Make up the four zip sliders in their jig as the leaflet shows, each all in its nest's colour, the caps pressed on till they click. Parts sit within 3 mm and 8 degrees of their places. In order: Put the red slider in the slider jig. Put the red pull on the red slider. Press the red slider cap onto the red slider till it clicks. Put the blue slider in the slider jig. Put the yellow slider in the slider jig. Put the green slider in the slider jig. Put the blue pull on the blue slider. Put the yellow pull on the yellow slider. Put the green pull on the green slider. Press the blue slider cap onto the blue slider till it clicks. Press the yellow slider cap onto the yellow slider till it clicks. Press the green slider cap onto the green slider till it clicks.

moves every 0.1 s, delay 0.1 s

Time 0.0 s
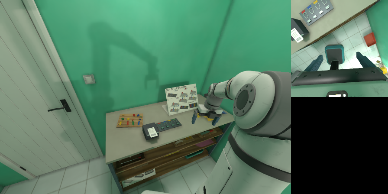C533 R594619354500600501599500488110e556525278

hold
B503500504
B511500514
B521501530
R499501503 B531501547
B538502561
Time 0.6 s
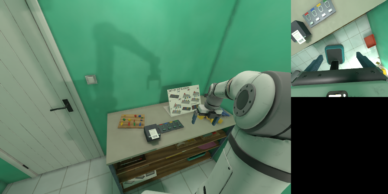C533 R594619355500600501599500488110e556525276

R499500501 B544503573
B546504581
B545504582
B541505578
B537508565
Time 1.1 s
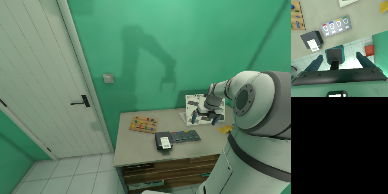C533 R593619355500600501599500488110e556525275

B527509547
B514508525
R503498495
hold
hold
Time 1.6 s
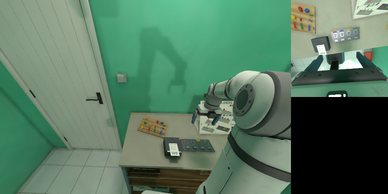C533 R593619355500600501599500488110e555525278

R501501501
hold
hold
hold
hold
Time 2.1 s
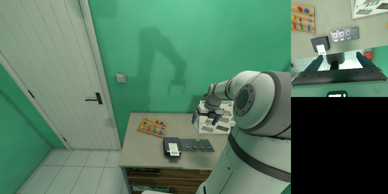C533 R594619355500600501599500488110e556525278

hold
hold
R494502508500500500496 B500500500
R486506518500500500477
R475513531500499500500
R468519540500498500462
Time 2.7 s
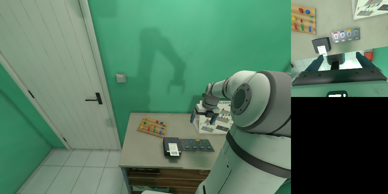C533 R591620358500600501599500488103e556526280

R462525546500498500500
R460530549500498500460
R460533549500498500468
R461534548500498500463
R462536548501497501500
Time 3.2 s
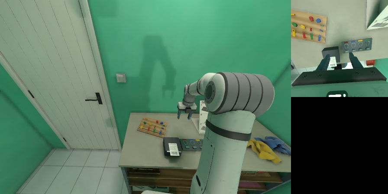C533 R572633381501600500600499492058e555533301

R462537547501497501500
R463539546
R463540545500498500500
R464542544500497500500
R465544543501497500500
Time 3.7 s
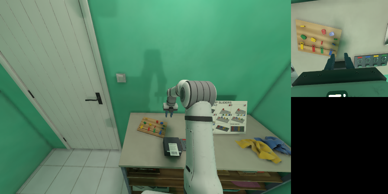C533 R554651403500600500600500495030e549549326

R468544540
R472542535501498500500
R480535525
R489526515
R495516507
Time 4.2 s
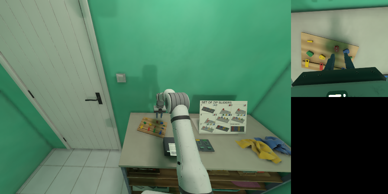C533 R537673424501600499600499500030e541572344

R498509503
hold
hold
R501500500
hold
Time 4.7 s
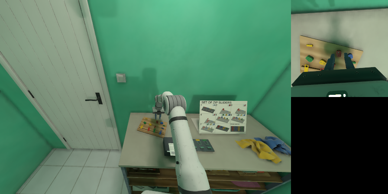C533 R535679427500600500600500500030e540576346

R500501499
R499506497
R497512496
R497518497500499500500
R499520498
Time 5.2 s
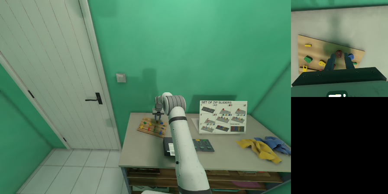C533 R535683426500600500600500500030e540577346

R500515499
R500509500
hold
R500501500
R500500500500500500486
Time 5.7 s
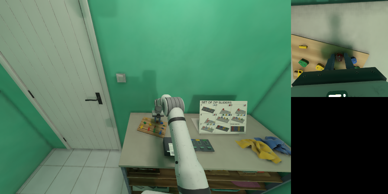C533 R534689426500600500600500501030e540580348

hold
hold
hold
hold
hold
R500491500
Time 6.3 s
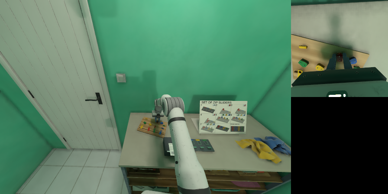C533 R534689426500600500600500501021e540580348

R502482499
R510472495
R522468489
R537468480500501501500
R548474470
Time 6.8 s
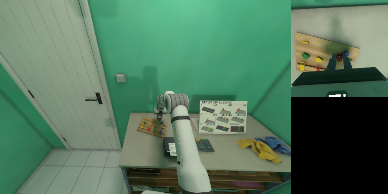C533 R541677423500600500600500501021e542573344

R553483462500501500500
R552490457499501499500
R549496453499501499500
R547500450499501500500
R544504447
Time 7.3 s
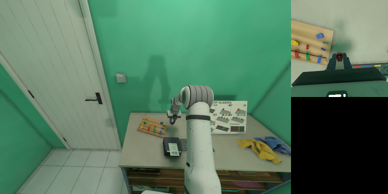C533 R567671401500600500600500498021e556556331

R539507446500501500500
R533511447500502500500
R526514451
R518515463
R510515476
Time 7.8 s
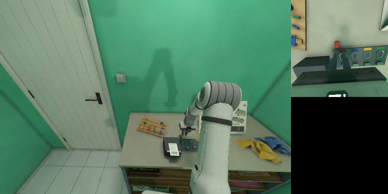C533 R585676375499600501600501496016e566547319

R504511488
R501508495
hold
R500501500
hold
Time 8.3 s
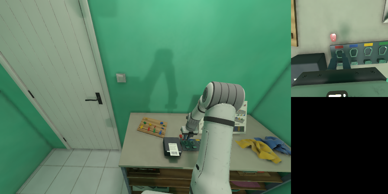C533 R587681370500600500600500496016e569547319

hold
R500494500
R500488502500500500508
R497490512500501500500
R494497524500501500514
R492507532499502500500
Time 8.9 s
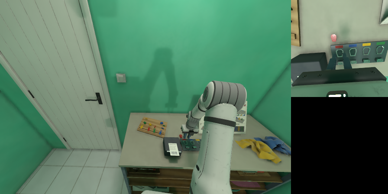C533 R586677372500600500600500496024e568546318

R492514532500502500500
R495515523500502500500
R497513513
R499509505
R499506502
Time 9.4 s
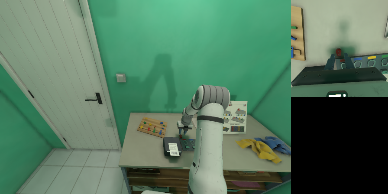C533 R583683385500600499600500493030e567554327

hold
hold
hold
R500505499501499501500
R499509499501498502500
R499512499501498502500
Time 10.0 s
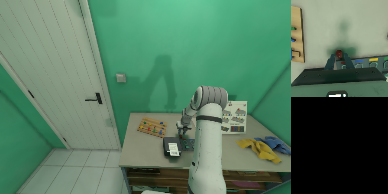C533 R583685385499600500600501493030e567556329

R499511500
R500509500
R500506500500499500500
hold
hold
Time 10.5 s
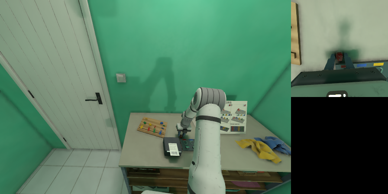C533 R583690385497600501600503496030e568559331

R500499500500500500486
hold
hold
hold
hold
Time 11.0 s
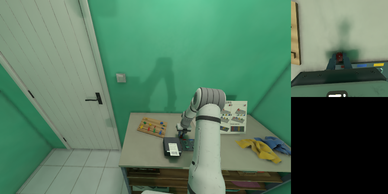C533 R583690385497600501600503496022e568559331

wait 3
R500493499
R500484499
R501472495500500499500
R503465488
R507471474499500498500
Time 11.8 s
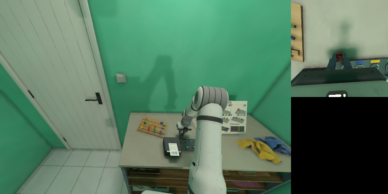C533 R583684384498600501600502496021e567555327

R510484464
R509499468
R506509479
R502511491
R501508497
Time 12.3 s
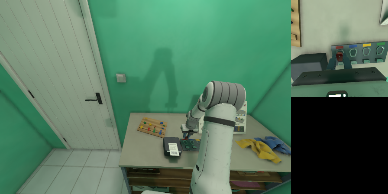C533 R586677372500600500600500496021e568546318

R500503499
hold
hold
hold
R500506498
R500512497
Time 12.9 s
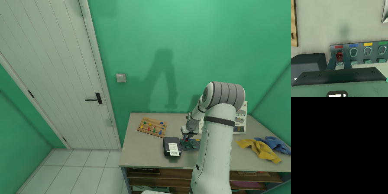C533 R587680370500600500600500496021e569547319

R500515497
R500513499
R500510499
R500507500
hold
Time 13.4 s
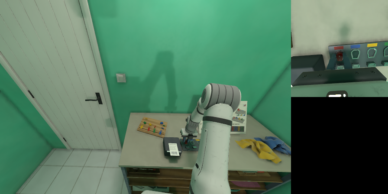C533 R587687369500600500600500496021e570550322

hold
hold
R500500500500500499515
R500500500500500500507
R500500500500500500500
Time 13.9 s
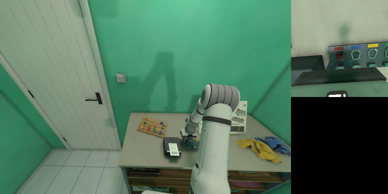C533 R587687369500600500600500496021e570551323

hold
hold
hold
hold
R500492500
R499484501
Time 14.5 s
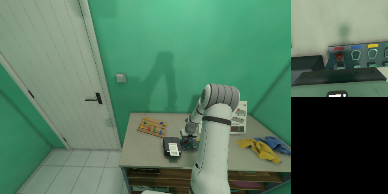C533 R587688369500600500600500496028e570551323

R495476509
R489472521500501500503
R478473535500503500500
R467478544500504500494
R458485546500505500500
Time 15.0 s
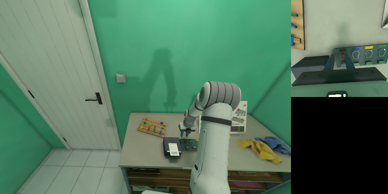C533 R582676377500600500600500494031e565547320

R453491544500505500500
R448495538500505500500
R443498532500505500500
R440502525500505500500
R438504520501504500500
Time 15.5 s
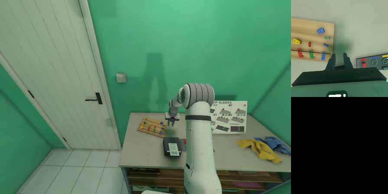C533 R556671398501600499599499485025e551553329

R437507512501504501500
R437510506501505501500
R441513499500505500500
R449514496500503500500
R463514494500502501500
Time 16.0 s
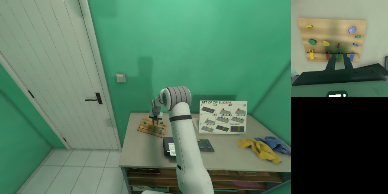C533 R524675404501600500597499476025e535558333

R478512495
R490510496
R496507498
hold
R500500500
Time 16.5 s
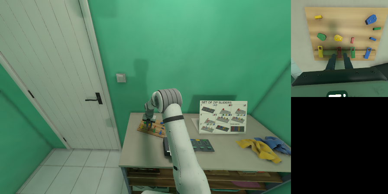C533 R513681402500600500597500475025e528562335

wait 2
R500505499
R499510498
R499514498
R500514500
R500510500
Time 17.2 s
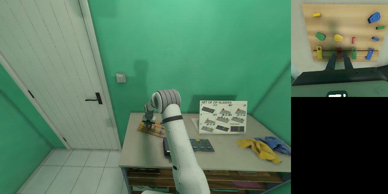C533 R512685402500600500597500475025e528563336

R500506500
hold
hold
R500500500501499500485
hold
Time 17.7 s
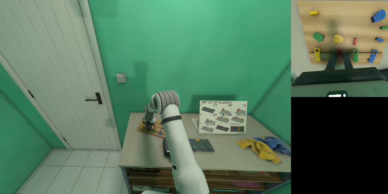C533 R512688402500600500597500475025e528565337

R500499500500500500500
hold
hold
hold
hold
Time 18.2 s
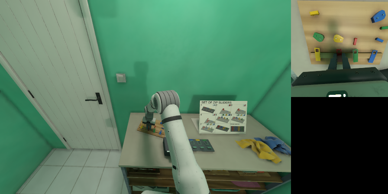C533 R512688402500600500597500475015e528565337

hold
R500493500
R502485501
R511477505
R523474509500499500500
R540476514500498500500
R552479515500497500500
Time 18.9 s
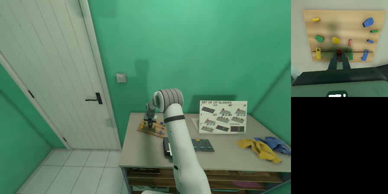C533 R515681403500600500597500475015e531561335

R560484512499496500500
R563489506500495500500
R564493497500496499500
R563495488500496499500
R560498478500496500500
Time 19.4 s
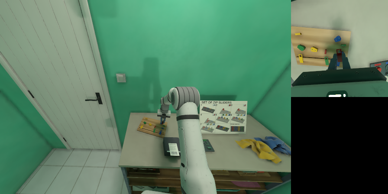C533 R547672408500600500598500483015e547558334

R556501469500496500500
R550503460500496499500
R543506453500496499500
R535508448500496500500
R529510445499496500500
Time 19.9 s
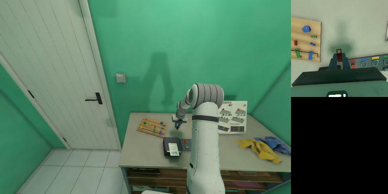C533 R576673391500600501600500490015e561551325

R522511447499496500500
R515512452499497500500
R509512464
R504511477500499499500
R501508488
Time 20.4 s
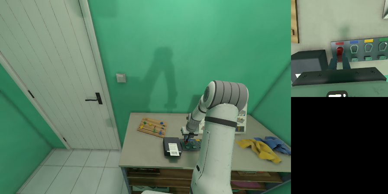C533 R586679367499600500600501496015e568545316

R500506495
R501503498
hold
hold
hold
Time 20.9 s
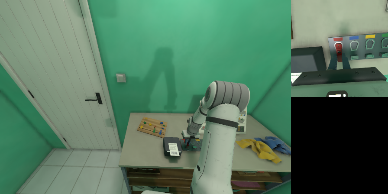C533 R587682362500600500600500496015e569545316

R500505500
R500509499500501500500
R500510499
R500507499
hold
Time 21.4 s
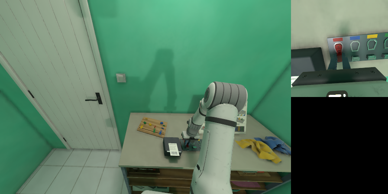C533 R587685362500600500600500496015e570547318

hold
hold
R500500500500500500514
R500500500500500500507
hold
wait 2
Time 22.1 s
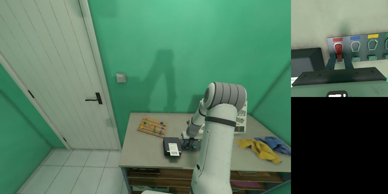C533 R587686362500600500600500496029e570548319

hold
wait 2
R500491500
R499483503500500500503
R496476515500502500500
R493474530500504500497
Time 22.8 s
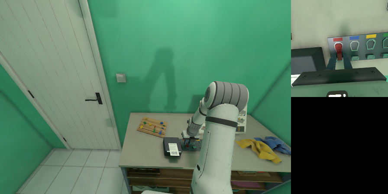C533 R586683362500600500600500496022e569546317

R485477546500506500500
R476483556500509500492
R466490559500511500500
R459495556500511500500
R451500549500511500500
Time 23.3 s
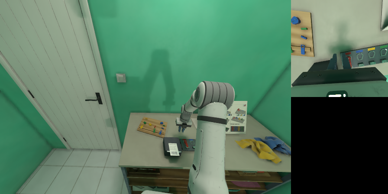C533 R579673383500600500599500484017e562548323

R445504542501511500500
R440507534501510500500
R438510526501510501503
R439513517500510501500
R444516510500509500500
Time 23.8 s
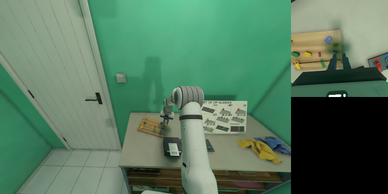C533 R548674407500600500593500464017e547559334

R457516504501506500500
R472514500501503501496
R487510498
R495507499
hold
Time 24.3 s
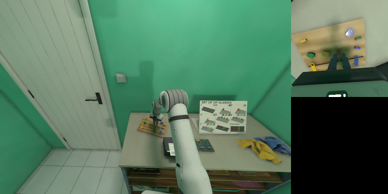C533 R528681409500600500589500455016e537565339

R500501500
R500500500
hold
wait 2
R500504500
R500509500
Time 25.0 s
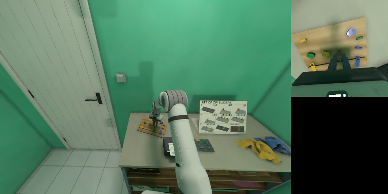C533 R528683409500600500589500455016e537565339

R500512500500499499500
R500512500
R499509500
R500505500
R500502500
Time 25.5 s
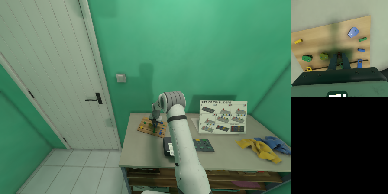C533 R527688409500600500590500456016e536568341

hold
R500500500500500500484
hold
hold
hold
hold
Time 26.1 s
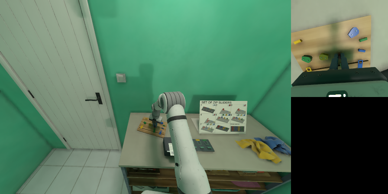C533 R527689409501600500590500456007e536569341

hold
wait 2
R500492499
R502483499
R509473498500499501500
R519468497500497501500
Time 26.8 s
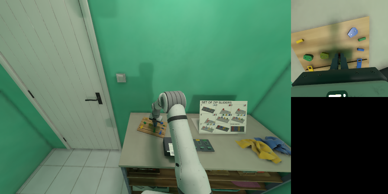C533 R528686409501600500590500456007e536567340

R536469492500493500500
R550474486500491500500
R558482479499489500500
R559489474499489500500
R557495469500489499500
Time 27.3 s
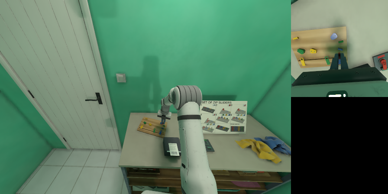C533 R548672403499600500595501468007e547555332

R555499465500489499500
R552504460500489500500
R549509458499489500500
R542513458499490500500
R533515462500492499500
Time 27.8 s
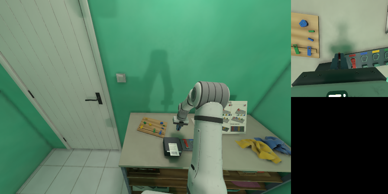C533 R576673384499600500599501488007e562548322

R522515472500495499500
R512514482
R505511491499499500500
R502507496
hold
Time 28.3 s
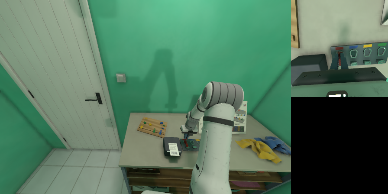C533 R587680371500600500600500496007e568547319

hold
R500500500
hold
R500500499
R500501495
R499504492
R499507492
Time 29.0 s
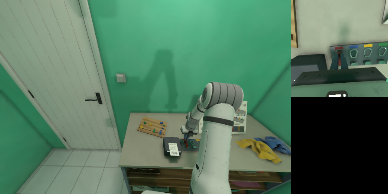C533 R587681370500600500600500496007e569548320

R500508495
R500507497
R500505499
R499504499
R500504500
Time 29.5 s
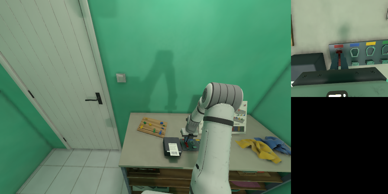C533 R587684368500600500600500496007e569549321

R500504500
R500505500
hold
R500505500
hold
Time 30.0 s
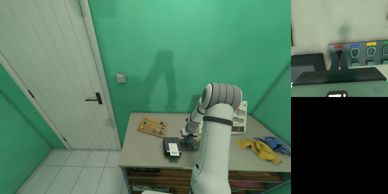C533 R587685368500600500600500496007e570549321

hold
R500503500
R500500500
R500498500
R500497500
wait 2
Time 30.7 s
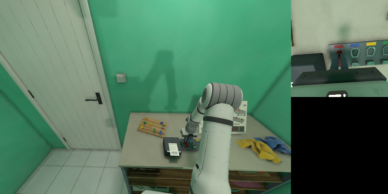C533 R587685368500600500600500496007e569549321

hold
R500501499
R500502499501500500514
R500502500501500500507
R500500500500500500500
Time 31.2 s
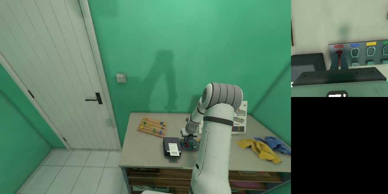C533 R587685368500600500600500496008e570549321

hold
R500500500
hold
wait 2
R500491500
R499482503500501500504
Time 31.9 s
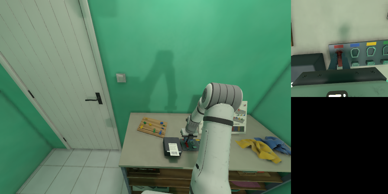C533 R587685368500600500600500496014e570549321

R496474515500508500500
R492472530500516500508
R484478546500527500500
R476485556500535500506
R468493559500538500500
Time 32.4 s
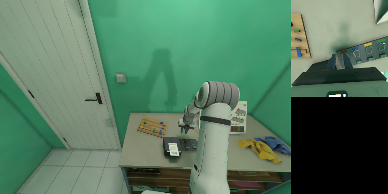C533 R583673380500600500597500474024e565547320

R462499558500539499500
R457505553500540499500
R453509549501539500500
R452514542501537500500
R454517534501534500500
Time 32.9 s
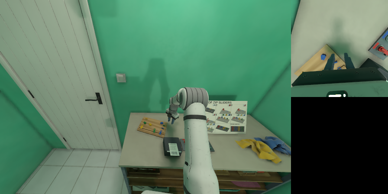C533 R560674411500600500551499414030e555560335

R464518523501524500500
R477516513501513500500
R489512506
R495508502
R499504500
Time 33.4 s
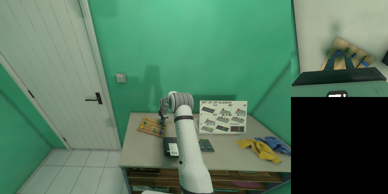C533 R547681420501600500523500403030e546571343

hold
hold
hold
R500505501
R499509502
R499512502
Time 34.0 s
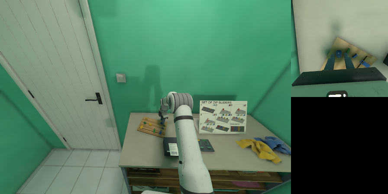C533 R546683420500600500523500403030e546572344

R500512501
R500510500
R500505500
R500502499
R500501499500501500486
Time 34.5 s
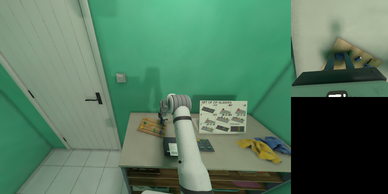C533 R546688421500600500523500403030e546575346

hold
hold
hold
hold
hold
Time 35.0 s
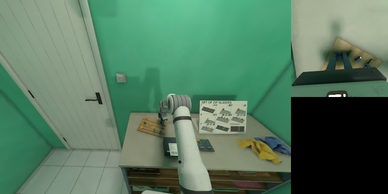C533 R546689420500600500522500403021e546576346

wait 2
R500492500
R502483499500499500500
R508473492500495500500
R517469484500489500500
R529471472500479501500
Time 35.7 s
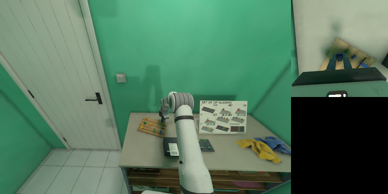C533 R547683419500600500525500403021e547571343

R540478462499471501500
R546486455499467500500
R548492454500466500500
R548498454500466500500
R549502454499466500500
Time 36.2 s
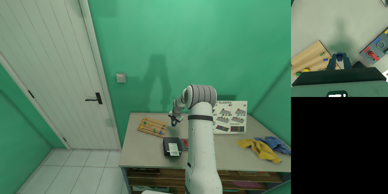C533 R570672398500600501573501432021e557555330

R548505454499466500500
R547508454500466500500
R543512457500469499500
R538515463499473499500
R527516474499482499500
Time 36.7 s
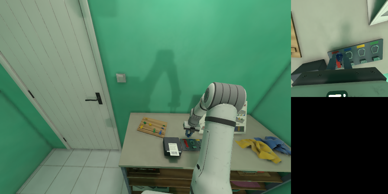C533 R594677374500600501599500484021e570548319

R517515484500491500500
R508511492
R503507497
hold
hold
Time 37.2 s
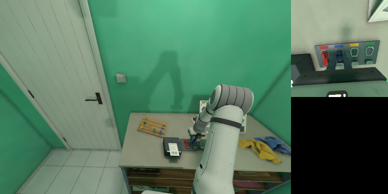C533 R601683368500600500600500496021e577550319

R500500500
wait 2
R500504501
R500508501
R500510501
R500508501
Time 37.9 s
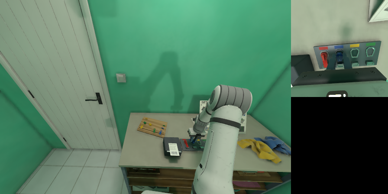C533 R601685368500600500600500496021e577551320

R500506500
R500504500
hold
hold
R500500500
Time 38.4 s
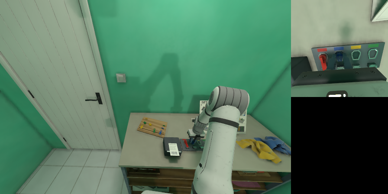C533 R601688369500600500600500496021e578553322

hold
R500500500500500500514
R500500500500500500507
hold
hold
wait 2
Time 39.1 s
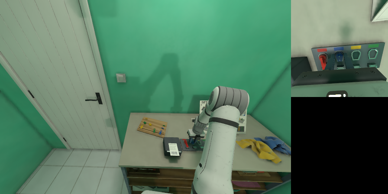C533 R601688369500600500600500496028e578553322

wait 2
R500492500
R498484500
R491476505
R481473511
R466475520
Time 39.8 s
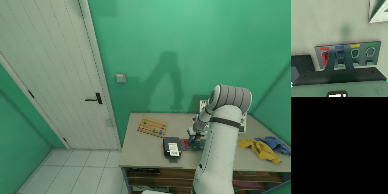C533 R599682369500600500600500496028e576550319

R454480526
R446486530
R444491531500500500505
R444495531
R444497531500497500500
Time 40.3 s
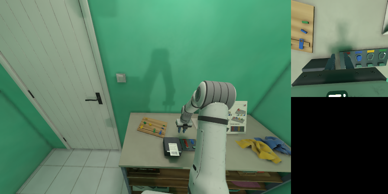C533 R576673383500600500600500496028e561547321

R445500531500486501500
R445502531500473501497
R446504530500466501500
R446505530500465500500
R447507530500465500500
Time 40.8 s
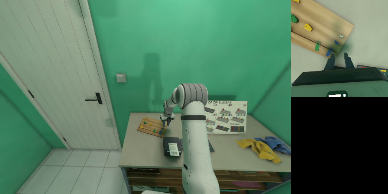C533 R547673399500600500596500528030e546553330

R448510530500465501500
R452513527500467501500
R458514523501471501500
R470513517501481501500
R481512511501491500500
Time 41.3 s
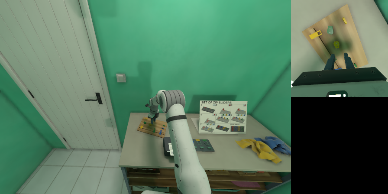C533 R523677412501600499566500575030e533566339

R491509505500497500500
R496506502
R500503500
hold
hold
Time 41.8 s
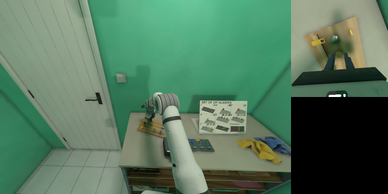C533 R515682417500600500556500583030e530572342

hold
hold
R500505499
R499509498
R499512498
R500512499
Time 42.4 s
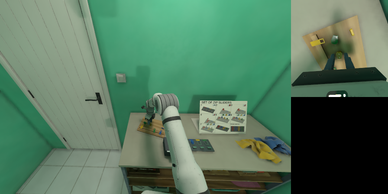C533 R515685416500600500556500583030e530572343

R500510499
R500506499
hold
R500500500
R500500500500499500486
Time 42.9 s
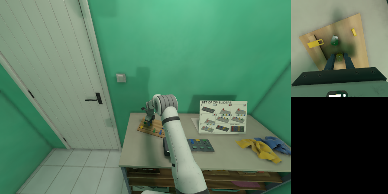C533 R515689416500600500556500583030e529574344

hold
hold
hold
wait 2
R500491500
R503483499500501500500
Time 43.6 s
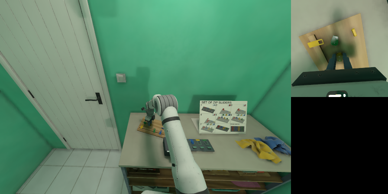C533 R515689416500600500555500583021e529574344

R513474494500503500500
R526472487500506500500
R542474480500511500500
R554480474500516500500
R560486471500519500500
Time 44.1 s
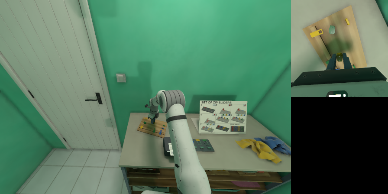C533 R525677411500600500563500578021e536563338

R562490470500519500500
R562494470499519500500
R562497470499520500500
R562500470499520499500
R562501470500519499500
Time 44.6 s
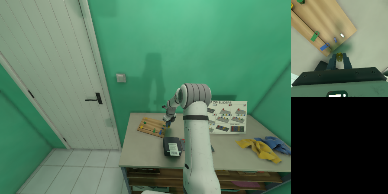C533 R558672396499600500586501552021e552552328

R562503470500519499500
R562504470500520499500
R562507470499520500500
R561509470500519500500
R558511472500517499500
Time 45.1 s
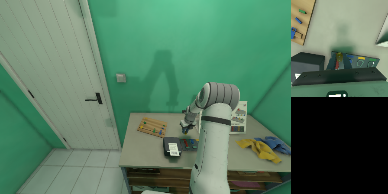C533 R590674380500600500598500518021e569549320

R551513475500514499500
R538514482499509499500
R525513488499505500500
R512510494
R505507498
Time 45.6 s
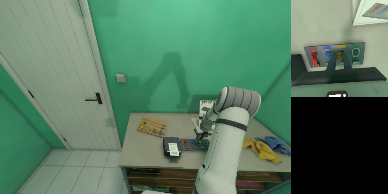C533 R613681368500600500600500496021e583552318

hold
hold
hold
R499504500
R500508501
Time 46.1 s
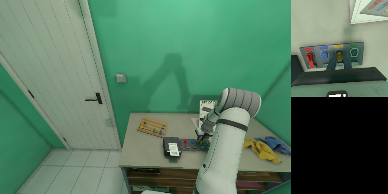C533 R615683368500600500600500496021e584553318

R500510501
R500509501
R500507500
R500504500
R500502500
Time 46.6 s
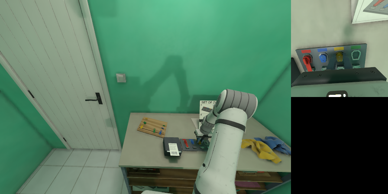C533 R615688368500600500600500496021e585556320

hold
hold
R500500500500500500514
R500500500501500500507
hold
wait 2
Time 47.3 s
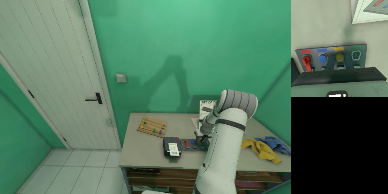C533 R615688368500600501600500496028e586556320

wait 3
R500492500
R498484501
R488477505500503500500
R476474511500509499500
R462476518499520499500
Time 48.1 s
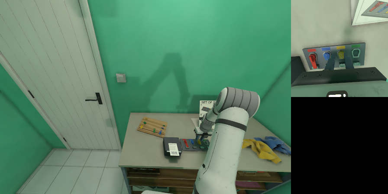C533 R613682369500600501600500494028e583553319

R452481522499529500500
R447487525500535500500
R445491525500537500504
R445494525500537500500
R445496526501537500500
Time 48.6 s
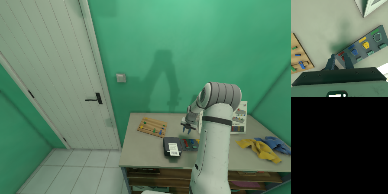C533 R589673381501600500584499446028e568548320

R445498526501537500497
R445499525500537501500
R445500526500537501500
R446501526501537500500
R445502526501537500500
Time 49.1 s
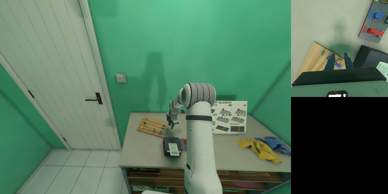C533 R560672394500600500532499405029e553551327

R445503525501537500500
R445505525500537500500
R445505525500537500500
R446507525501537500500
R447509525501537500500
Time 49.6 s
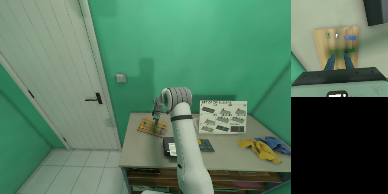C533 R528674409501600499460500408029e538560335

R449511523501533501500
R454513521501526501500
R466512516501516500500
R478511510500508500500
R489509505
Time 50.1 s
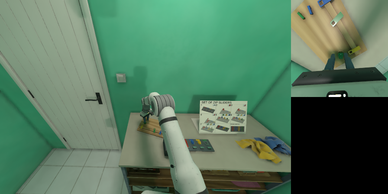C533 R506680419500600500424500435029e525573342

R496506502
hold
R500501500
hold
hold
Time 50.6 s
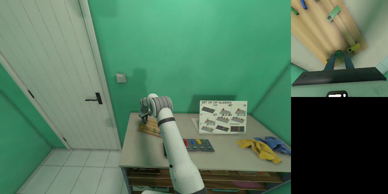C533 R503683420500600500423500436029e524577344

R501504500
R501509500500501500500
R501512500
R501511500
R501508500
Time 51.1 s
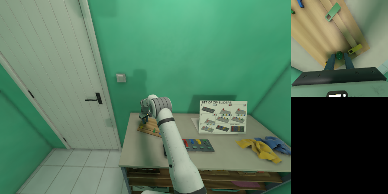C533 R503686420500600500422500437029e524579345

R500506500
hold
hold
R500499500501500500487
hold
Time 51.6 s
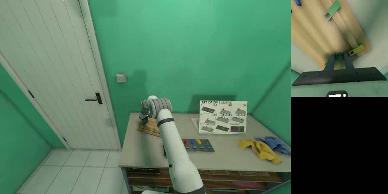C533 R503689420500600500422500437029e523580345

R500499500500500500500
hold
hold
R500500499
hold
hold
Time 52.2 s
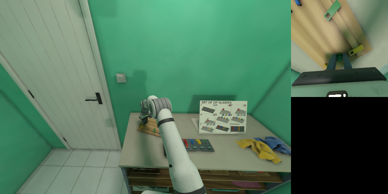C533 R503688420500600500422500437021e523580345

R500500500
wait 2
R500492500
R502484499
R513476495500497500500
R526474489500492500500
R542475483500481500500
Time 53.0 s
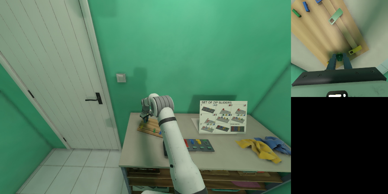C533 R507681419500600500424500435021e525576343

R554480477499471500500
R560486474499465500500
R562490474499463500500
R561493474500462500500
R562495474500462500500
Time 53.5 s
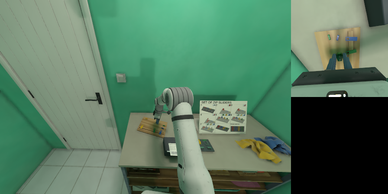C533 R536673407500600500471500404021e539559335

R562497473499463500500
R562498473499463500500
R562499474500462500500
R562500474500462500500
R562502474500462499500
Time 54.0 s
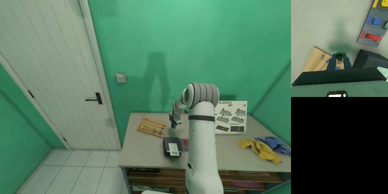C533 R569672393499600501538501407021e556551327

R562503474500462499500
R562504474500463500500
R562505473499463500500
R562507473499462499500
R561509475500463499500
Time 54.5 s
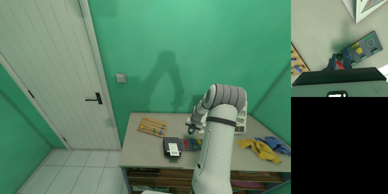C533 R598674381499600500584501446021e573550321

R557511476500468500500
R550513479500474500500
R537512485500484499500
R524511490500493499500
R512508495
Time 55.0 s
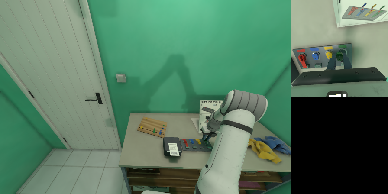C533 R626681369500600500600500495021e589555317

R505506498
R501503500
R500501500
hold
hold
R500504500
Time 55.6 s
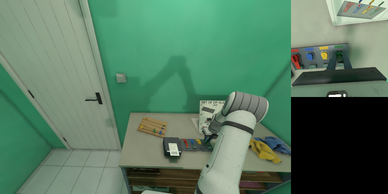C533 R629683368500600500600500496021e591557317

R500508500500499500500
R500510500
R500509500
R500506500
R500504500
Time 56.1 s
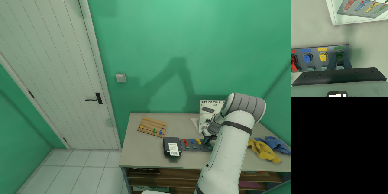C533 R629687368500600500600500497021e592559319

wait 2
R500500500
hold
R500500500500500500514
R500500500500500500507
hold
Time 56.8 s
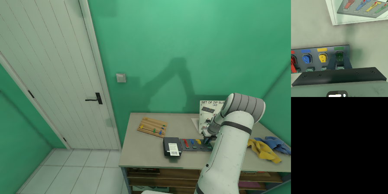C533 R629688368500600500600500497025e593559319

hold
hold
hold
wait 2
R500492500
R498483501
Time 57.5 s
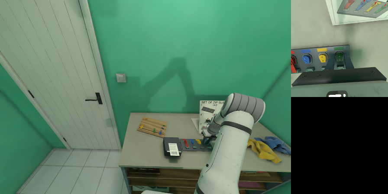C533 R629688368500600500600500497028e593559319

R489474507500502500500
R477470514500503500503
R461472523500506500500
R448479528500508500497
R440486528500509500500
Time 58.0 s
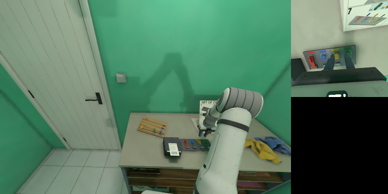C533 R617674375500600500600500490031e584552317

R437491526500509500495
R435495523500509501500
R434498521500509501500
R434501517500509500500
R433504514500509500500
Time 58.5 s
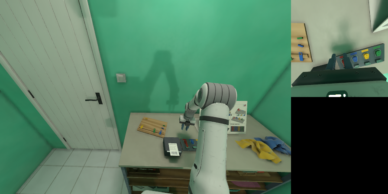C533 R583671387500600500596500474024e566549322

R432507511500510501500
R433509508500509501500
R437512504500508500500
R443514501501507500500
R458515499500505501500
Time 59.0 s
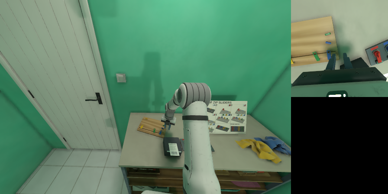C533 R549676392501600500591499459024e549551327

R474514499
R488510500500501501500
R495507499
R498503499
hold
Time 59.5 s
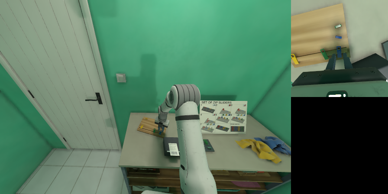C533 R539681391500600500589500455024e542554330

hold
hold
R500505500
R500511500
R500514500
R500514500
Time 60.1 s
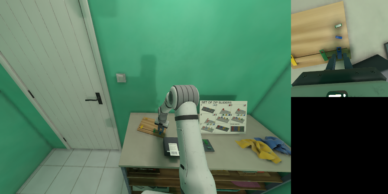C533 R538684391500600500589500455024e542555331

R500510500
R500506500
hold
R500501500
R500500500500500500486
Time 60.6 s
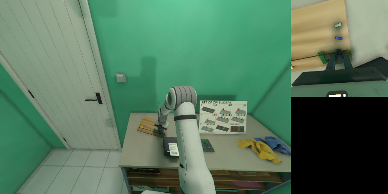C533 R538688392500600500589500455024e542558334

hold
hold
hold
hold
hold
R500493500
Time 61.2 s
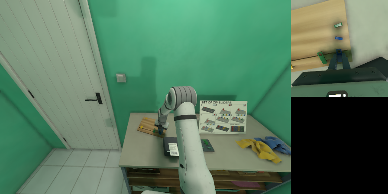C533 R538688392500600500589500455015e542558334

R502484500
R509475500500498500500
R520470499500496500500
R537472496500493500500
R552477492500491500500
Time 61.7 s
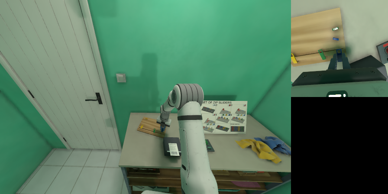C533 R542679392500600500591500458015e544553329

R559484487500490500500
R561491482500489500500
R560497476500488499500
R558501473500489499500
R555506468500489499500
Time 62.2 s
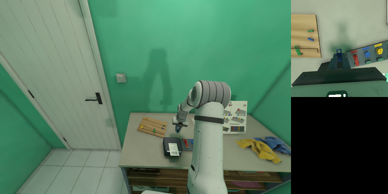C533 R575672382500600501597500478015e559547321

R552510465500489500500
R545513465500490500500
R536515467499492499500
R524515475499494499500
R514514484
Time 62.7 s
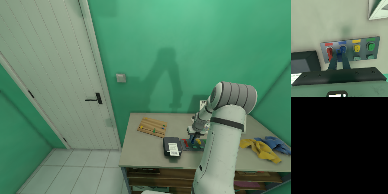C533 R598678365500600500600500495015e573546315

R506510493
R502507497
R500503499
hold
hold
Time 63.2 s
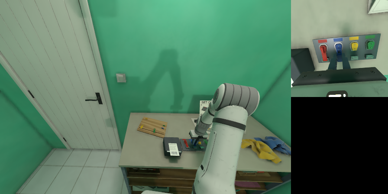C533 R601682362500600500600500496015e577548316

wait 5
R500505499
R500510498
R500510498
R500507499
hold
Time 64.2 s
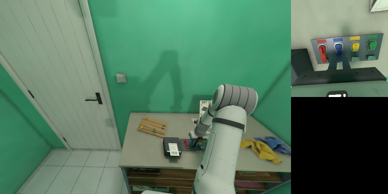C533 R601685362500600500600500496015e577549317

hold
hold
R500500500500500500514
R500500500500500500507
hold
hold
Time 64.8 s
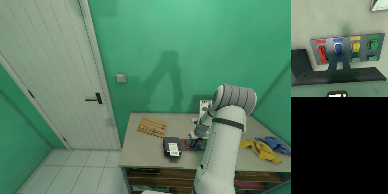C533 R601686362500600500600500496019e578550318

hold
hold
R500492500
R498484501
R492477510500501500500
R483475522500502500500
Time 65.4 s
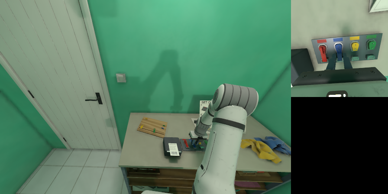C533 R601684362500600500600500496022e577548316

R471477535500503500500
R461482543500505500500
R454487545500506500500
R450492543500506500505
R447495539500506500500
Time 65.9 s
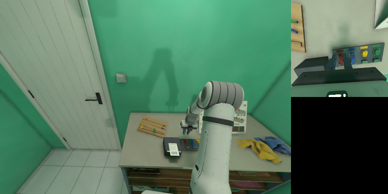C533 R584672380500600500599500489022e565547319

R445497537501506500500
R443498534501506501497
R441500530500506501500
R439502526500506500500
R438503524501506500500
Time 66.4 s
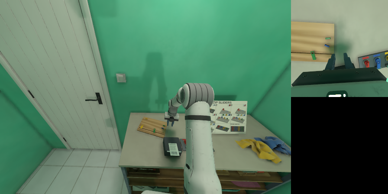C533 R558671397500600500598500479027e551552328

R437504520501506500500
R436506516500506501500
R435508512500506501500
R436510508501506500500
R440511504501505500500
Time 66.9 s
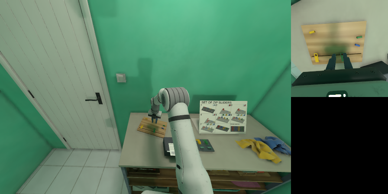C533 R525673408500600500595500468023e534560335

R447513501500504501500
R461513499500503501500
R475511498
R488508498
R495506499
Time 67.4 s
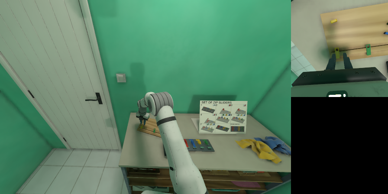C533 R498680409500600500592500461023e521568337

hold
hold
hold
hold
R499505499
R498510498500499500500
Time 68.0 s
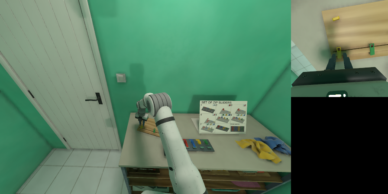C533 R496681409500600500592500461023e520569338

R499513498
R499512500
R500509500
R500506500
hold
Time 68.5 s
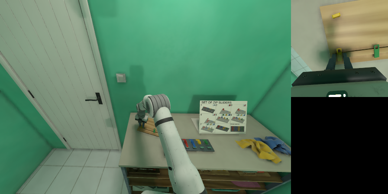C533 R496687408500600500592500462023e519572339

hold
R500499500500500500487
hold
hold
hold
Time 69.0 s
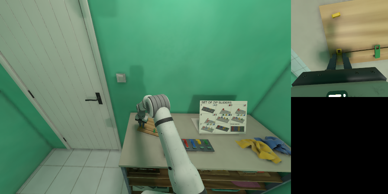C533 R496688408500600500592500462016e519572340

hold
hold
R500500500500500500514
hold
hold
hold
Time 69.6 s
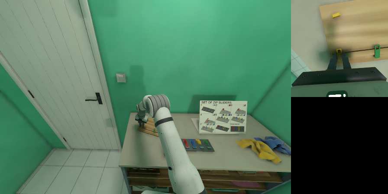C533 R496688408500600500592500462017e519572340

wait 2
R500498499
R500494499
R501489499
R501486500
R502487500
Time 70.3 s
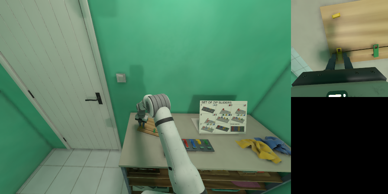C533 R496686408500600500592500462024e519570339

R501490500
R501494499
R500497499
hold
hold
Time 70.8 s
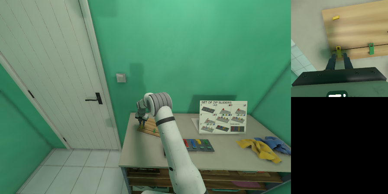C533 R496681408500600500592500462024e520568337

hold
R500505500500499500500
R499511500500497500500
R499514501500497500500
R499513501500498500500
R500510500
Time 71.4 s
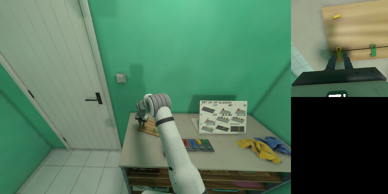C533 R496685408500600500593500465024e519570339

R500507499
hold
R500500500
R500499500500500500486
hold
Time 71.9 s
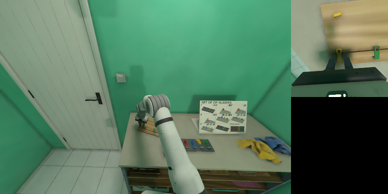C533 R496688408500600500594500465024e519572340

hold
hold
hold
hold
R500500500501500500495
hold
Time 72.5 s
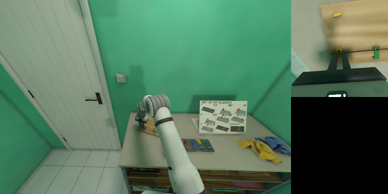C533 R496688408500600500594500465015e519572340

hold
R500492500
R502484500
R512477498500499500500
R525475496
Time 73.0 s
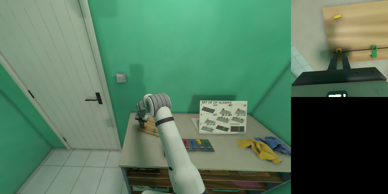C533 R496683408500600501594500465015e519570338

R542476494499498500500
R554480490499496500500
R561486487500495500500
R562490485500495500500
R562493483500495500500
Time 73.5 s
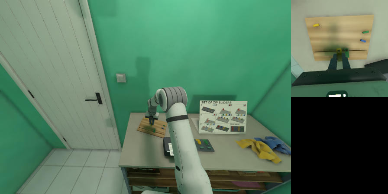C533 R522673403500600501596501471015e532558333

R562495481499495499500
R562497480499495499500
R561498479500495500500
R561499477500495500500
R560500475500496499500
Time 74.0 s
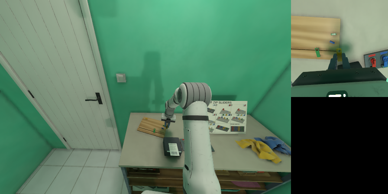C533 R554672393499600501598501480015e549550327

R559502475500496499500
R559504474500495500500
R559504472499495500500
R558505470499495499500
R556507469500495499500
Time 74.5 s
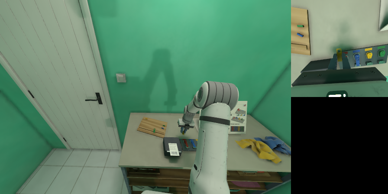C533 R585673379499600500599501489015e565547320

R554509468500495500500
R550511469500496500500
R542513472500497499500
R530512480
R519510487
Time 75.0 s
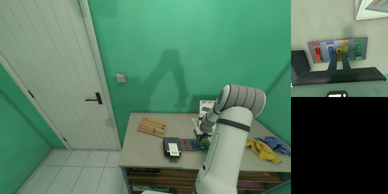C533 R609678365499600501600501496015e580548315

R509508493
R503506497
R501503499
hold
hold
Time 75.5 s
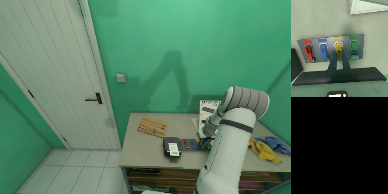C533 R615682361500600500600500496015e584550314

hold
R500505501
R500510501
R500510501
R500507500
hold
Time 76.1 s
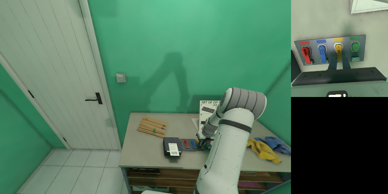C533 R615686361500600500600500496015e585552316

hold
hold
R500500500500500500514
R500500500500500500507
hold
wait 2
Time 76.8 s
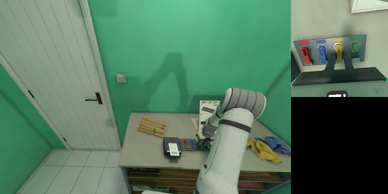C533 R615686361500600500600500496027e585552316

hold
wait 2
R500492500
R498483501
R488474509
R476472519500501500500
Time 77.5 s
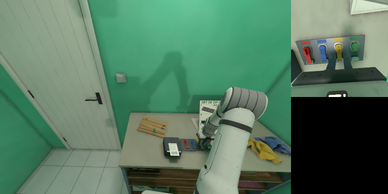C533 R614683361500600500600500496022e584550315

R461475529500502500500
R449482534499503500504
R442488536499504500500
R439493535500504500500
R437497531501504501500
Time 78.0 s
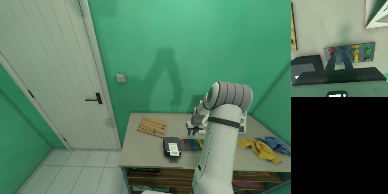C533 R593672376501600500600499492026e570546317

R436500528501503501500
R435502525500503501500
R434504523500504500500
R433507520500504500503
R433510517500503501500
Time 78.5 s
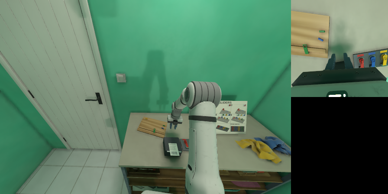C533 R559672391501600500599499485026e553549325

R436513513500503501500
R443515509501503501494
R457514505501502500500
R472513502
R486511501500500501504
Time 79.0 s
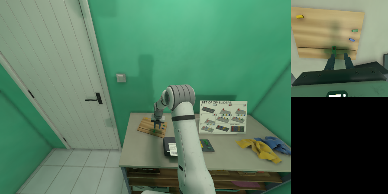C533 R529678397501600500598499480029e537555331

R495508500
R499503500
hold
R500500499
hold
hold
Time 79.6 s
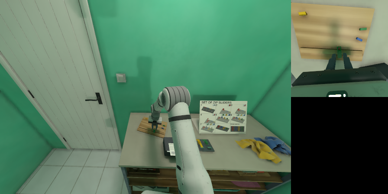C533 R525681397500600500598500480023e535557333

hold
R500505500
R500511500
R500514500
R500513500
R500510500
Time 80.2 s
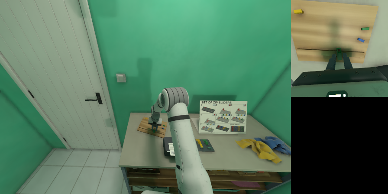C533 R525686397500600500598500480023e535560334

R500506500500499500500
hold
R500500500
R500500500500500500487
hold
hold
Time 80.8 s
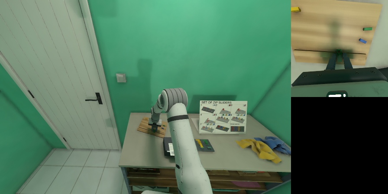C533 R525688397500600500598500481023e534561336

hold
hold
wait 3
R500492500
R502483500
R514474499
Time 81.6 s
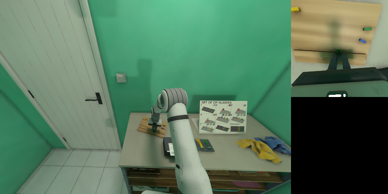C533 R525687397500600500598500481015e535561335

R529471497
R547474495500498500500
R560480492500497500500
R567486489500497500500
R568491486500497500500
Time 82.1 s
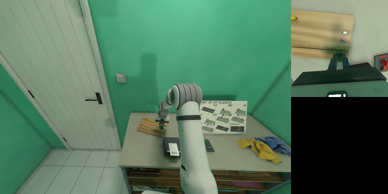C533 R543675395500600500599501483015e545552329

R567495483500497499500
R567497482500497499500
R566499479500497499500
R566501477499497500500
R565503474499497499500
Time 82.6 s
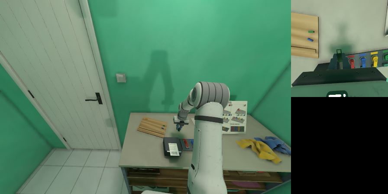C533 R575672388499600501599501488015e563548322

R564505473500497499500
R562507470500497499500
R560509469500497500500
R556512469
R549513470500498499500
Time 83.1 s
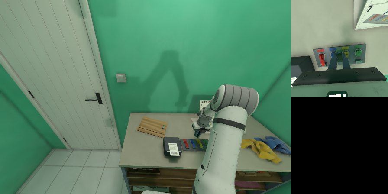C533 R611675372500600500600501494015e580549316

R536513476
R522513484
R511510492
R505507497
hold
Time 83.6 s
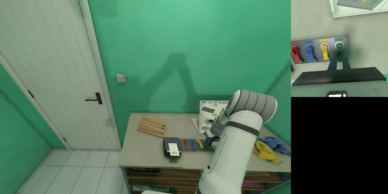C533 R628681361500600500600500496015e591553313

R500501500
hold
hold
R500505500
R500510500
R500511500
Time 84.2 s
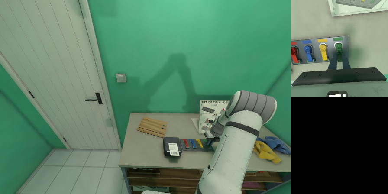C533 R629682361501600500600499496015e591554314

R500507500
hold
hold
hold
R500500500500500501515
R500500500500500501507
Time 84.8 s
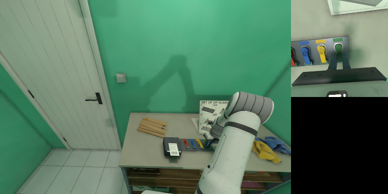C533 R629686361501600500600499496015e592556315

hold
hold
hold
hold
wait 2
R500492500
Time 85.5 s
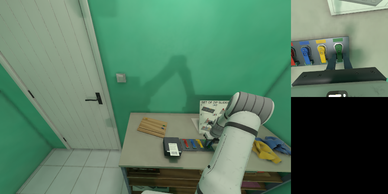C533 R629686361500600500600500496022e593556315

R498484501500499500503
R487476506500497500500
R474473513500494499497
R459477522500488500500
R448483528500483500495
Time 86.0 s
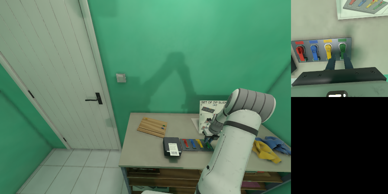C533 R625679363500600500600500499025e587551313

R442490531500481500500
R440494531500481500500
R440497531500480501500
R440500531500480501500
R440503531500480500500
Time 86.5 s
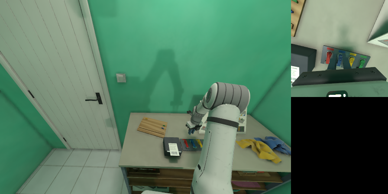C533 R597672377501600500596499530018e570548319

R439505531500480500503
R440507531500480501500
R441510531500481501497
R445513529500483501500
R452515525501485501500
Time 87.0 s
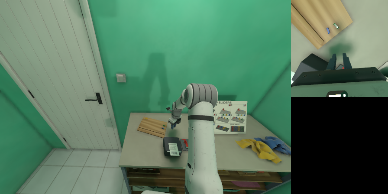C533 R565674394500600500579500562021e555553329

R465515518501490501500
R478513511501495500500
R489510506
R496507503
hold
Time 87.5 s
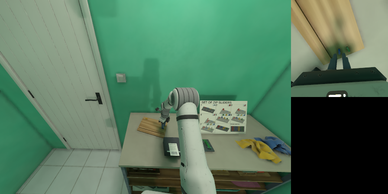C533 R546682404501600500565500576016e546561336

hold
hold
hold
hold
R499505500
R499509500500499500500
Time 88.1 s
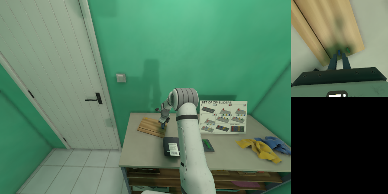C533 R546683404500600501565499576016e546561337

R499512500
R500512500
R500509499
R500505499
R500502499
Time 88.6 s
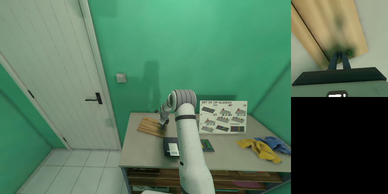C533 R545688404500600500565500576016e546564339

R500501500
R500500500500500500484
hold
hold
hold
hold
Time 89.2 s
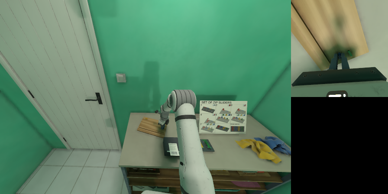C533 R545689404500600500565500576008e546565339

hold
hold
hold
R500492500
R502482499500501500500
R509470495500505500500
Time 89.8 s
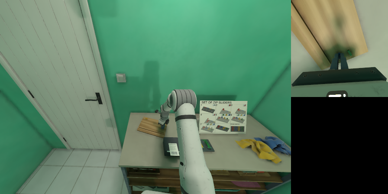C533 R545688404500600500565500576007e546564339

R520465489500511500500
R536467479500518500500
R549474470499524500500
R557483466499527500500
R559492465499528500500
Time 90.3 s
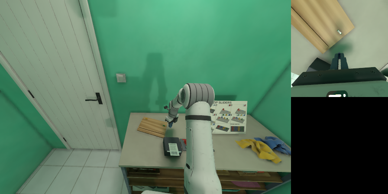C533 R562672394500600500584500554007e553552328

R560500464500528500500
R559506464500528500500
R556511466500526499500
R549516470499523499500
R536518479499516499500
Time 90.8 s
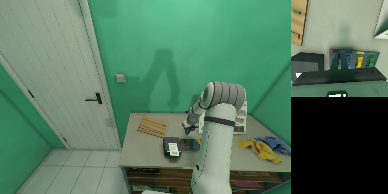C533 R592674376500600501600500508007e569547319

R522517487500508500500
R511512494500503500500
R504508497
hold
hold
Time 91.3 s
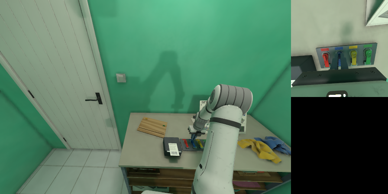C533 R601680371500600500600500496007e576550319

hold
R500500500
hold
R500502495
R500504491
R499506491
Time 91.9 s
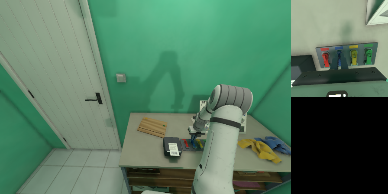C533 R601681370500600500600500496007e576550319

R499508494
R500507497
R500506499
R500504499
R500504500
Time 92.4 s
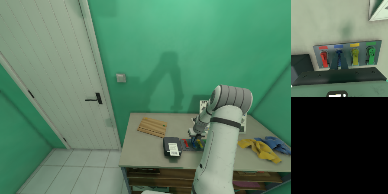C533 R601685368500600500600500496007e577551320

R500503500
R500504500
R500505500
R500506500
hold
hold
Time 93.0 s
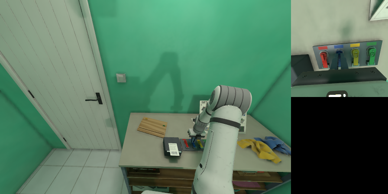C533 R601685368500600500600500496007e578551320

R500503500
R500500500
R500498500
R500497500
hold
hold
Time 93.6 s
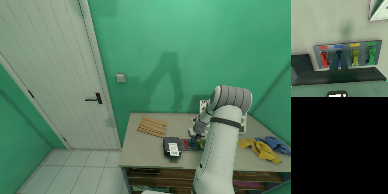C533 R601685368500600500600500496007e577551320

hold
R500501500
R500502500500500500514
R500502500500500500507
hold
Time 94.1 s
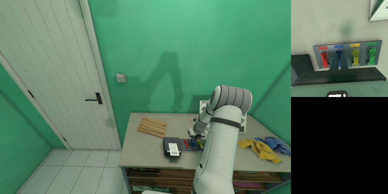C533 R601685368500600500600500496007e577551320

R500500500
hold
hold
R500493500
R498485501500499500500
R490478507500498500500
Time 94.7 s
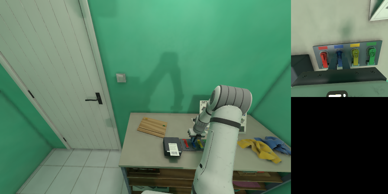C533 R601684368500600500600500496014e577551319

R478476516500495500504
R464480526500487500500
R455485534500480500500
R449490537500477500500
R448494538500476500500
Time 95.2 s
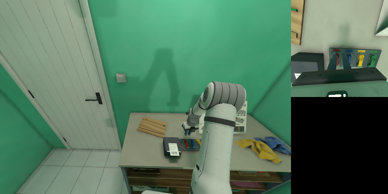C533 R587674378500600500599500514018e567547319

R448496538500475500500
R448498538500475501500
R447500538501475501500
R447501538501475501503
R448502538500475500500
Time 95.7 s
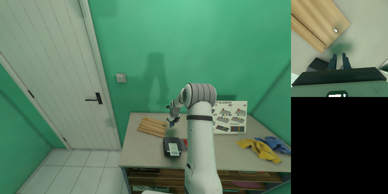C533 R560672398500600500583500555018e553553329

R448504538500476500500
R448506538501476501495
R448506538501476501500
R448508537500475500500
R449510537500476500500
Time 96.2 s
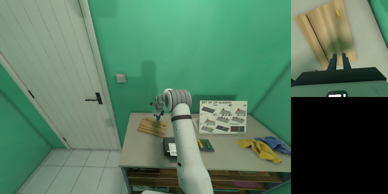C533 R535674416500600500554500584017e539566340

R453512534501479501500
R460513529501484501500
R472513521500490500500
R482512513500496500500
R491509507
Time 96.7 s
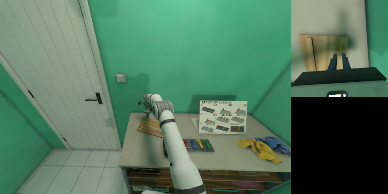C533 R510680434501600499519501598016e527588350

R496506502501500501500
hold
hold
hold
hold
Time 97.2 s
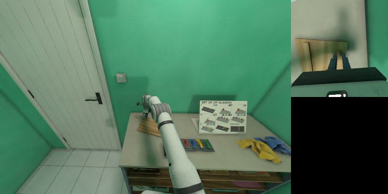C533 R507683436500600500518500598016e526592351

R500504500
R499509499
R499512499
R499512499
R500509499
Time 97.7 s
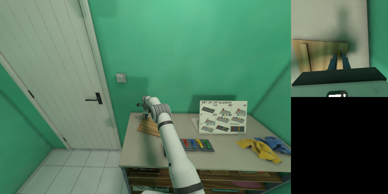C533 R507686436500600500518500598016e526594351

R500505500
R500502500
hold
R500500500500500500484
hold
hold
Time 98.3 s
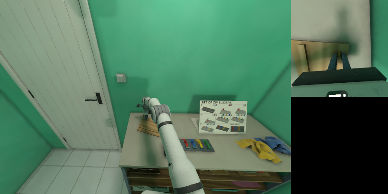C533 R507689436500600500518500598016e526596352

hold
hold
hold
hold
hold
R500491499
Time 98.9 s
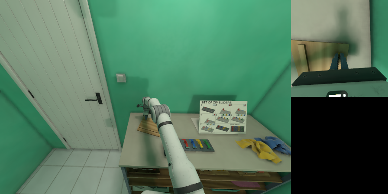C533 R507689436500600500518500598007e526596352

R502482498
R512473493500503500500
R525470485500506500500
R540471476500513500500
R551477469500520500500
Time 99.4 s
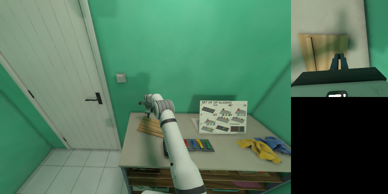C533 R514678431500600501524499597007e529585349

R557484465499524500500
R559489464499524499500
R560492464499524499500
R560494464499524500500
R560497464500524500500
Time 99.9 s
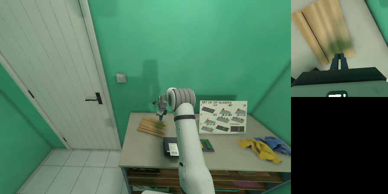C533 R544671413500600500563500578007e544562337

R559499464500524499500
R559500464499524499500
R560501464499524500500
R560503464500524500500
R559504464500524499500
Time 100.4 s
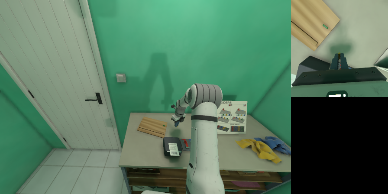C533 R572671396500600500588500548007e560552327

R559506464499524499500
R559508464499523500500
R556510467500521500500
R549512470500518499500
R537513477500511499500
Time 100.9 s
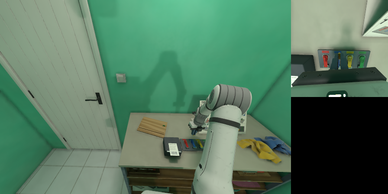C533 R605675376499600500600501504007e576550319

R524513485500505499500
R512510492
R505507497
hold
hold
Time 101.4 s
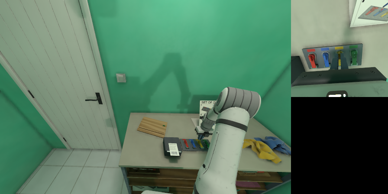C533 R615681370500600500600500496007e583552318

hold
R500502496
R500504492
R500507492
R500508495
R500508497
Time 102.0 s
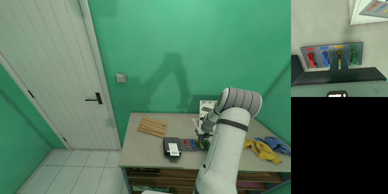C533 R615682368500600501600500496007e584553318

R500505499
R500504500
R500503500
R500503500
R500504500
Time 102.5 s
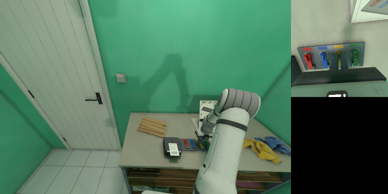C533 R615685367501600501600499496007e585554319

R500505500
R500506500
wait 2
R500503500
R500500500
R500498500
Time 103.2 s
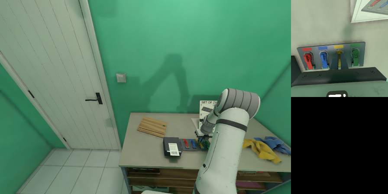C533 R615685368500600501600500496007e585554319

R500497500
hold
hold
hold
R500501500
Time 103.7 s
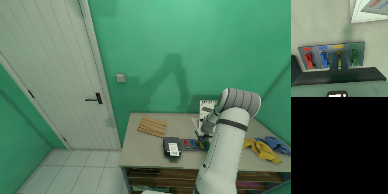C533 R615685367500600500600500496007e584554319

R500502500500500501514
R500502500500500501507
hold
hold
hold
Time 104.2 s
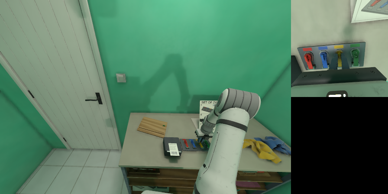C533 R615685367500600500600500496014e585554319

hold
R500492499
R498483501
R489475507500495499500
R477474516500488500504
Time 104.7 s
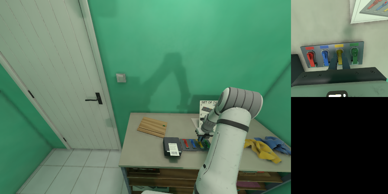C533 R614681368500600501600500497014e584552317

R462478527500478500500
R451484534500469500500
R445491537499465500500
R444496538500464500500
R444501538500464501500
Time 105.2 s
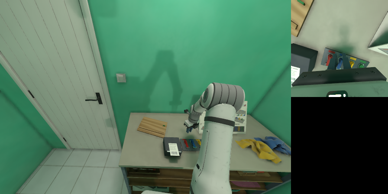C533 R591672383500600500590500544018e571549320

R444503538500464501500
R444507538500464501500
R445510538500465501503
R449513535501468500500
R455516530501472500500
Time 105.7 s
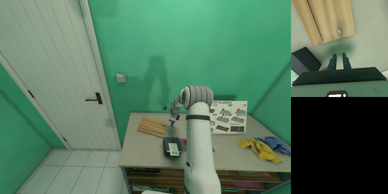C533 R562675403500600499545501589021e556556332

R467516522501481501495
R480515514500491501500
R491511506
R497507502
R500503500501500500500
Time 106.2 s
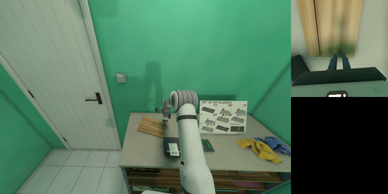C533 R549682412500600499522501597016e548566340

R500501500
hold
hold
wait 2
R501504500
R501509500
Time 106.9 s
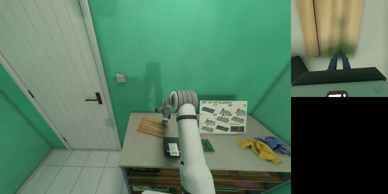C533 R549683412500600500522500597016e548566340

R501513500
R500512500
R500509500
R500505500
R500502500
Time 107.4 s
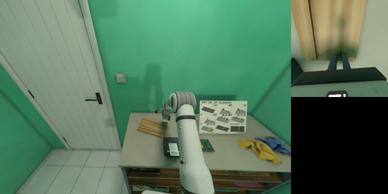C533 R550688412500600500522500597016e548569342

hold
R500500500500500500484
hold
hold
hold
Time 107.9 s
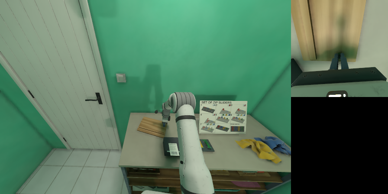C533 R550689412500600500522500597007e548570342

hold
hold
R500492500
R502483499500501500500
R509473495500504500500
R519469489500509500500
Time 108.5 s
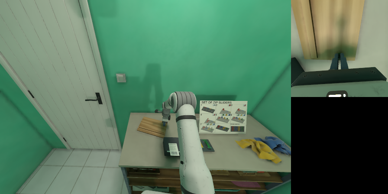C533 R550687412500600500522500597007e548568341

R535469481500518500500
R548475474500526500500
R557482470499530500500
R558489469499530500500
R559494469499530500500
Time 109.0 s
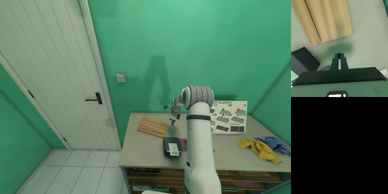C533 R569672402500600501555500583007e558556331

R559497468500531499500
R559500468500531499500
R559502468500530499500
R559506468499530500500
R558509469499530500500
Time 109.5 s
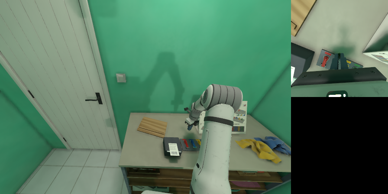C533 R600671385500600501591500541007e574551321

R553512471500528500500
R546514475500523499500
R534515481500514499500
R521514489500507499500
R510510495
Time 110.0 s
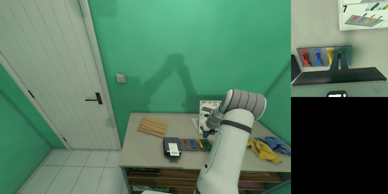C533 R625677372500600500600500500007e588555317

R504506498
R501503499
hold
hold
hold
R500502496
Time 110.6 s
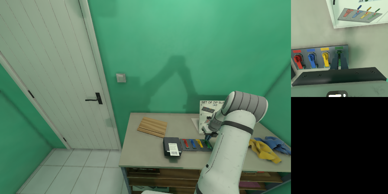C533 R629681370500600500600500496007e591556317

R500505492
R500507492
R500508495
R500507498
R500505500
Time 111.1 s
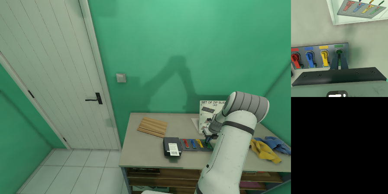C533 R629683367500600500600500496007e591557317

R500504500
R500504500
R500504500
R500505500
R500506500
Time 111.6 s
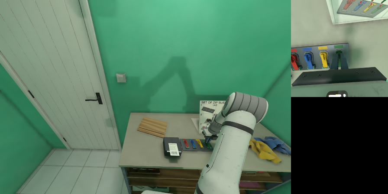C533 R629685367500600501600500496007e592558318

R500507500
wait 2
R500503500
R500500500
R500498500
R500497500
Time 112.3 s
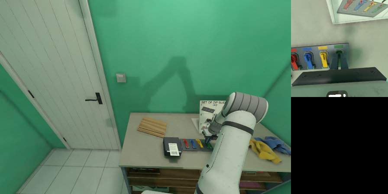C533 R629685367500600500600500496007e592557318

hold
hold
hold
R500501500
R500502500500500500515
R500502500500500500507
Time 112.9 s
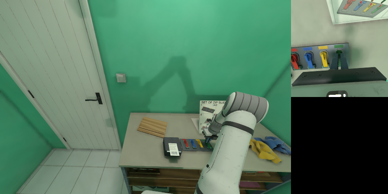C533 R629684367500600500600500496007e592557317

hold
hold
hold
hold
R500493500
R500485500500500500520
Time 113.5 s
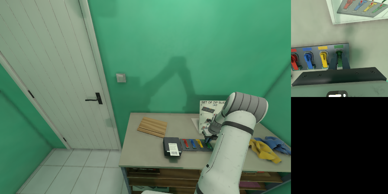C533 R629685367500600500600500496014e592558318

R497476499
R494470499500500500540
R487465498500500500534
R482466498
R482474498
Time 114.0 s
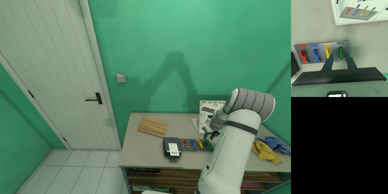C533 R626672366500600501600500496044e587550312

R487484498499500501500
R494493499
R498498500
hold
R500500500
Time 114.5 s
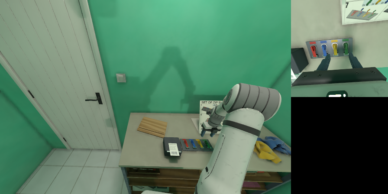C533 R620665366500600500600500496060e582545309

hold
hold
hold
hold
hold
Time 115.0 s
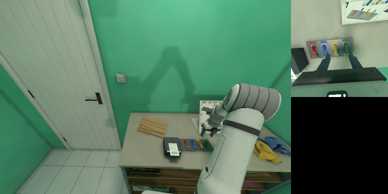C533 R620665366500600500600500496060e582545309

hold
hold
hold
hold
hold
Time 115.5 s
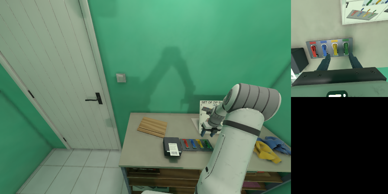C533 R620665366500600500600500496060e582545309

done
